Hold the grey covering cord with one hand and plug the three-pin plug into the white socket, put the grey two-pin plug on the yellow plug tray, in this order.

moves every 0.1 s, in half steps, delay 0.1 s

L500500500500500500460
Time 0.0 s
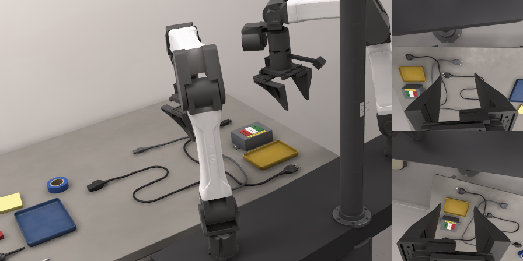C527 R551675620499600499420498440075 L491676590501600501418501443075

L501504502504508502460
L503512503510522505460
L505524506515540508478
L509534511521558509500
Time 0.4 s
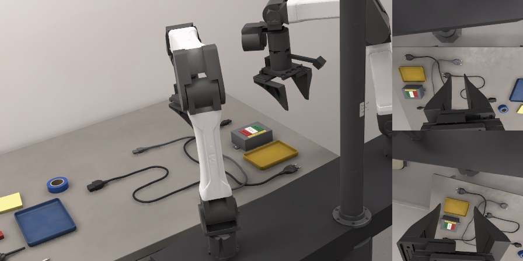C527 R551675620499600499420498440075 L491676591501600501417501445025

L516542518528572508500
L521548527532580504500
L521556534535586504500
L521562540537590503500
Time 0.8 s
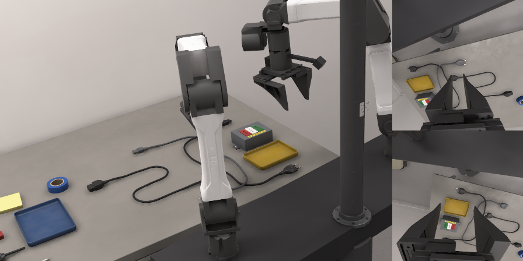C527 R551675620499600499420498440075 L494683590500600508405502470025

L522562544538594504500
L520560548541596505500
L522558550541596505500
L520556551542596506500
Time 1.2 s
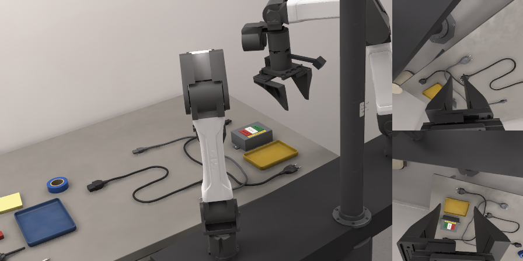C527 R551675620499600499420498440075 L496693592504598517400502508025

L521554553542596506500
L524554553542598506500
L526562552536598506500
L528574548532596504500
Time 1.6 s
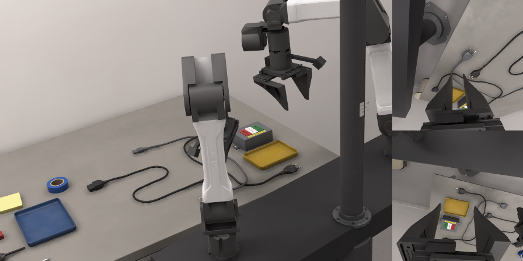C527 R551675620499600499420498440075 L498703595510596527411497545025

L528578542527592503500
L527574535527586503500
L525568529524578503500
L525554526523570502500
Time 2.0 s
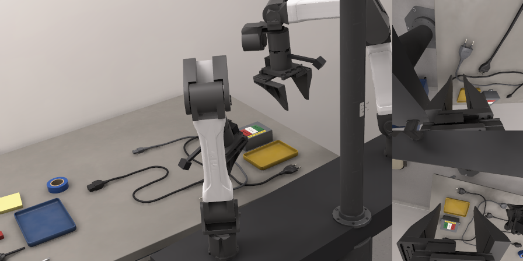C527 R551675620499600499420498440075 L501713599519593530433490574025

L519540528521558500500
L511532528520546502500
L504526523516534500500
L502522514
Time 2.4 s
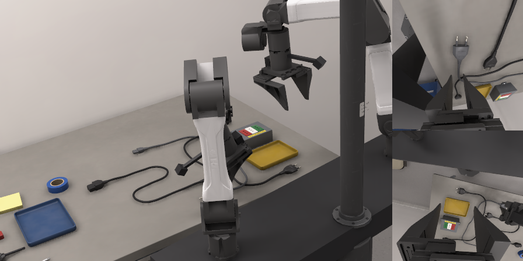C527 R551675620499600499420498440075 L502718601525591533452483586025

hold
hold
hold
hold
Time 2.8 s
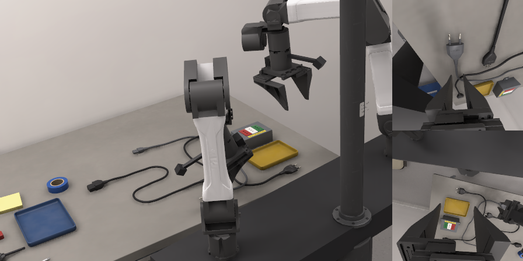C527 R551675620499600499420498440075 L503719603527590534458479588025

L499514496499504498500
hold
R500500500500500500479
L498520494
L496532495
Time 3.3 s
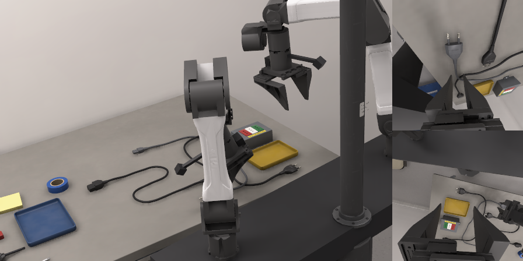C527 R551675620499600499420498440062 L503719603528590535459478589025

L497542497
R501500502 L497548497
L499548498
L498542501502502499500
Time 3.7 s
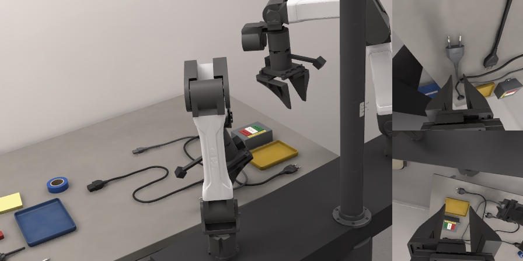C527 R551675619499600499420498440054 L502721603528590534459479589025

L500534503
L500528503503502497475
L498522501
L498518501502502499500
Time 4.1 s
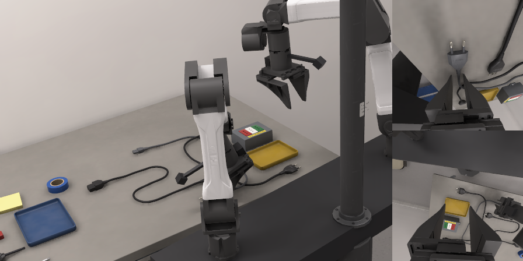C527 R551675620499600499420498440054 L502726603528590534459479589020

hold
hold
R483510499500492503500
R458524497500478506500
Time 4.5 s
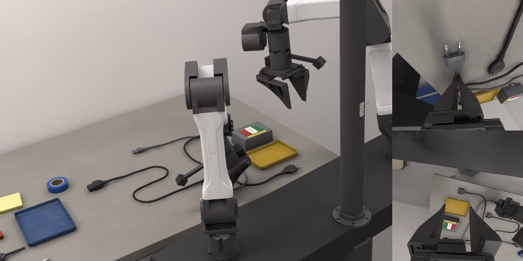C527 R551675620499600499420498440054 L502727603528590534459479589005

R427544494499460508500
R397566493500444513500
R369580491502430517500 L492502491502502499500
R354584493501420523500 L480488480
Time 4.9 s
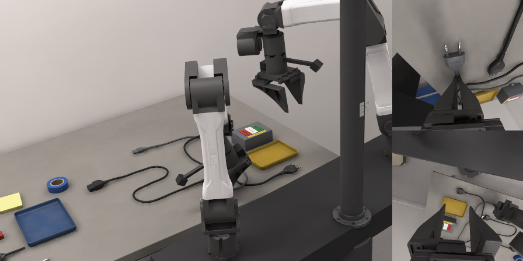C527 R547679619500600498426499433054 L503727603528590534459479589005

R346582495502414527500 L461482467503502500500
R343582501501410528500 L438482453503502500500
R343582501502408527500 L425484440
R343586501502406527500 L420494431
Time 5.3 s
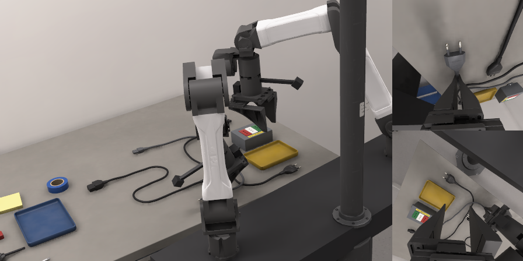C527 R529691618494600498453495412054 L499725601528589536458478588005

R348588498504404526500 L429502432
R357590499502406524500 L441504437
R373584496501408520500 L457502447
R391576493500414513500 L471500459499512498500
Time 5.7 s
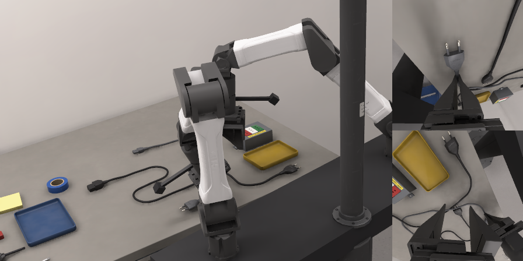C527 R510703618485599496490494401054 L486725594526589537456477587005

R411568492499424508500 L485498470
R431558490500432506500 L496500477
R454554489500444500500
R470546489499452496500
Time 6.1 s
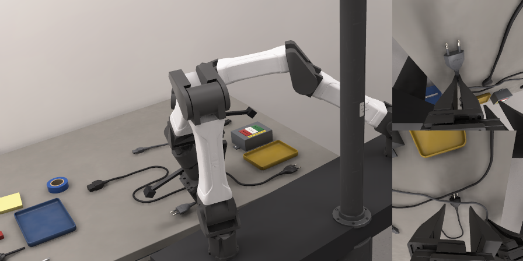C527 R494711619478597492520497402054 L481725590526589536458477588005

R484538490498464494500
hold
hold
hold
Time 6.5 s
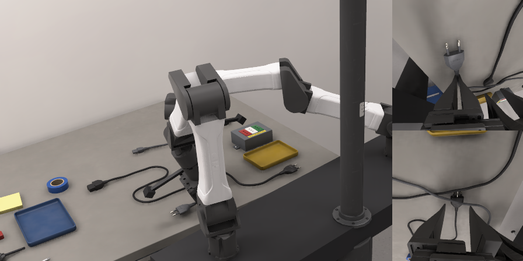C527 R487715619476597489539499408054 L481725590527589536460477588005

R507510489
hold
hold
hold
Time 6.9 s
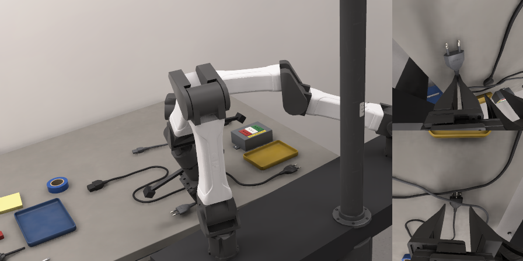C527 R488716619480597488542498409054 L481725590527589536460477589005

L502500487
L489502491497502497500
L472506489
L452506483496502495500
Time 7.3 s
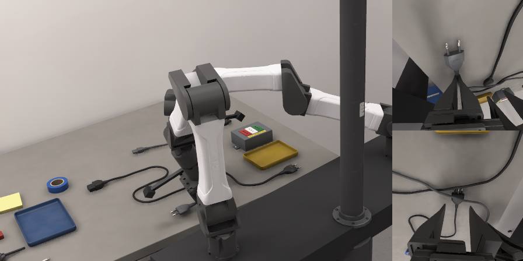C527 R488715619479597488542498409054 L481725590527589536460477589005

L435504479
L429502479
L435498482497506497500
L450496485
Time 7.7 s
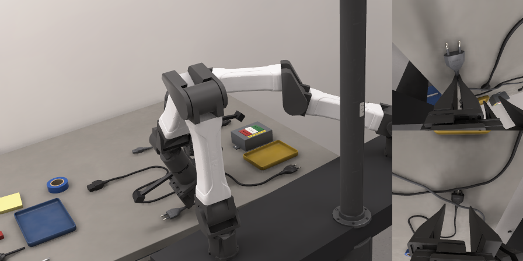C527 R488716619479597488542498409054 L473726587527590535457479588005

L466498487
hold
hold
hold
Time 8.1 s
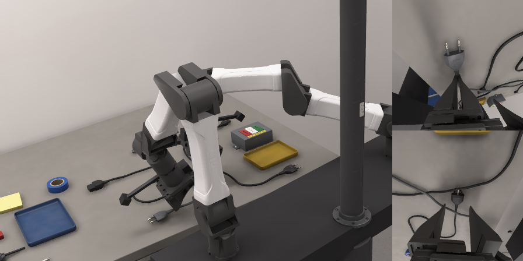C527 R488716619479597488542498409054 L466726584527590534458479588005

L500498503
hold
hold
R498512494501498502500
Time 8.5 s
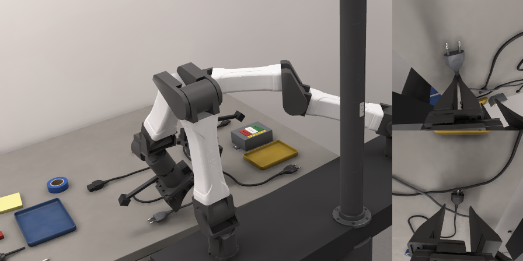C527 R488716619479597488542498409054 L466726584528590533459480589005

R492508497505502509500
R490514495506504510500
R482506494
R464488494507502523500
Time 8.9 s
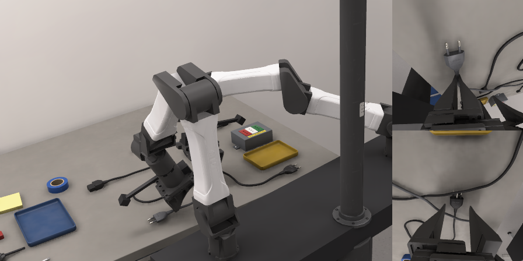C527 R490720619483598488542496409054 L466726584528590533459480589005

R458480497506502526500
R466486497
R476492500
hold
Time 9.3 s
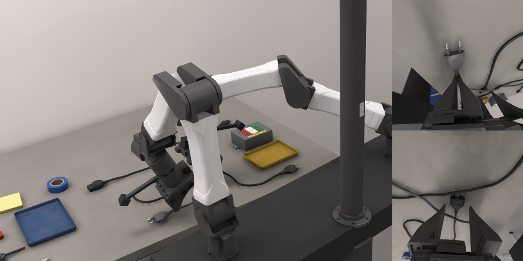C527 R489724618480597490542499409054 L466726584528590533459480589005

hold
R489482499
hold
hold
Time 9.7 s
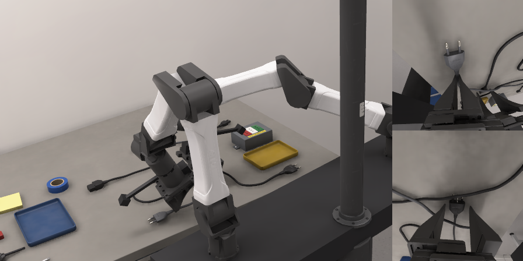C527 R488725618478597490542500409054 L466726584528590533459480589005

hold
R487496506500504506500
R484514511495506504500
R483520514
R481520511495506504460
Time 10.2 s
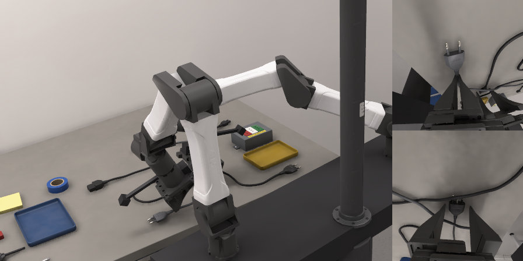C527 R488726618478597490541500409054 L466726584528590533459480589005

R489524509496506501460
R495528507496504498460
R495526504496504498490
R495526504497504497490
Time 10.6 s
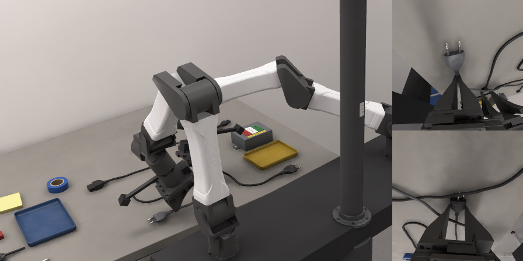C527 R486725619476596490540501409034 L466726584528590533459480589005

R495526504497504497490
R500526503
hold
hold
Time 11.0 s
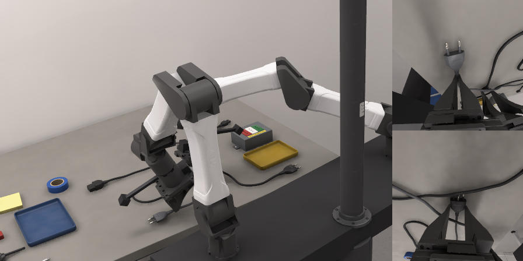C527 R485725620475596490540501409034 L466726584528590533459480589005

hold
hold
R505528503496504495510
R505528503496504495509
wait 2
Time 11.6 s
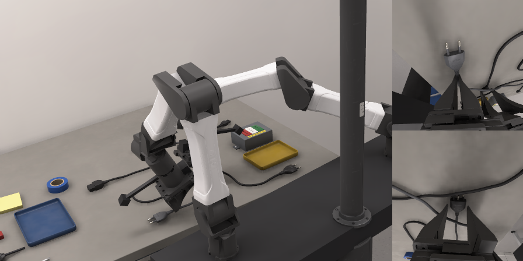C527 R485725620475596490540501409043 L466726584528590533459480589005

R505530503
R508534503
R508536503498504494500
R510540505
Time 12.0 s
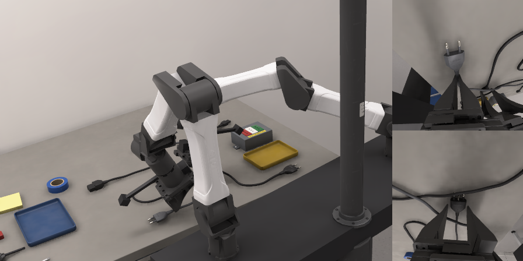C527 R485725620475596490540501408043 L466726584528590533459480589005

R510538505496504493500
hold
R508536506498504494460
R507532505498504494460
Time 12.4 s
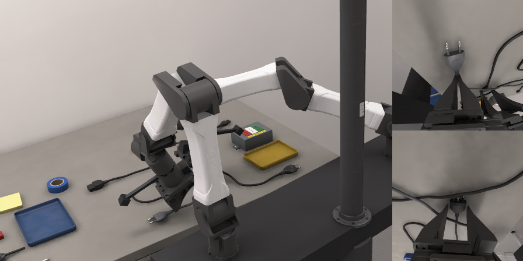C527 R486726620475596490540501408043 L466726584528590533459480589005

R507528505496504495465
hold
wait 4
R502522493499502493500
R496512483503500492500
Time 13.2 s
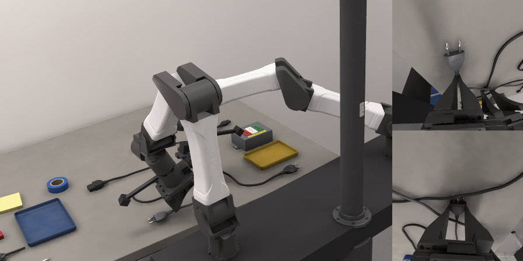C527 R486727620476596490540500408034 L466726584528590533459480589005

R489496481
R493482485502498493500
R518462506500486494500
R546448532499472496500
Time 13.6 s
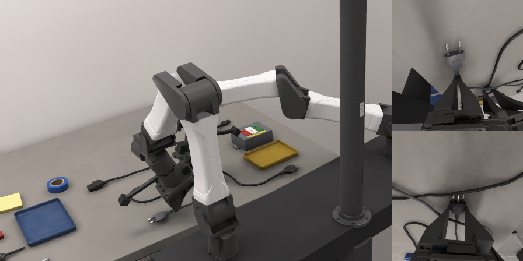C527 R481724619472596491540503409034 L466726584528590533459480589005

R568458558502454499500
R568442573502438509500
R550438586502430517500
R533454585501424520500
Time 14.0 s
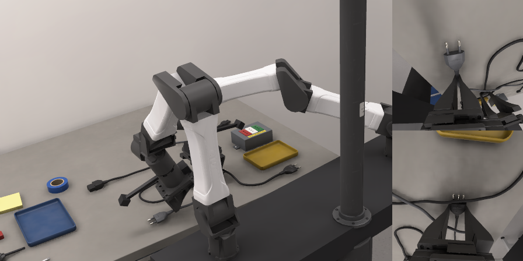C527 R491725622484598488549497413034 L466726584528590533459480589005

R523492573500422513500
R520526557500422506500
R508528549500426506500
R498520544501432507500
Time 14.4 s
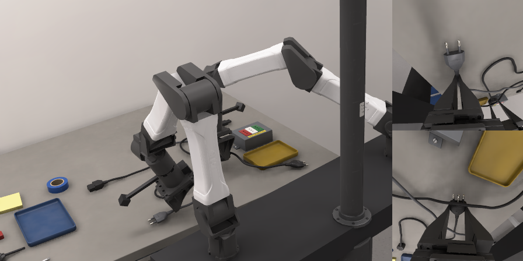C527 R499721635486598483574499433034 L466726584528590533459480589005

R507524539500438503500
R522536531497446497500
R519542528497454497500
R514548525499462498500
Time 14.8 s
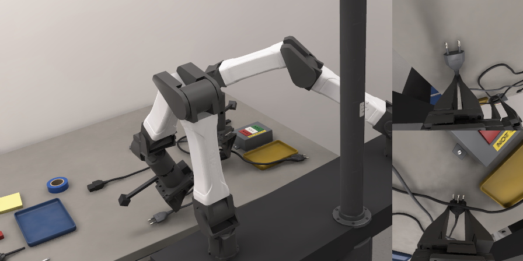C527 R498721641486597481589504454034 L466726584528590533459480589005

R514552520499470498500
R513550515499476498500
hold
hold
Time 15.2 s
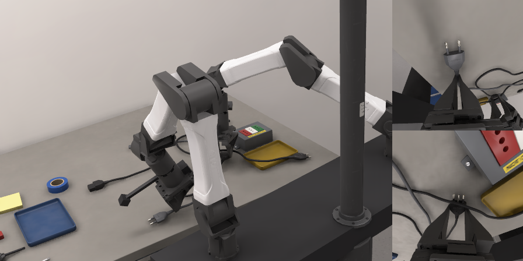C527 R500724644488597480594505467034 L466726584528590533459480589005

hold
hold
hold
hold
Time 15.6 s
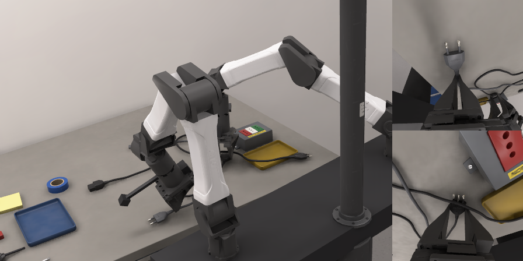C527 R500725644489597480595505471034 L466726584528590533459480589005

hold
hold
hold
hold
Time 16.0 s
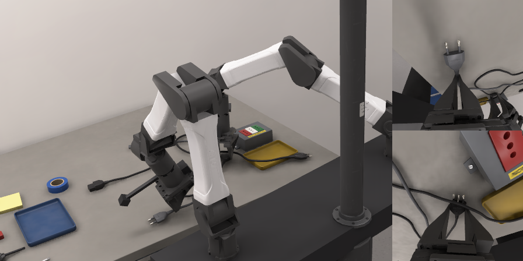C527 R500725644488597480596505471034 L466726584528590533459480589005

hold
hold
hold
hold
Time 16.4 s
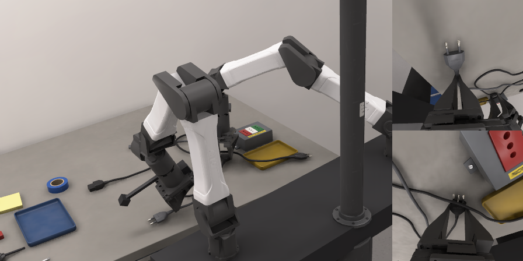C527 R500725644488597480596505471034 L466726584528590533459480589005

R495510473497496503508
R487500445500496503500
R490520430510496497500
R494532429525496489500
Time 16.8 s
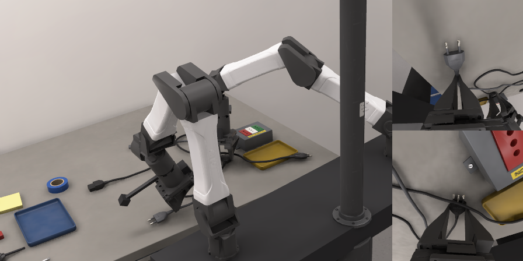C527 R499727642489597480596505472035 L466726584528590533459480589005

R499530440541498483500
R507526459554500480508
R514526480563504478500
R517528504570508477500
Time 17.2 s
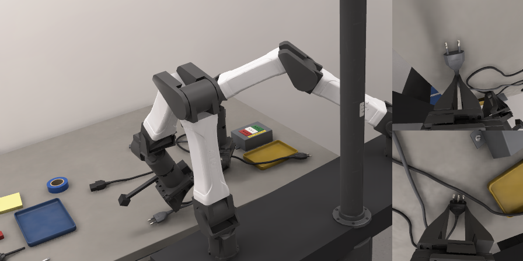C527 R497727632493600494597506477035 L466726584528590533459480589005

R517526520571510479500
R512522524567510480500
R514522522559510483500
R514522522552508484500
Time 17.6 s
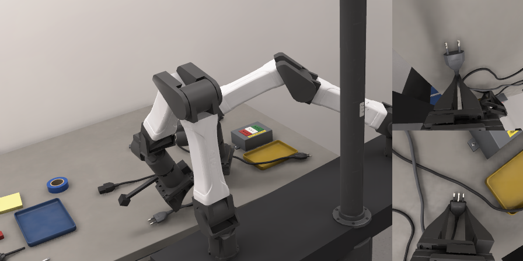C527 R497728632500597523597506476035 L466726584528590533459480589005

R515522521542508488500
R514522517535506489500
hold
hold
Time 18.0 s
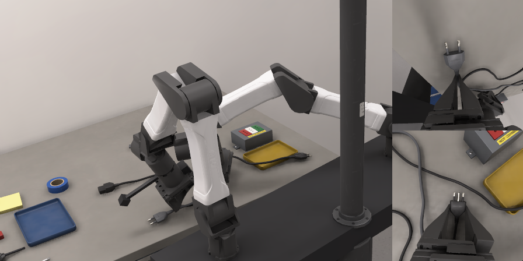C527 R498728633504592539597507476035 L466726584528590533459480589005

R512522514
hold
hold
R503484510504504499490
R498450510504504505500
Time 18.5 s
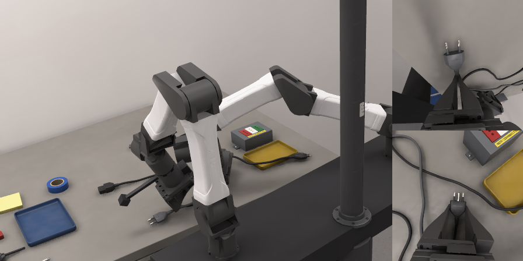C527 R498728633504590542597507475035 L466726584528590533459480589005

R498426510498502504500
R498412513492502507500
R503412521480504514500
R509414532470508526500
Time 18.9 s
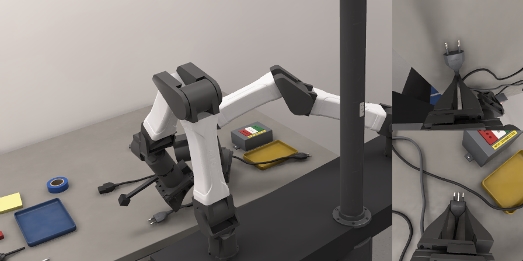C527 R498726633505590543597506475034 L466726584528590533459480589005

R517420541457512536500
R523432546450514543500
R516448544444516551500
R510458539441514554500
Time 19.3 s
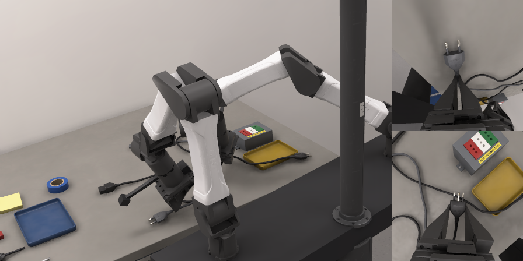C527 R503716639500595530594510468034 L466726584528590533459480589005

R507460533437514556500
R505456533437512559500
R503448534437512562500
R503442534438512563500
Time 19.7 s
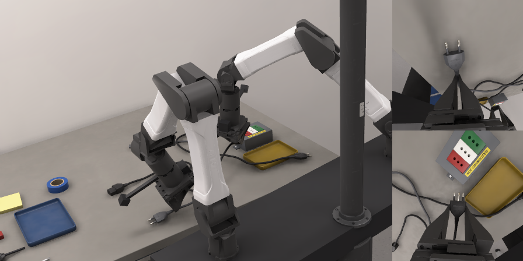C527 R510713647484599507587517453034 L466726584528590533459480589005

R503440534440512562500
R502442530440512562500
R505448525439512560500
R507458520436514557500
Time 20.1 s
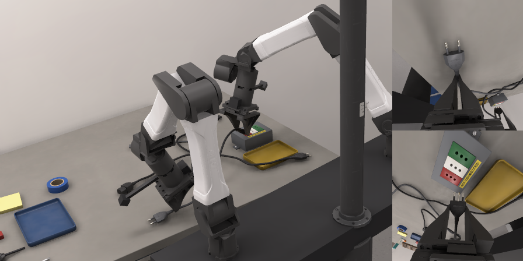C527 R514708656462591485576521438034 L466726584528590533459480589005

R509476516433516554500
R510492515432516550500
R509490513437516549500
R508484512441514548500
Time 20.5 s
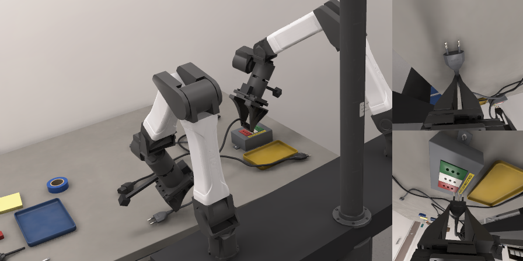C527 R519708661444576467565516426034 L466726584528590533459480589005

R505484512446512544500
R505484509450510540500
R504488507455510536500
R505494506458508534500
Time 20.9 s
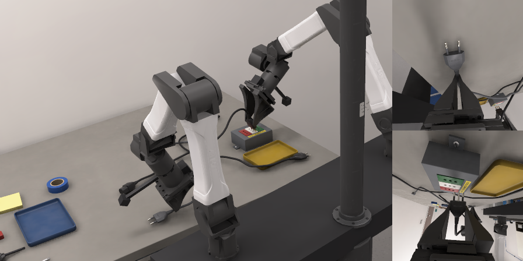C527 R522707665430558458557510418034 L466726584528590533459480589005

R505496503462506530500
R504496505467506526500
R503496503471504522500
R501496502476502518500
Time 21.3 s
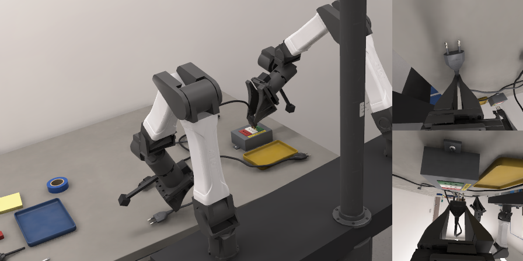C527 R524706668421541454551504414034 L466726584528590533459480589005

R500498497480502514500
hold
hold
hold
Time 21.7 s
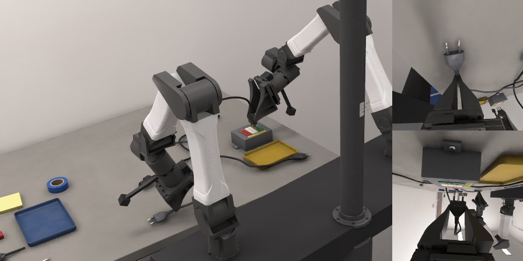C527 R524705669418534453550501413034 L466726584528590533459480589005

hold
R495502510498498510500
R488502520500498513500
R487504527502498514500
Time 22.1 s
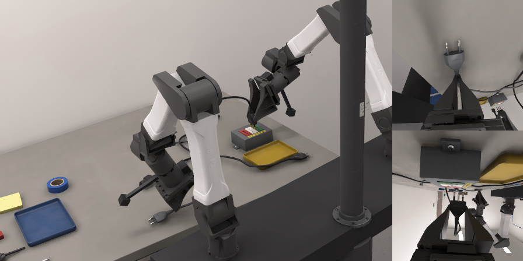C527 R524704668418533453550501413034 L466726584528590533459480589005

R485504531503498516500
R483498533504498517500
R484492527
hold
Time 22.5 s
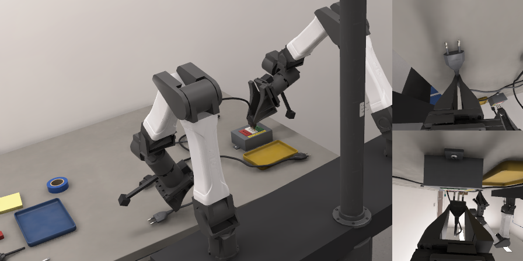C527 R524707670417531453550500413034 L466726584528590533459480589005

R486490517505498515500
hold
R489492515
hold
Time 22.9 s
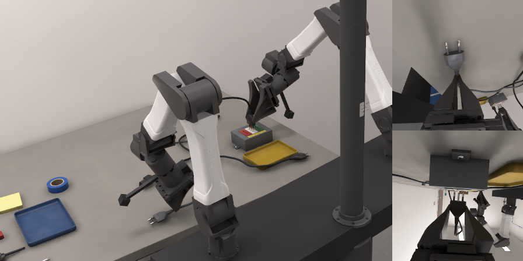C527 R523707672417530453550503413034 L466726584528590533459480589005

hold
R491494511502498511500
R491498511
R497506505499498511500
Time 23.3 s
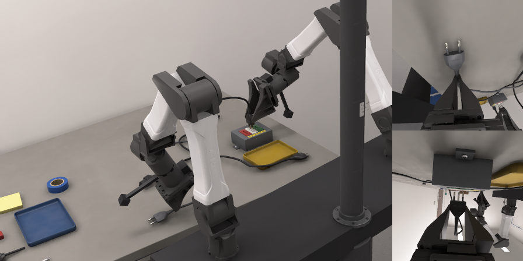C527 R523706672417530454550504413034 L466726584528590533459480589005

R503518497497498508500
R508528493493498504500
R513540491492500499500
R518552490492500494500
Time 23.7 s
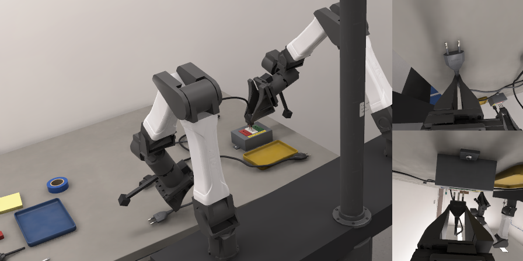C527 R523707673416529454550506413034 L466726584528590533459480589005

R521560490492502491500
R519558492494502490500
hold
hold
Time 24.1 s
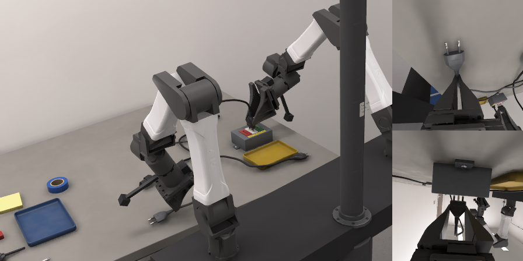C527 R523709672416529453550504413034 L466726584528590533459480589005

hold
R531588484495504473500
R544626475494506456500
R566664467493508440500
R591700459490510424500
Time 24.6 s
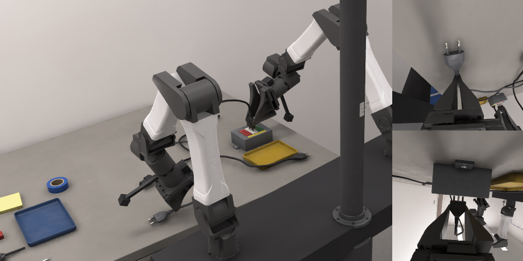C527 R523710672416529453550504413034 L466726584528590533459480589005

R619730451489512407500
R648754442486514391500
R677784430486514375500
R702802422485512363500
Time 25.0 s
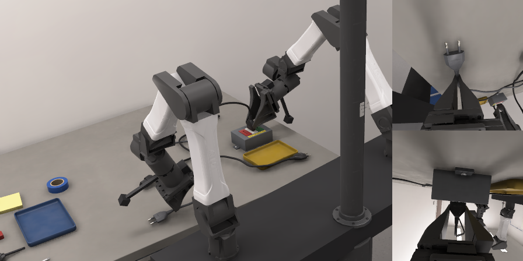C527 R524714671417531453550504413034 L466726584528590533459480589005

R702782422487512361500
R690756427489512367500
R661722442492512383500
R627692457495512399500
R599658468497512416500
R574630479497510432500
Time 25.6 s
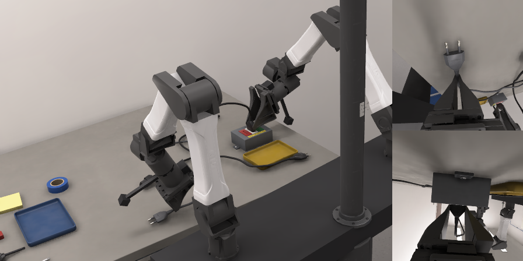C527 R523714671417531453550504414034 L466726584528590533459480589005

R551602486500510448500
R532570488500506463500
R512534492502504480500
R496498495503500495500
R483462496505496509500
R475432495507492520500
R475426495508492522500
R473428497508492522500
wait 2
R483454499508496512522
R490472501507498505500
R493476501505498503500
R497478505 L497500503500502500521
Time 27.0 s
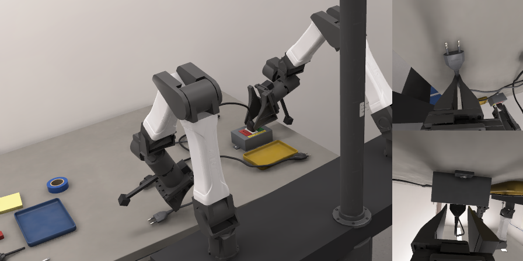C527 R522711671417529452551506414056 L466726584528590533459480589005

R513464518502500506500
R531448534502502509500 L497500503500502500507
R560434549508502501500 L498498501490502503500
R589422555515504490500 L502498499479502510500
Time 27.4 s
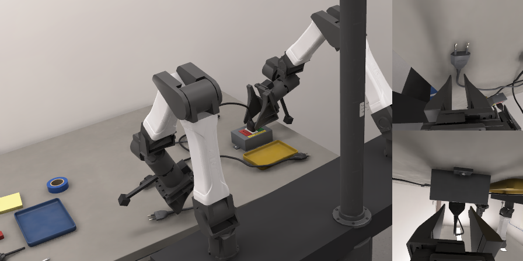C527 R524711672417529452551505414056 L466726584528590533459480589028

R608412547520502477500 L500498497467502517500
R617410523524500466500 L496498495457500526500
R615412502525496458500 L491500489448500534500
R607418493525494458500 L483502483442498539500
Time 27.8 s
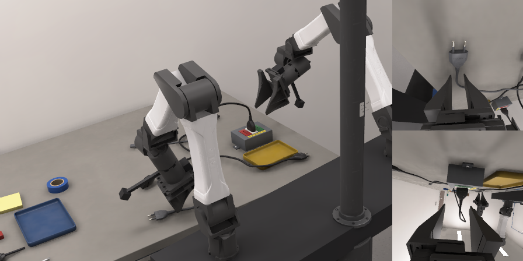C527 R535702682417536458547508412056 L467725585525593525463485592028

R597428493523494459500 L478502477437496543500
R585442495520494462500 L475498474437496543500
R574456497515496469500 L477496473440496544500
R560464499513496475500 L477492473446496541500
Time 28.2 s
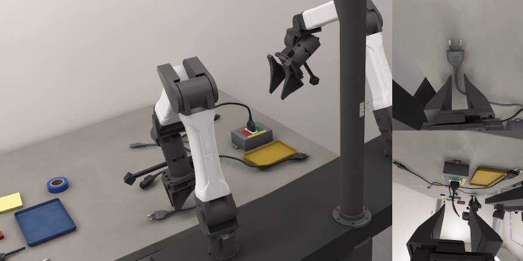C527 R547692682424552461550508414056 L466726586510600502466501594028

R544472499511498482500 L481490474452496536500
L482490476459496532500
R518476503 L486490480467496526500
L490490482473496521500
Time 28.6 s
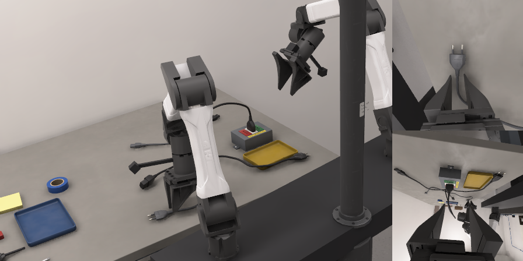C527 R553691681430560462551505414056 L464726585494598481465516592028

L493490485480498517500
hold
L496494493
hold
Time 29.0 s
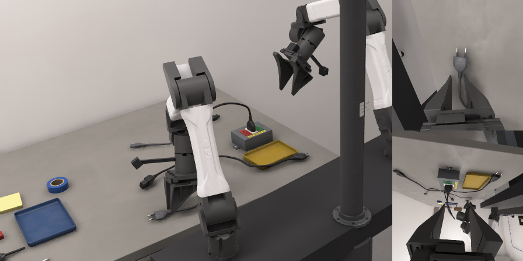C527 R553691681431561462551504414056 L463725583488595473464521591028

hold
hold
hold
L499516498496514501494
L497530497496526501500
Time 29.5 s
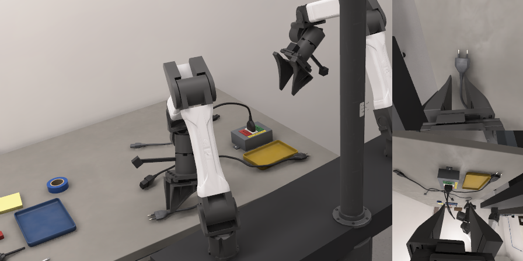C527 R554691681431561462551504414056 L463724582486595471463522590028

L497538497494534500500
L497540497494536500494
L497538497
L502538496
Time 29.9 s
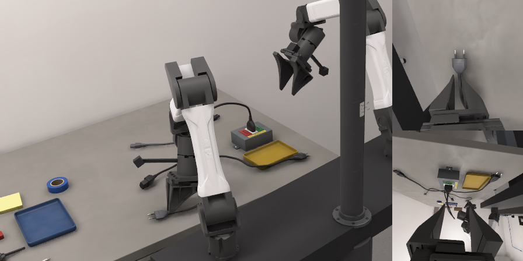C527 R554691681431561462551504414056 L463726583483594472470522593016

hold
L502538493499506496485
hold
hold
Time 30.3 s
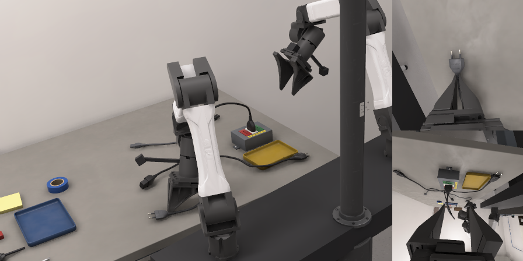C527 R553691681431561462551504414056 L462726584479594473477522595006

hold
hold
hold
L500504500502502496526
L496478511506500495500
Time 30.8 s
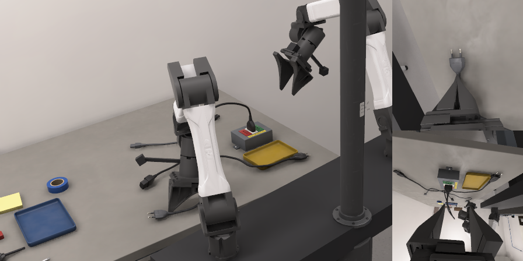C527 R554691681431561462551504414056 L462726584479594473478523595000

L494480508510500497500
L491494521521500497500
L491502521528502499500
L496508517528502499500
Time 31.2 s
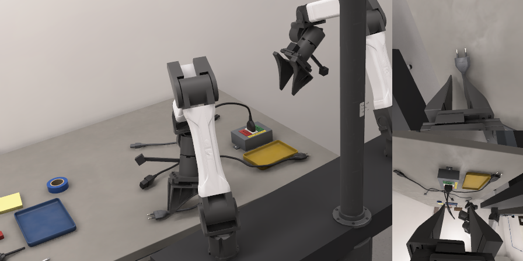C527 R554691681431561462551504414056 L462724582480593471478525594026

L498512510524504498500
L499510511520504499500
R507476508 L497508515517502498497
L497504515514502498497
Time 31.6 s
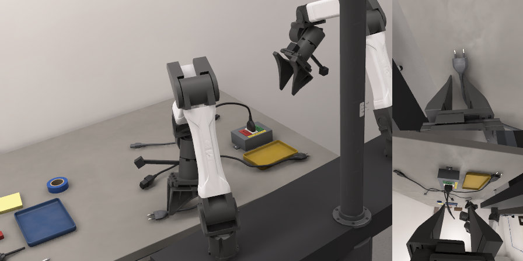C527 R554691681431561462551504414056 L462726582479596479478517596026

L498500513
hold
hold
hold
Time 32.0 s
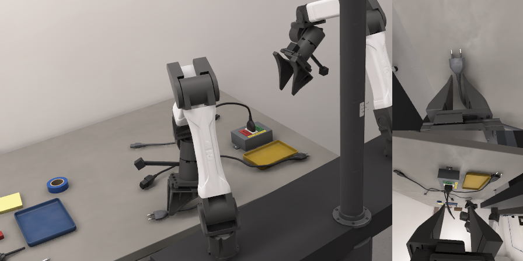C527 R554691681431561462551504414056 L462727583479596483479513597023

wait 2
L507506496500500497500
L516518491496500498493
L518524490496500495500
L519528489
L516530489
L516530489
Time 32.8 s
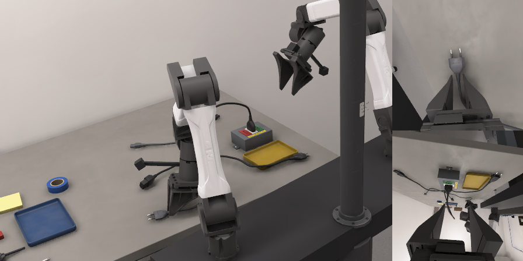C527 R554691681431561462551504414056 L463727584479596483479513597023

L516530489495498494500
hold
hold
L517528486493498492484
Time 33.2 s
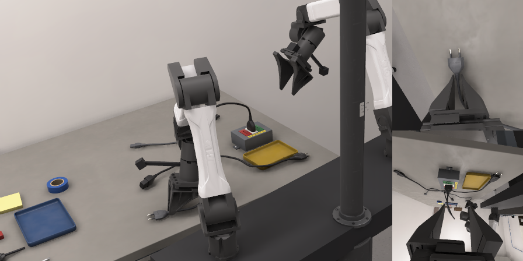C527 R554691681431561462551504414056 L463728584478596484479512597016

hold
hold
hold
hold
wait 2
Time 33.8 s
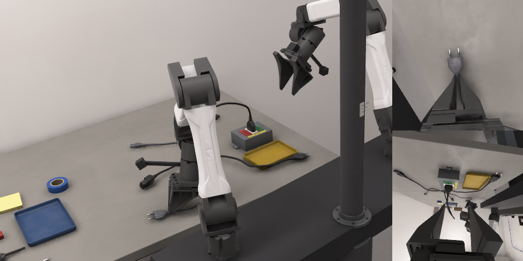C527 R554691681431561462551504414056 L463728584478596484479511597009

L507484496500488494500
L504446507505476496500
L516438513502458496500
L531438521500440497500
L543450526499424498500
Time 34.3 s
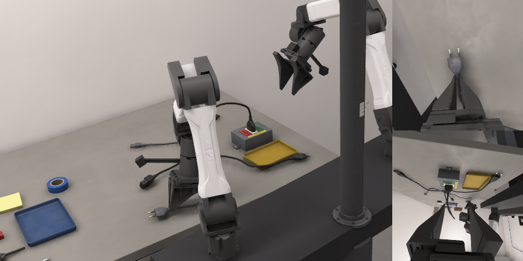C527 R554691681431561462551504414056 L463724585480596482472512595009

L553470515495408497500
L558490500490396495500
L556498492489388493500
L556494494490384495500
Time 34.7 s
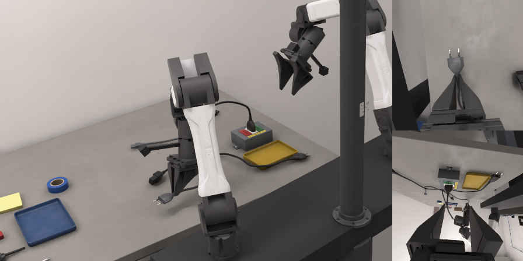C527 R554691681431561462551504414056 L467719592488597480441509580009

L555492503495384497500
L556494510495384497500
L557496514496384498500
L558498524497386497500
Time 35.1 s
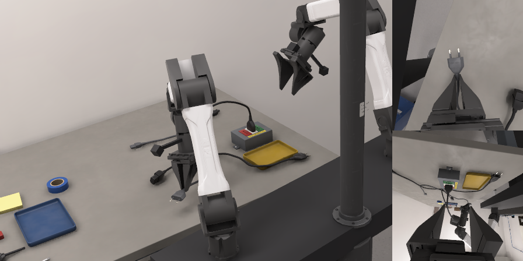C527 R554691681431561462551504414056 L473718593498597477414510550009

L560500536502386496500
L562500545503386497500
L566500546505386496500
L579494546503388495500
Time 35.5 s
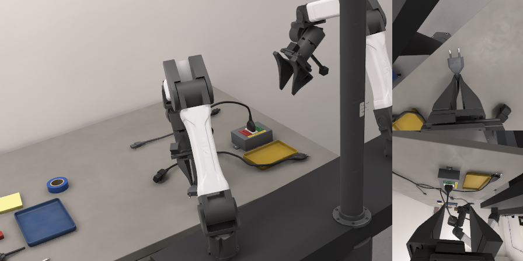C527 R554691681431561462551504414056 L480717597511597480401511501009

L591490548503390495500
L598488559506390495500
L601488566506390495500
L605486576508388493500
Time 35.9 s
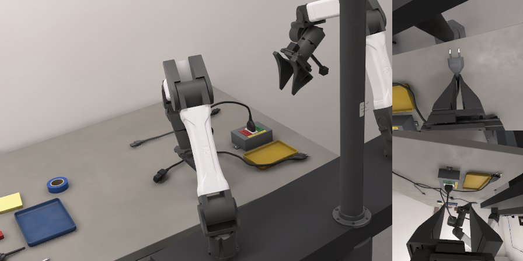C527 R554691681431561462551504414056 L490717602519597487411512457009

L602482589509388495500
L598482603513386500500
L596486612511388504500
L603494630511394507500
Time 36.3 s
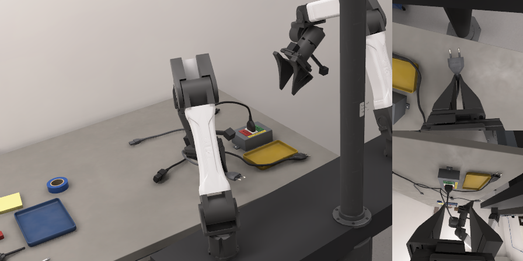C527 R554690681431561462551504414056 L503717610522597497438512422009

L609502646508404509500
L605506647503420516500
L596514647498436520500
L581524625493452522500
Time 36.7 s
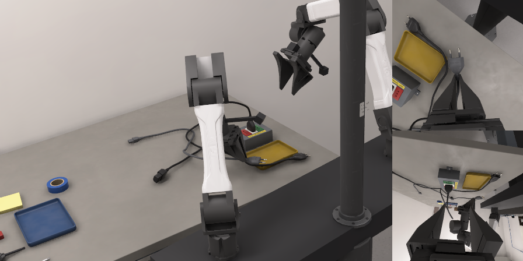C527 R554690681431561462551504414056 L519716628518598509469514406009

L565528592485464523500
L549526566483474523500
L536524548484480521500
L522522529484484519500
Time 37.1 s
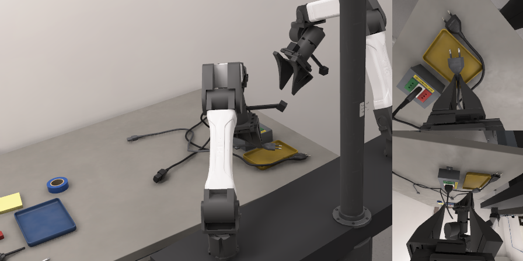C527 R554690681431561462551504414056 L530717645511599512481514403009

L511522509483488517500
L503522495
L497524484
hold
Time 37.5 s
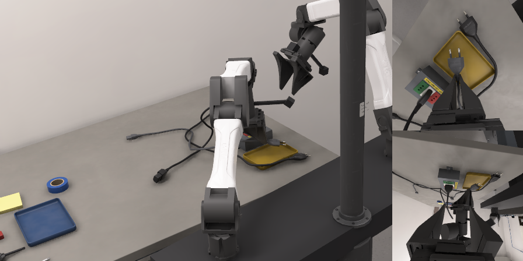C527 R554690681431561462551504414056 L534717652506599512484512402009

hold
hold
hold
hold
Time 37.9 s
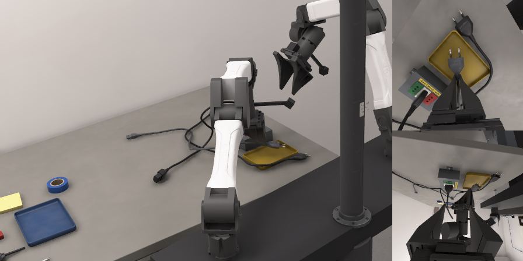C527 R554690681431561462551504414056 L534718649503600507485508401009

hold
hold
hold
hold
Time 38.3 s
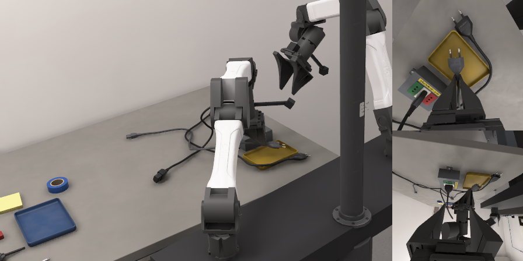C527 R554690681431561462551504414056 L534718649503600507485507401009

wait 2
L491512505503498497500
L485512510510500494500
L484520511513500491500
L489516512
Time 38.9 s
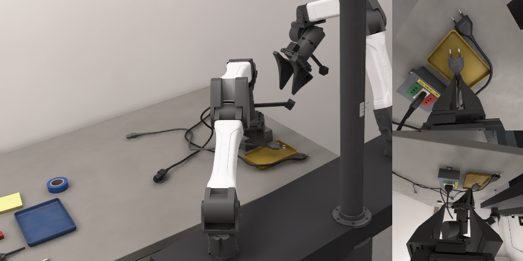C527 R554690681431561462551504414056 L533719649503600507486507401009

L491512523516502491500
L493532519510502497500
L494536518
hold
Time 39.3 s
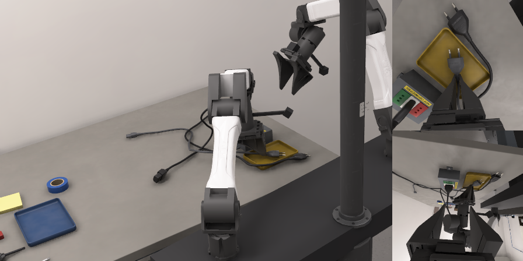C527 R554690681431561462551504414056 L532725647507600506485507401009

L491532511
hold
hold
hold
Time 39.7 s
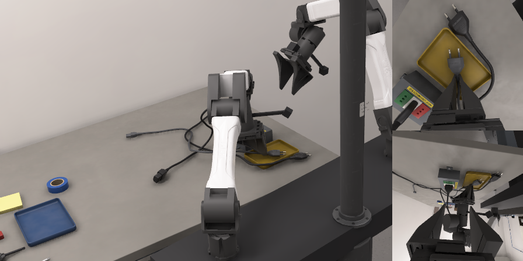C527 R554690681431561462551504414056 L533725648509599508485509402009

L486528502498498507510
L486522499498498507516
L487496500500500506500
L490472503503500503510
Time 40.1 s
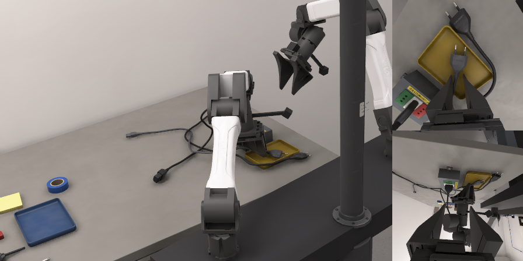C527 R554690681431561462551504414056 L533726649509599509485510402025

L491464505
L492460507
L492450507
L493444504
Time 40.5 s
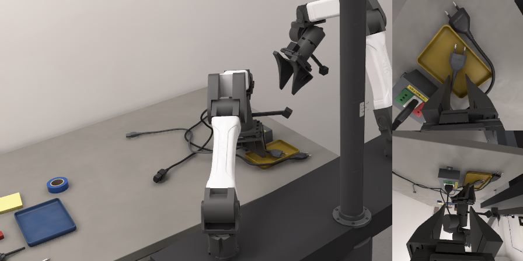C527 R554690681431561462551504414056 L532725648508599508485509402035

L492426494
L488404486
L481388466
L472376442
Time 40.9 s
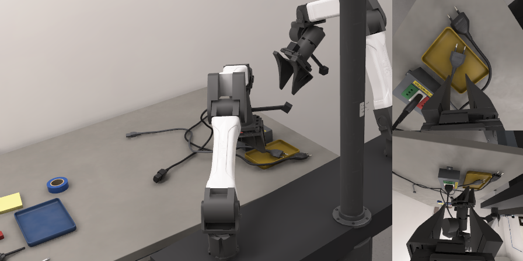C527 R554690681431561462551504414056 L532720648508599508485509402035

L470368415509502498500
L469374390506502495500
L468390388
L467408391
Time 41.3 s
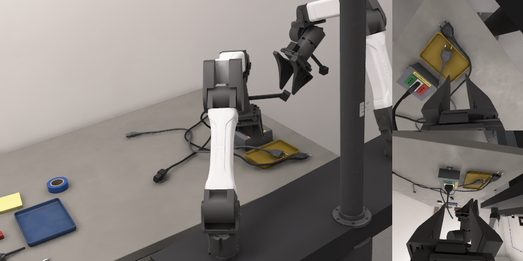C527 R554690681431561462551504414056 L530705637508599507485508401035

L470424394503502495500
L470434400499502496500
L473442413
L476450426
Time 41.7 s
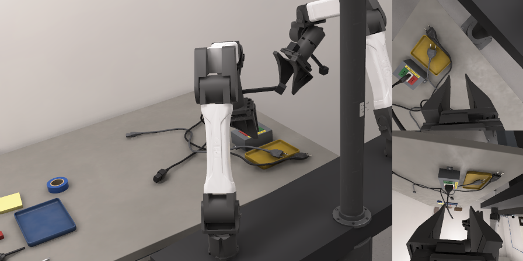C527 R554690681431561462551505414056 L526695623509599507485508401035

L479460436
L486470449
L490478464
L494486474
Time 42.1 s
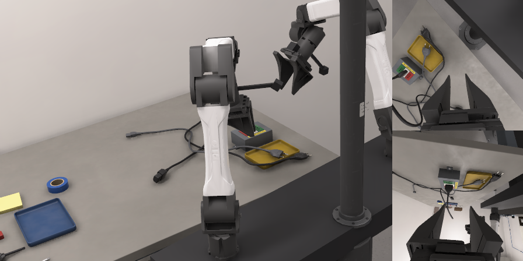C527 R554690681431561462551505414056 L522688613509599508485509401035

hold
hold
L488510513502510506496
L483528541508520512500
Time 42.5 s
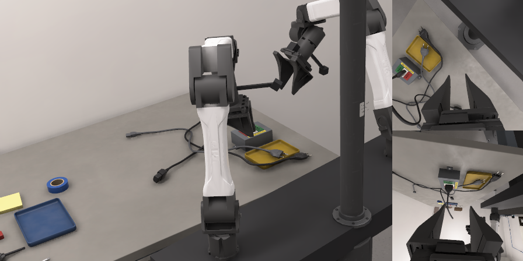C527 R554690681431561462551505414056 L522687612509599507485508401035

L484546561510538518500
L487564580512552524500
L486578588513564528500
L483584591515572532500
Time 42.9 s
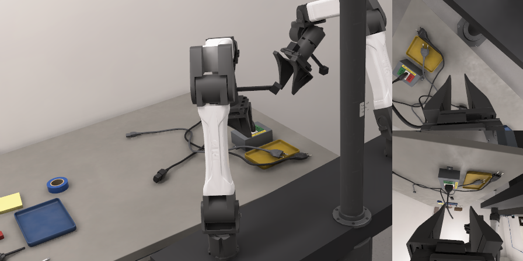C527 R554690681431561462551505414056 L521691616505600507475509404031

L478584595516578534500
L476582602516582534500
L474580601516580534500
L470576597515576532500
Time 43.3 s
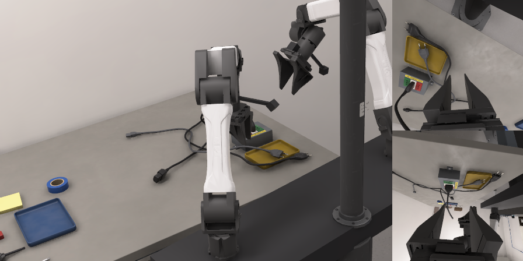C527 R554690681431561462551505414056 L519701625497599511451508413031

L472576584513568531500
L478580569509560526500
L481588545504546520500
L488592523500532516500
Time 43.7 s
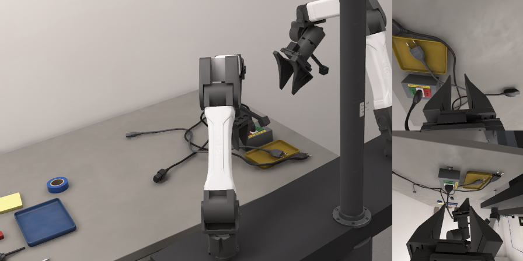C527 R554690681431561462551505414056 L515713638488598519424503435031

L492582509498520510500
L497568503
L497554497
L500542497
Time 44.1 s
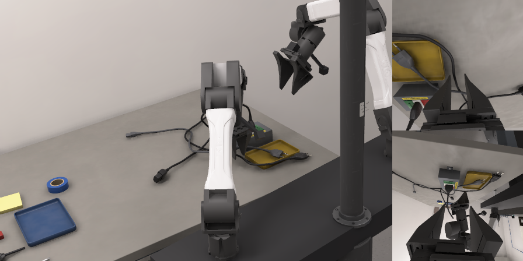C527 R554690681431561462551505414056 L513722641486597521418500443031

hold
hold
hold
hold
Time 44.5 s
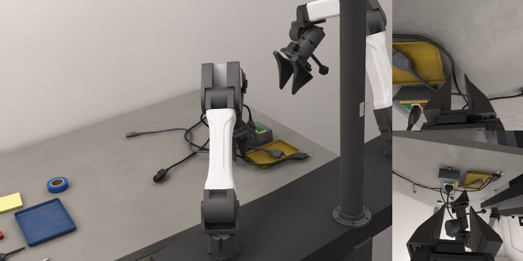C527 R554690681431561462551505414056 L513723642486597522417500444031

L499530493494504505486
L499530496495504504470
hold
hold
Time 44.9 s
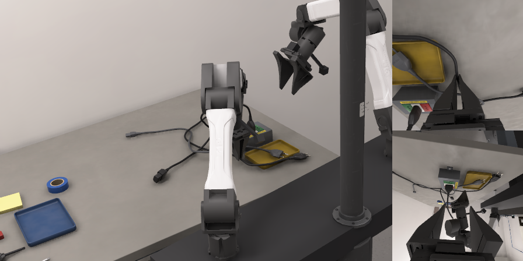C527 R554690681431561462551505414056 L513724642486597522417500444005

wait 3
L499520496
L500504487503500503500
L499488477507498502500
L498484454
L496472440508498501500
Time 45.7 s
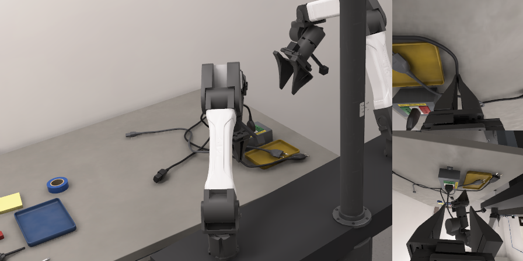C527 R554690681431561462551505414056 L513726641485597521417500444005

L498464433
L497474429
L498484433
L500488439
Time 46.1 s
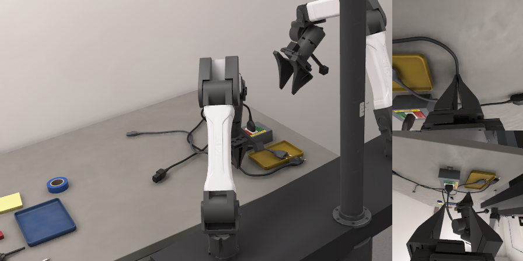C527 R554690681431561462551505414056 L511724630485597521417499444005

L502488453
L505484469
L507482486
hold
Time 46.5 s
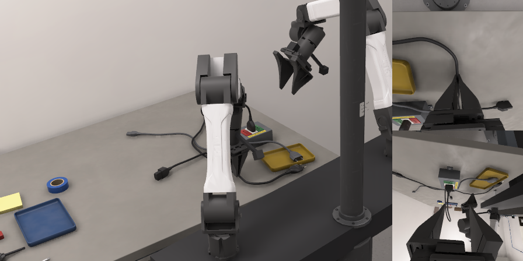C527 R554690681431561462551505414056 L510725621485597520417499444005

hold
hold
hold
hold
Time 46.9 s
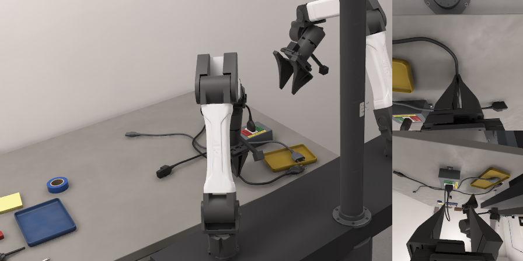C527 R554690681431561462551505414056 L510724620485596522417500444005

hold
hold
L505488503506498500530
L507486505
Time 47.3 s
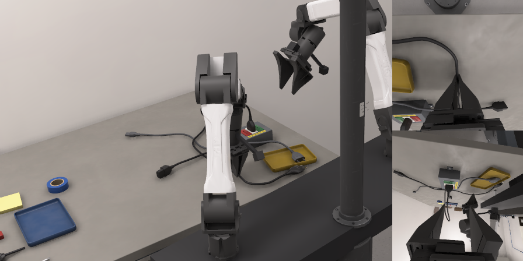C527 R554690681431561462551505414056 L510724620485596522417500444005

L508468506
L511452509504500499500
L526454512497510497500
L544458520490520495500
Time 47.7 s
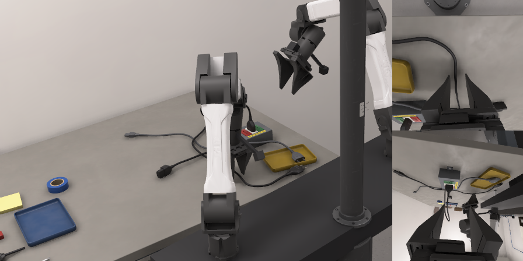C527 R554690681431561462551505414056 L511724620485596522417500444035

L571468537488532492500
L592490543482540492500
L599516536474546494500
L599528526469546495500
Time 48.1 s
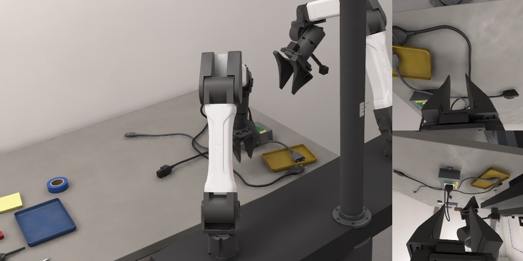C527 R554690681431561462551505414056 L519716629490596525412503453035

L589530518471544496500
L574530513475538495500
L551546498479530497500
L528562487480522498500
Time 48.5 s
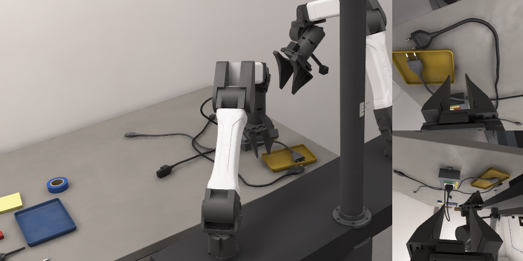C527 R554690681431561462551505414056 L532719637496598519405503469035

L512566480
L504558483
L504540489
hold
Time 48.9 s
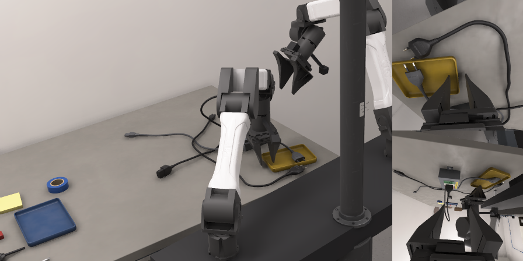C527 R554690681431561462551505414056 L534726635497599513403500475035

hold
L506524492496504498480
L505530488494504500465
hold
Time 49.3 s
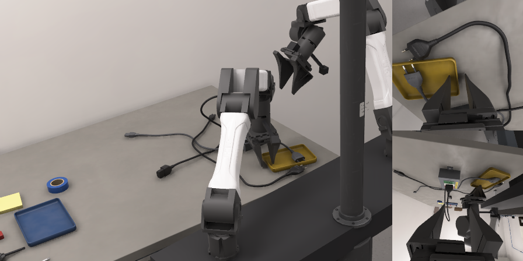C527 R554690681431561462551505414056 L534726635497599513403500475022

hold
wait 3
L500526487
L482512492499500498500
L464496494503496497500
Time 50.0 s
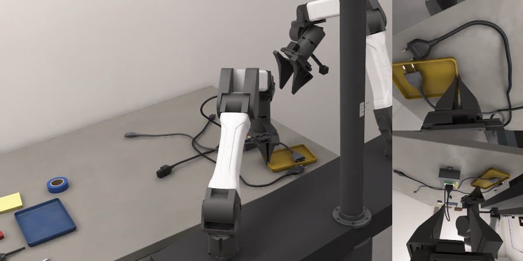C527 R554690681431561462551505414056 L534727635497599513403501475002

L449494493505488496500
L441494490503482497500
L431494493500474503500
L431496496497466505500
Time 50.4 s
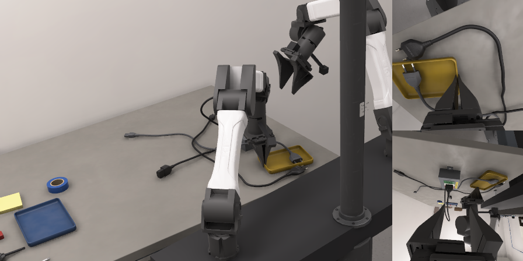C527 R554690681431561462551505414056 L529726633498599513404502471002

L440506504497462505500
L451516508495460507500
L460518508495462507500
L467518510497466505500
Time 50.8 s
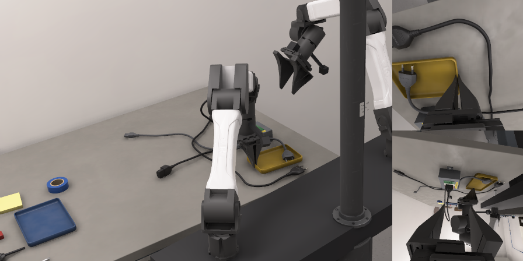C527 R554690681431561462551505414056 L523727634496599512409501459002

L472516511497472505500
hold
hold
hold
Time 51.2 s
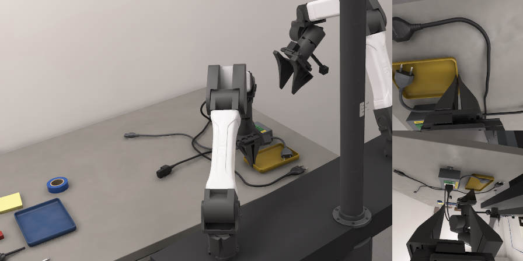C527 R554690681431561462551505414056 L522727634495599510412501452002

hold
L502516509498494504500
L525514508498500504500
L537516513
L544516518498498504500
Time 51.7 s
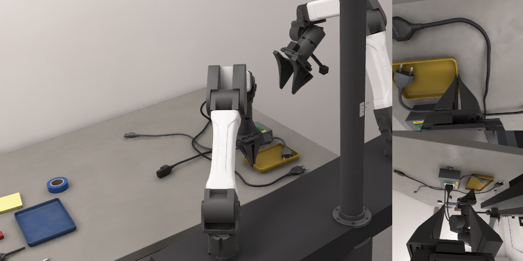C527 R554690681431561462551505414056 L522726634495599509413500451002

L537516518
L527514516
L512514511
hold
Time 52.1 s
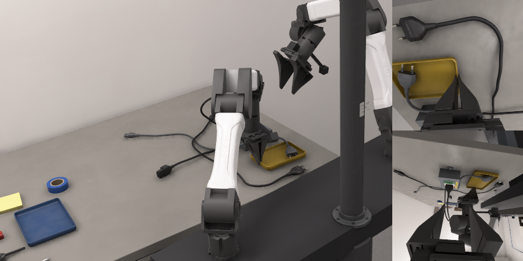C527 R554690681431561462551505414056 L528726637495599510411501453002

hold
L497516503498492504500
hold
hold
L494516500498494504512
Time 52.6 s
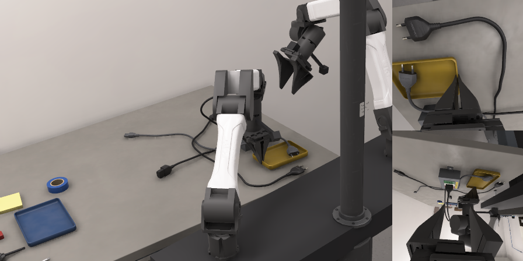C527 R554690681431561462551505414056 L529726637495599510412500453002

L493510498498496504524
L494492500501498504500
L497470503504498502500
L498454504506498500500
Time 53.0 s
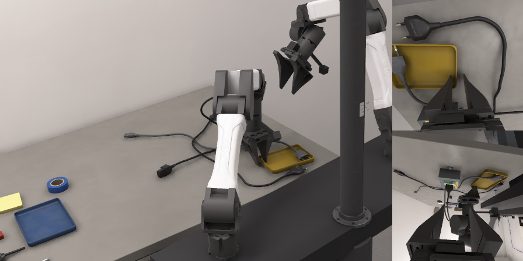C527 R554690681431561462551505414056 L529726637495599510412500452026

L498440504
L498438504
hold
hold
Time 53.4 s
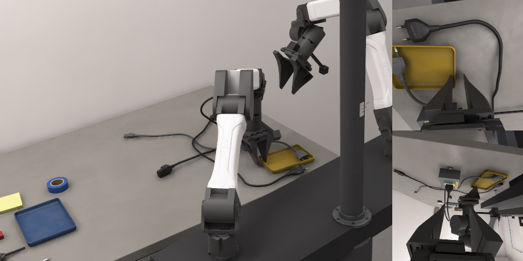C527 R554690681431561462551505414056 L529725636494600508412499452026

hold
R498492491504510499470 L501448507508498501506
R490502477502524496500 L497440505506496500500
R490512464496544493500 L485428505506486495500
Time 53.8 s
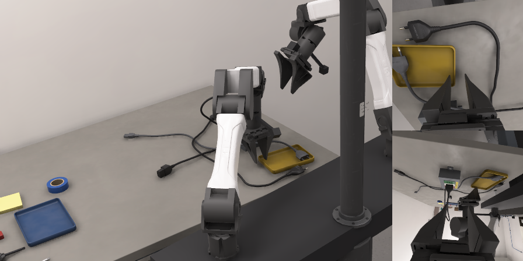C527 R553690681430561463550505414036 L529723636494600508412499452032

R492516460495562488500 L475418511508472488500
R491518465495576485500 L467424529519456479500
R493518477497586484500 L456434551529440472500
R494522484497594484500 L450450561534432469500
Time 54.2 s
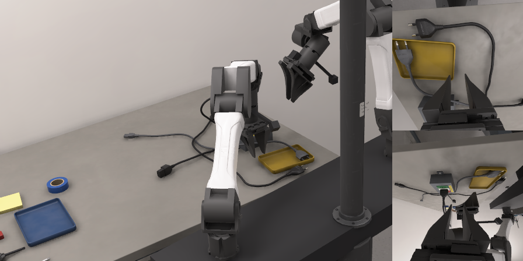C527 R554694670428564474531497405026 L526717637497600509417502445032

R494526490497600484500 L452466570538426467500
R495528488494604484500 L457474579540426466500
R498528486494606484500 L460476579540426466500
R500528484494608484500 L460474582542426466500
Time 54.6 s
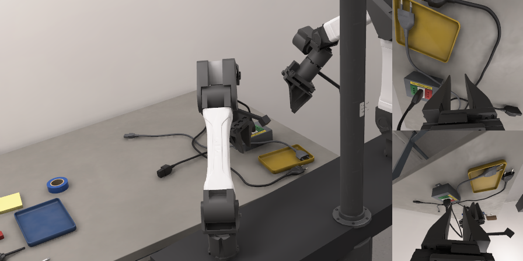C527 R554699663430571498494491401026 L517716642503598520439517423032

R506528482493608485500 L458470583542426466500
R516534476493608482500 L457472582544428468500
R528540471489610478500 L460478582541434471500
R537552466488608474500 L467502584534446479500
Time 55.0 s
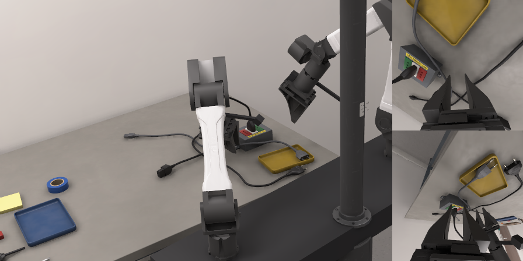C527 R555704656441578521455490411026 L510718649505594533468533411032

R540560463488606471500 L476524583526462488500
R541564465489598472500 L497530574
R541570468491588474500 L514542554512490495500
R534576479493570480500 L519544534
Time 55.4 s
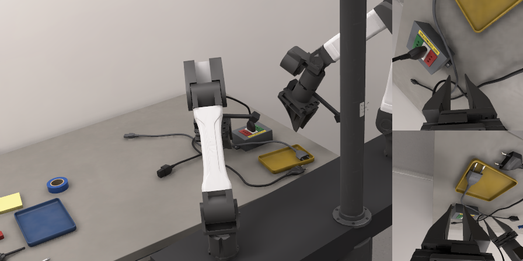C527 R556710651460585536423491436026 L508719657504589545485545412032

R525576489498552489500
R517566498
R507552508
R498534513
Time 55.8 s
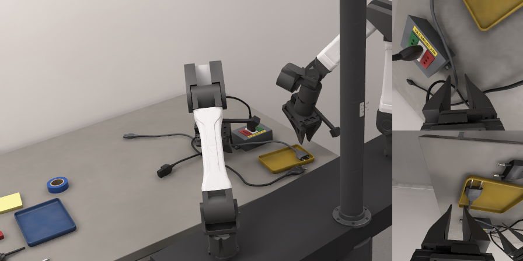C527 R559719648475588540411496454026 L508723659504589545487545412032

R492518512
hold
hold
hold
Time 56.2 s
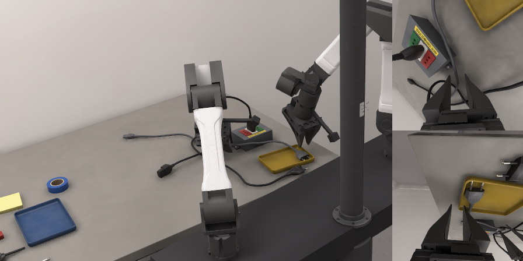C527 R559722649476587542410495458026 L508722659504589545487546412032

hold
R504516499502504499494 L512510514
R505522496500504497500 L513512515503500500488
R503530495 L513514515
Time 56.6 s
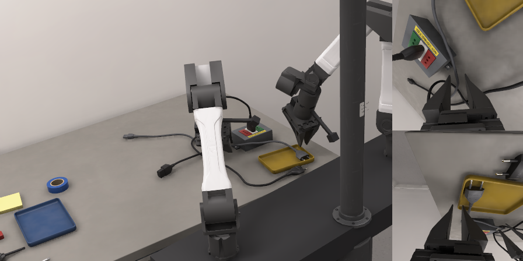C527 R558722649475587542410495458020 L508722660504589546487546412031

R502534493 L513518515
hold
hold
hold
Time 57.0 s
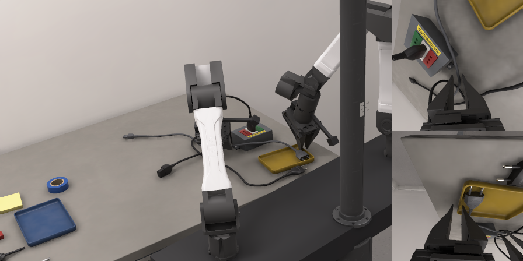C527 R559725648476588541409495458020 L508722660504588547487547413020

L512516508500500500480
R503510500
hold
L512516508
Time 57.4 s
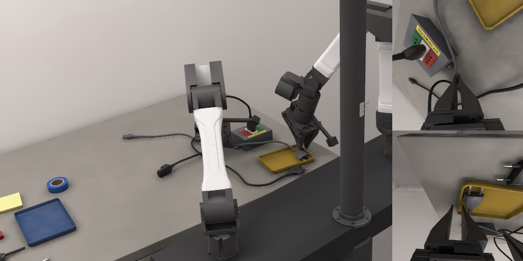C527 R558725648476588542409495458020 L508722661504588547487547413005

R504510499502502499480
hold
hold
hold
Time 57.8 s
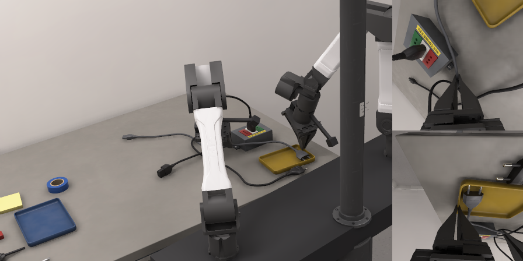C527 R558725648475587542409495458002 L508722661504588547487547413005

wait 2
R492504512503498500500 L486500502503492500500
R480496523503494503500 L462484496504486502500
R469494529503492503500 L443480488506480500500
R460492534503488503500 L429480479504476502500
R455492536504488505500 L419472480506474500500
R455492536504488505500 L416468485507474502500
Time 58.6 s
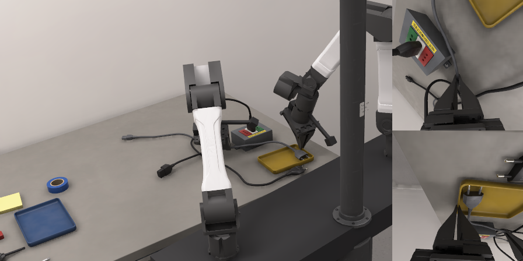C527 R557725650475587542410495457002 L506723659503588546490547412005

R455492536504488505500 L419470485507480502500
R455492536504486505500 L425472486506488500500
R455490536504486505500 L427474486506492500500
R456490535503486503500 L429476487
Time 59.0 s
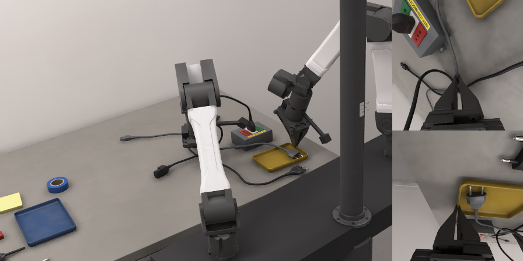C527 R552725654473587541412495453002 L495722656499589547499547411005

R462494530501488502500 L426490484501498502500
R468496527499488498500 L426502484496500501500
R471496525497488497500 L426504484
R474498522497488497500 L429504485
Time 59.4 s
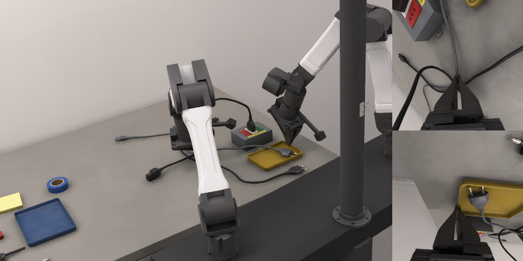C527 R548724657472587540414496449002 L486722654499589546501546411005

R477496520 L439504487
R480498517 L453504491
R486498512 L469504495
R489498509497494500500
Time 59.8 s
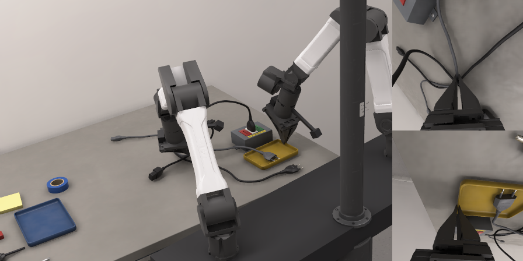C527 R545724660471587539416496446002 L478722652498589546502546411005

hold
L494506500497504500500
hold
hold
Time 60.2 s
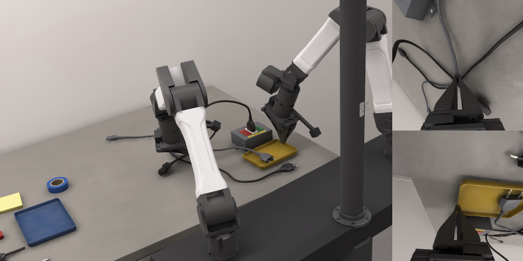C527 R545724660471587539417496445002 L476722652498589546501546411005

hold
L494508500
hold
hold
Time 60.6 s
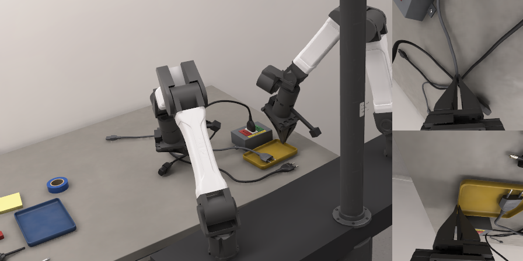C527 R545724660470587539417496445002 L476721652498589546500546411005

R489500496499500498500 L506510513500500500500
R484502487500504497500 L515512524504498502500
R480502486 L521516527
R480502486 L519522526503496503510
R482500489
L508518519501496502520
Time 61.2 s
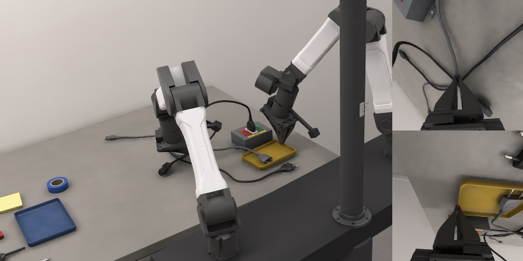C527 R543724658470587539417496444002 L478722653498589546500546411008

hold
R494500502 L498506513503496500507
L495488494502500499500
L495466473499502496500
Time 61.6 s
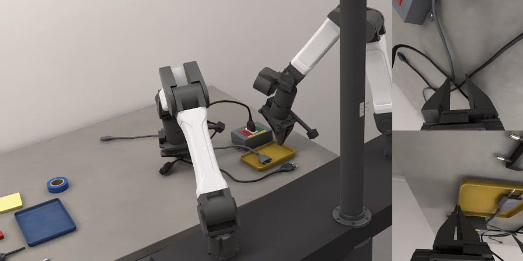C527 R542724657471588538417496445002 L479723653498589546500546411035

L494438453
L496410430
L490382406
L486368388
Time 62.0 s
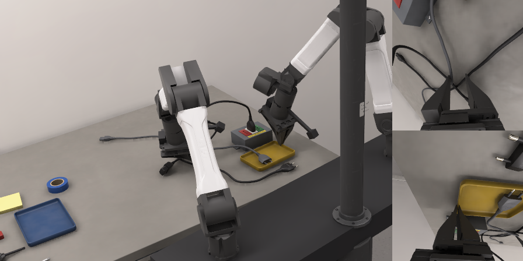C527 R542724657471588538417496445002 L479721649498590544501544410035

L484376377
L485398365
L486424364
L490442369
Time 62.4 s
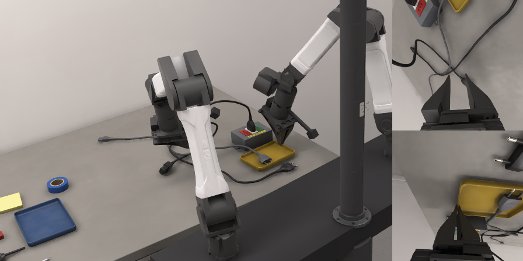C527 R542724657471588538417496445002 L476702636497588548502548412035

L494454382
L496460400
L501468421
L505476438
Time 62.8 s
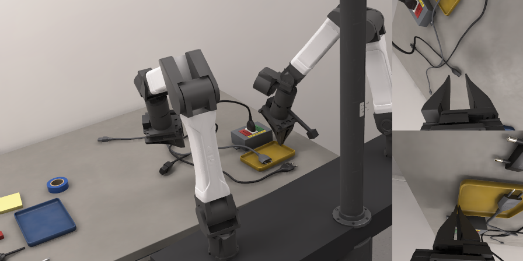C527 R542724657471588538417497445002 L473694622497588547502547412035

L509488453
L510494465
L509498474
hold
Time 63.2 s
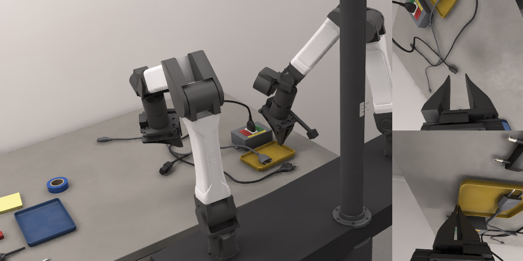C527 R542724657471588538417497445002 L472690615498589546501546411035

hold
R493500504502502499512
R493498504502502499524
R491488505503502500500
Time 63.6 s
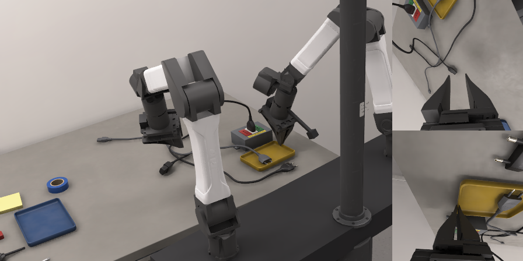C527 R542724657471588538417497445002 L472691614498589546501546411035

R491476505504504502509
R491460505 L505498485
R494442505504502502500
R501416507503500503500
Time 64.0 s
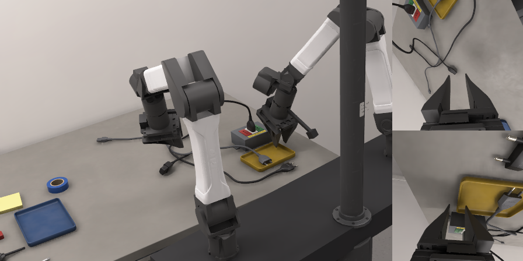C527 R542723657471588539417497445034 L472691614498589546501546411035

R512388514502498506500
R538368520
R568362524
R597370525499496498500
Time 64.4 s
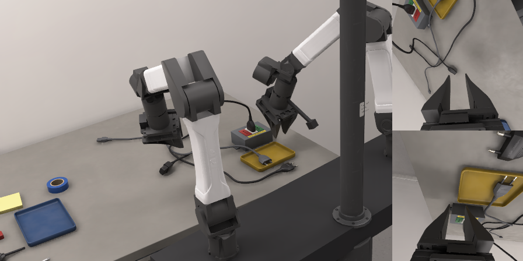C527 R543713658470587540416496445034 L473691614498589546501546411035

R613380519
R613394509
R603404501
R591418496
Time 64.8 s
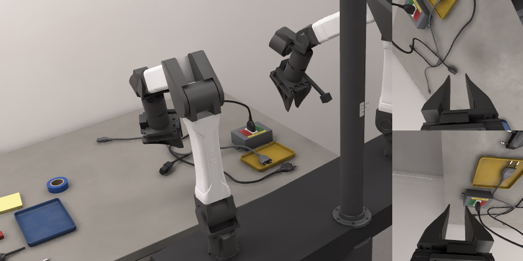C527 R555695665469585543415495448034 L472691614498589546501546411035

R579428493
R563444491
R549456490
R533468490
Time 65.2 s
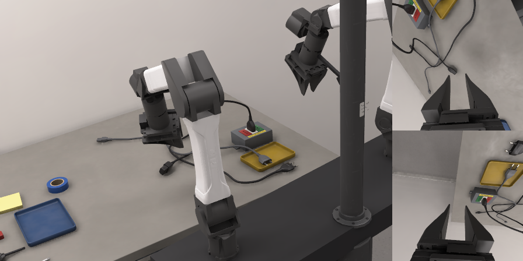C527 R566686666470586542415496447034 L472691614498589546501546411035

hold
hold
hold
R500480497503496503500
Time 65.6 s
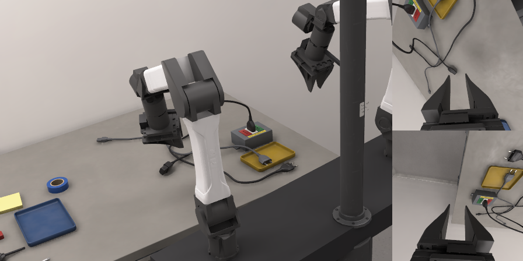C527 R571683666471588539416497446034 L472691614498589546501546411035

R499480498
hold
hold
hold
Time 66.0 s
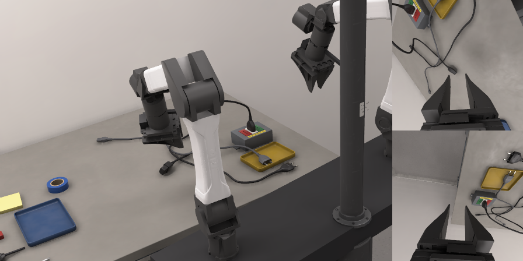C527 R571684665472588538416497445034 L472691614498589546501546411035

hold
hold
hold
hold
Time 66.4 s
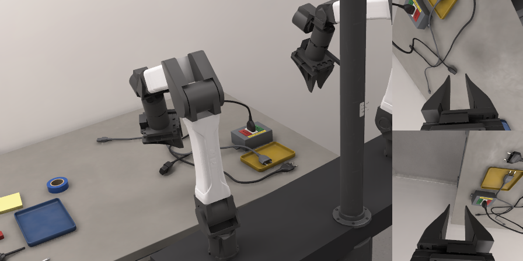C527 R571684665471588538416497445034 L472691614498589546501546411035

done
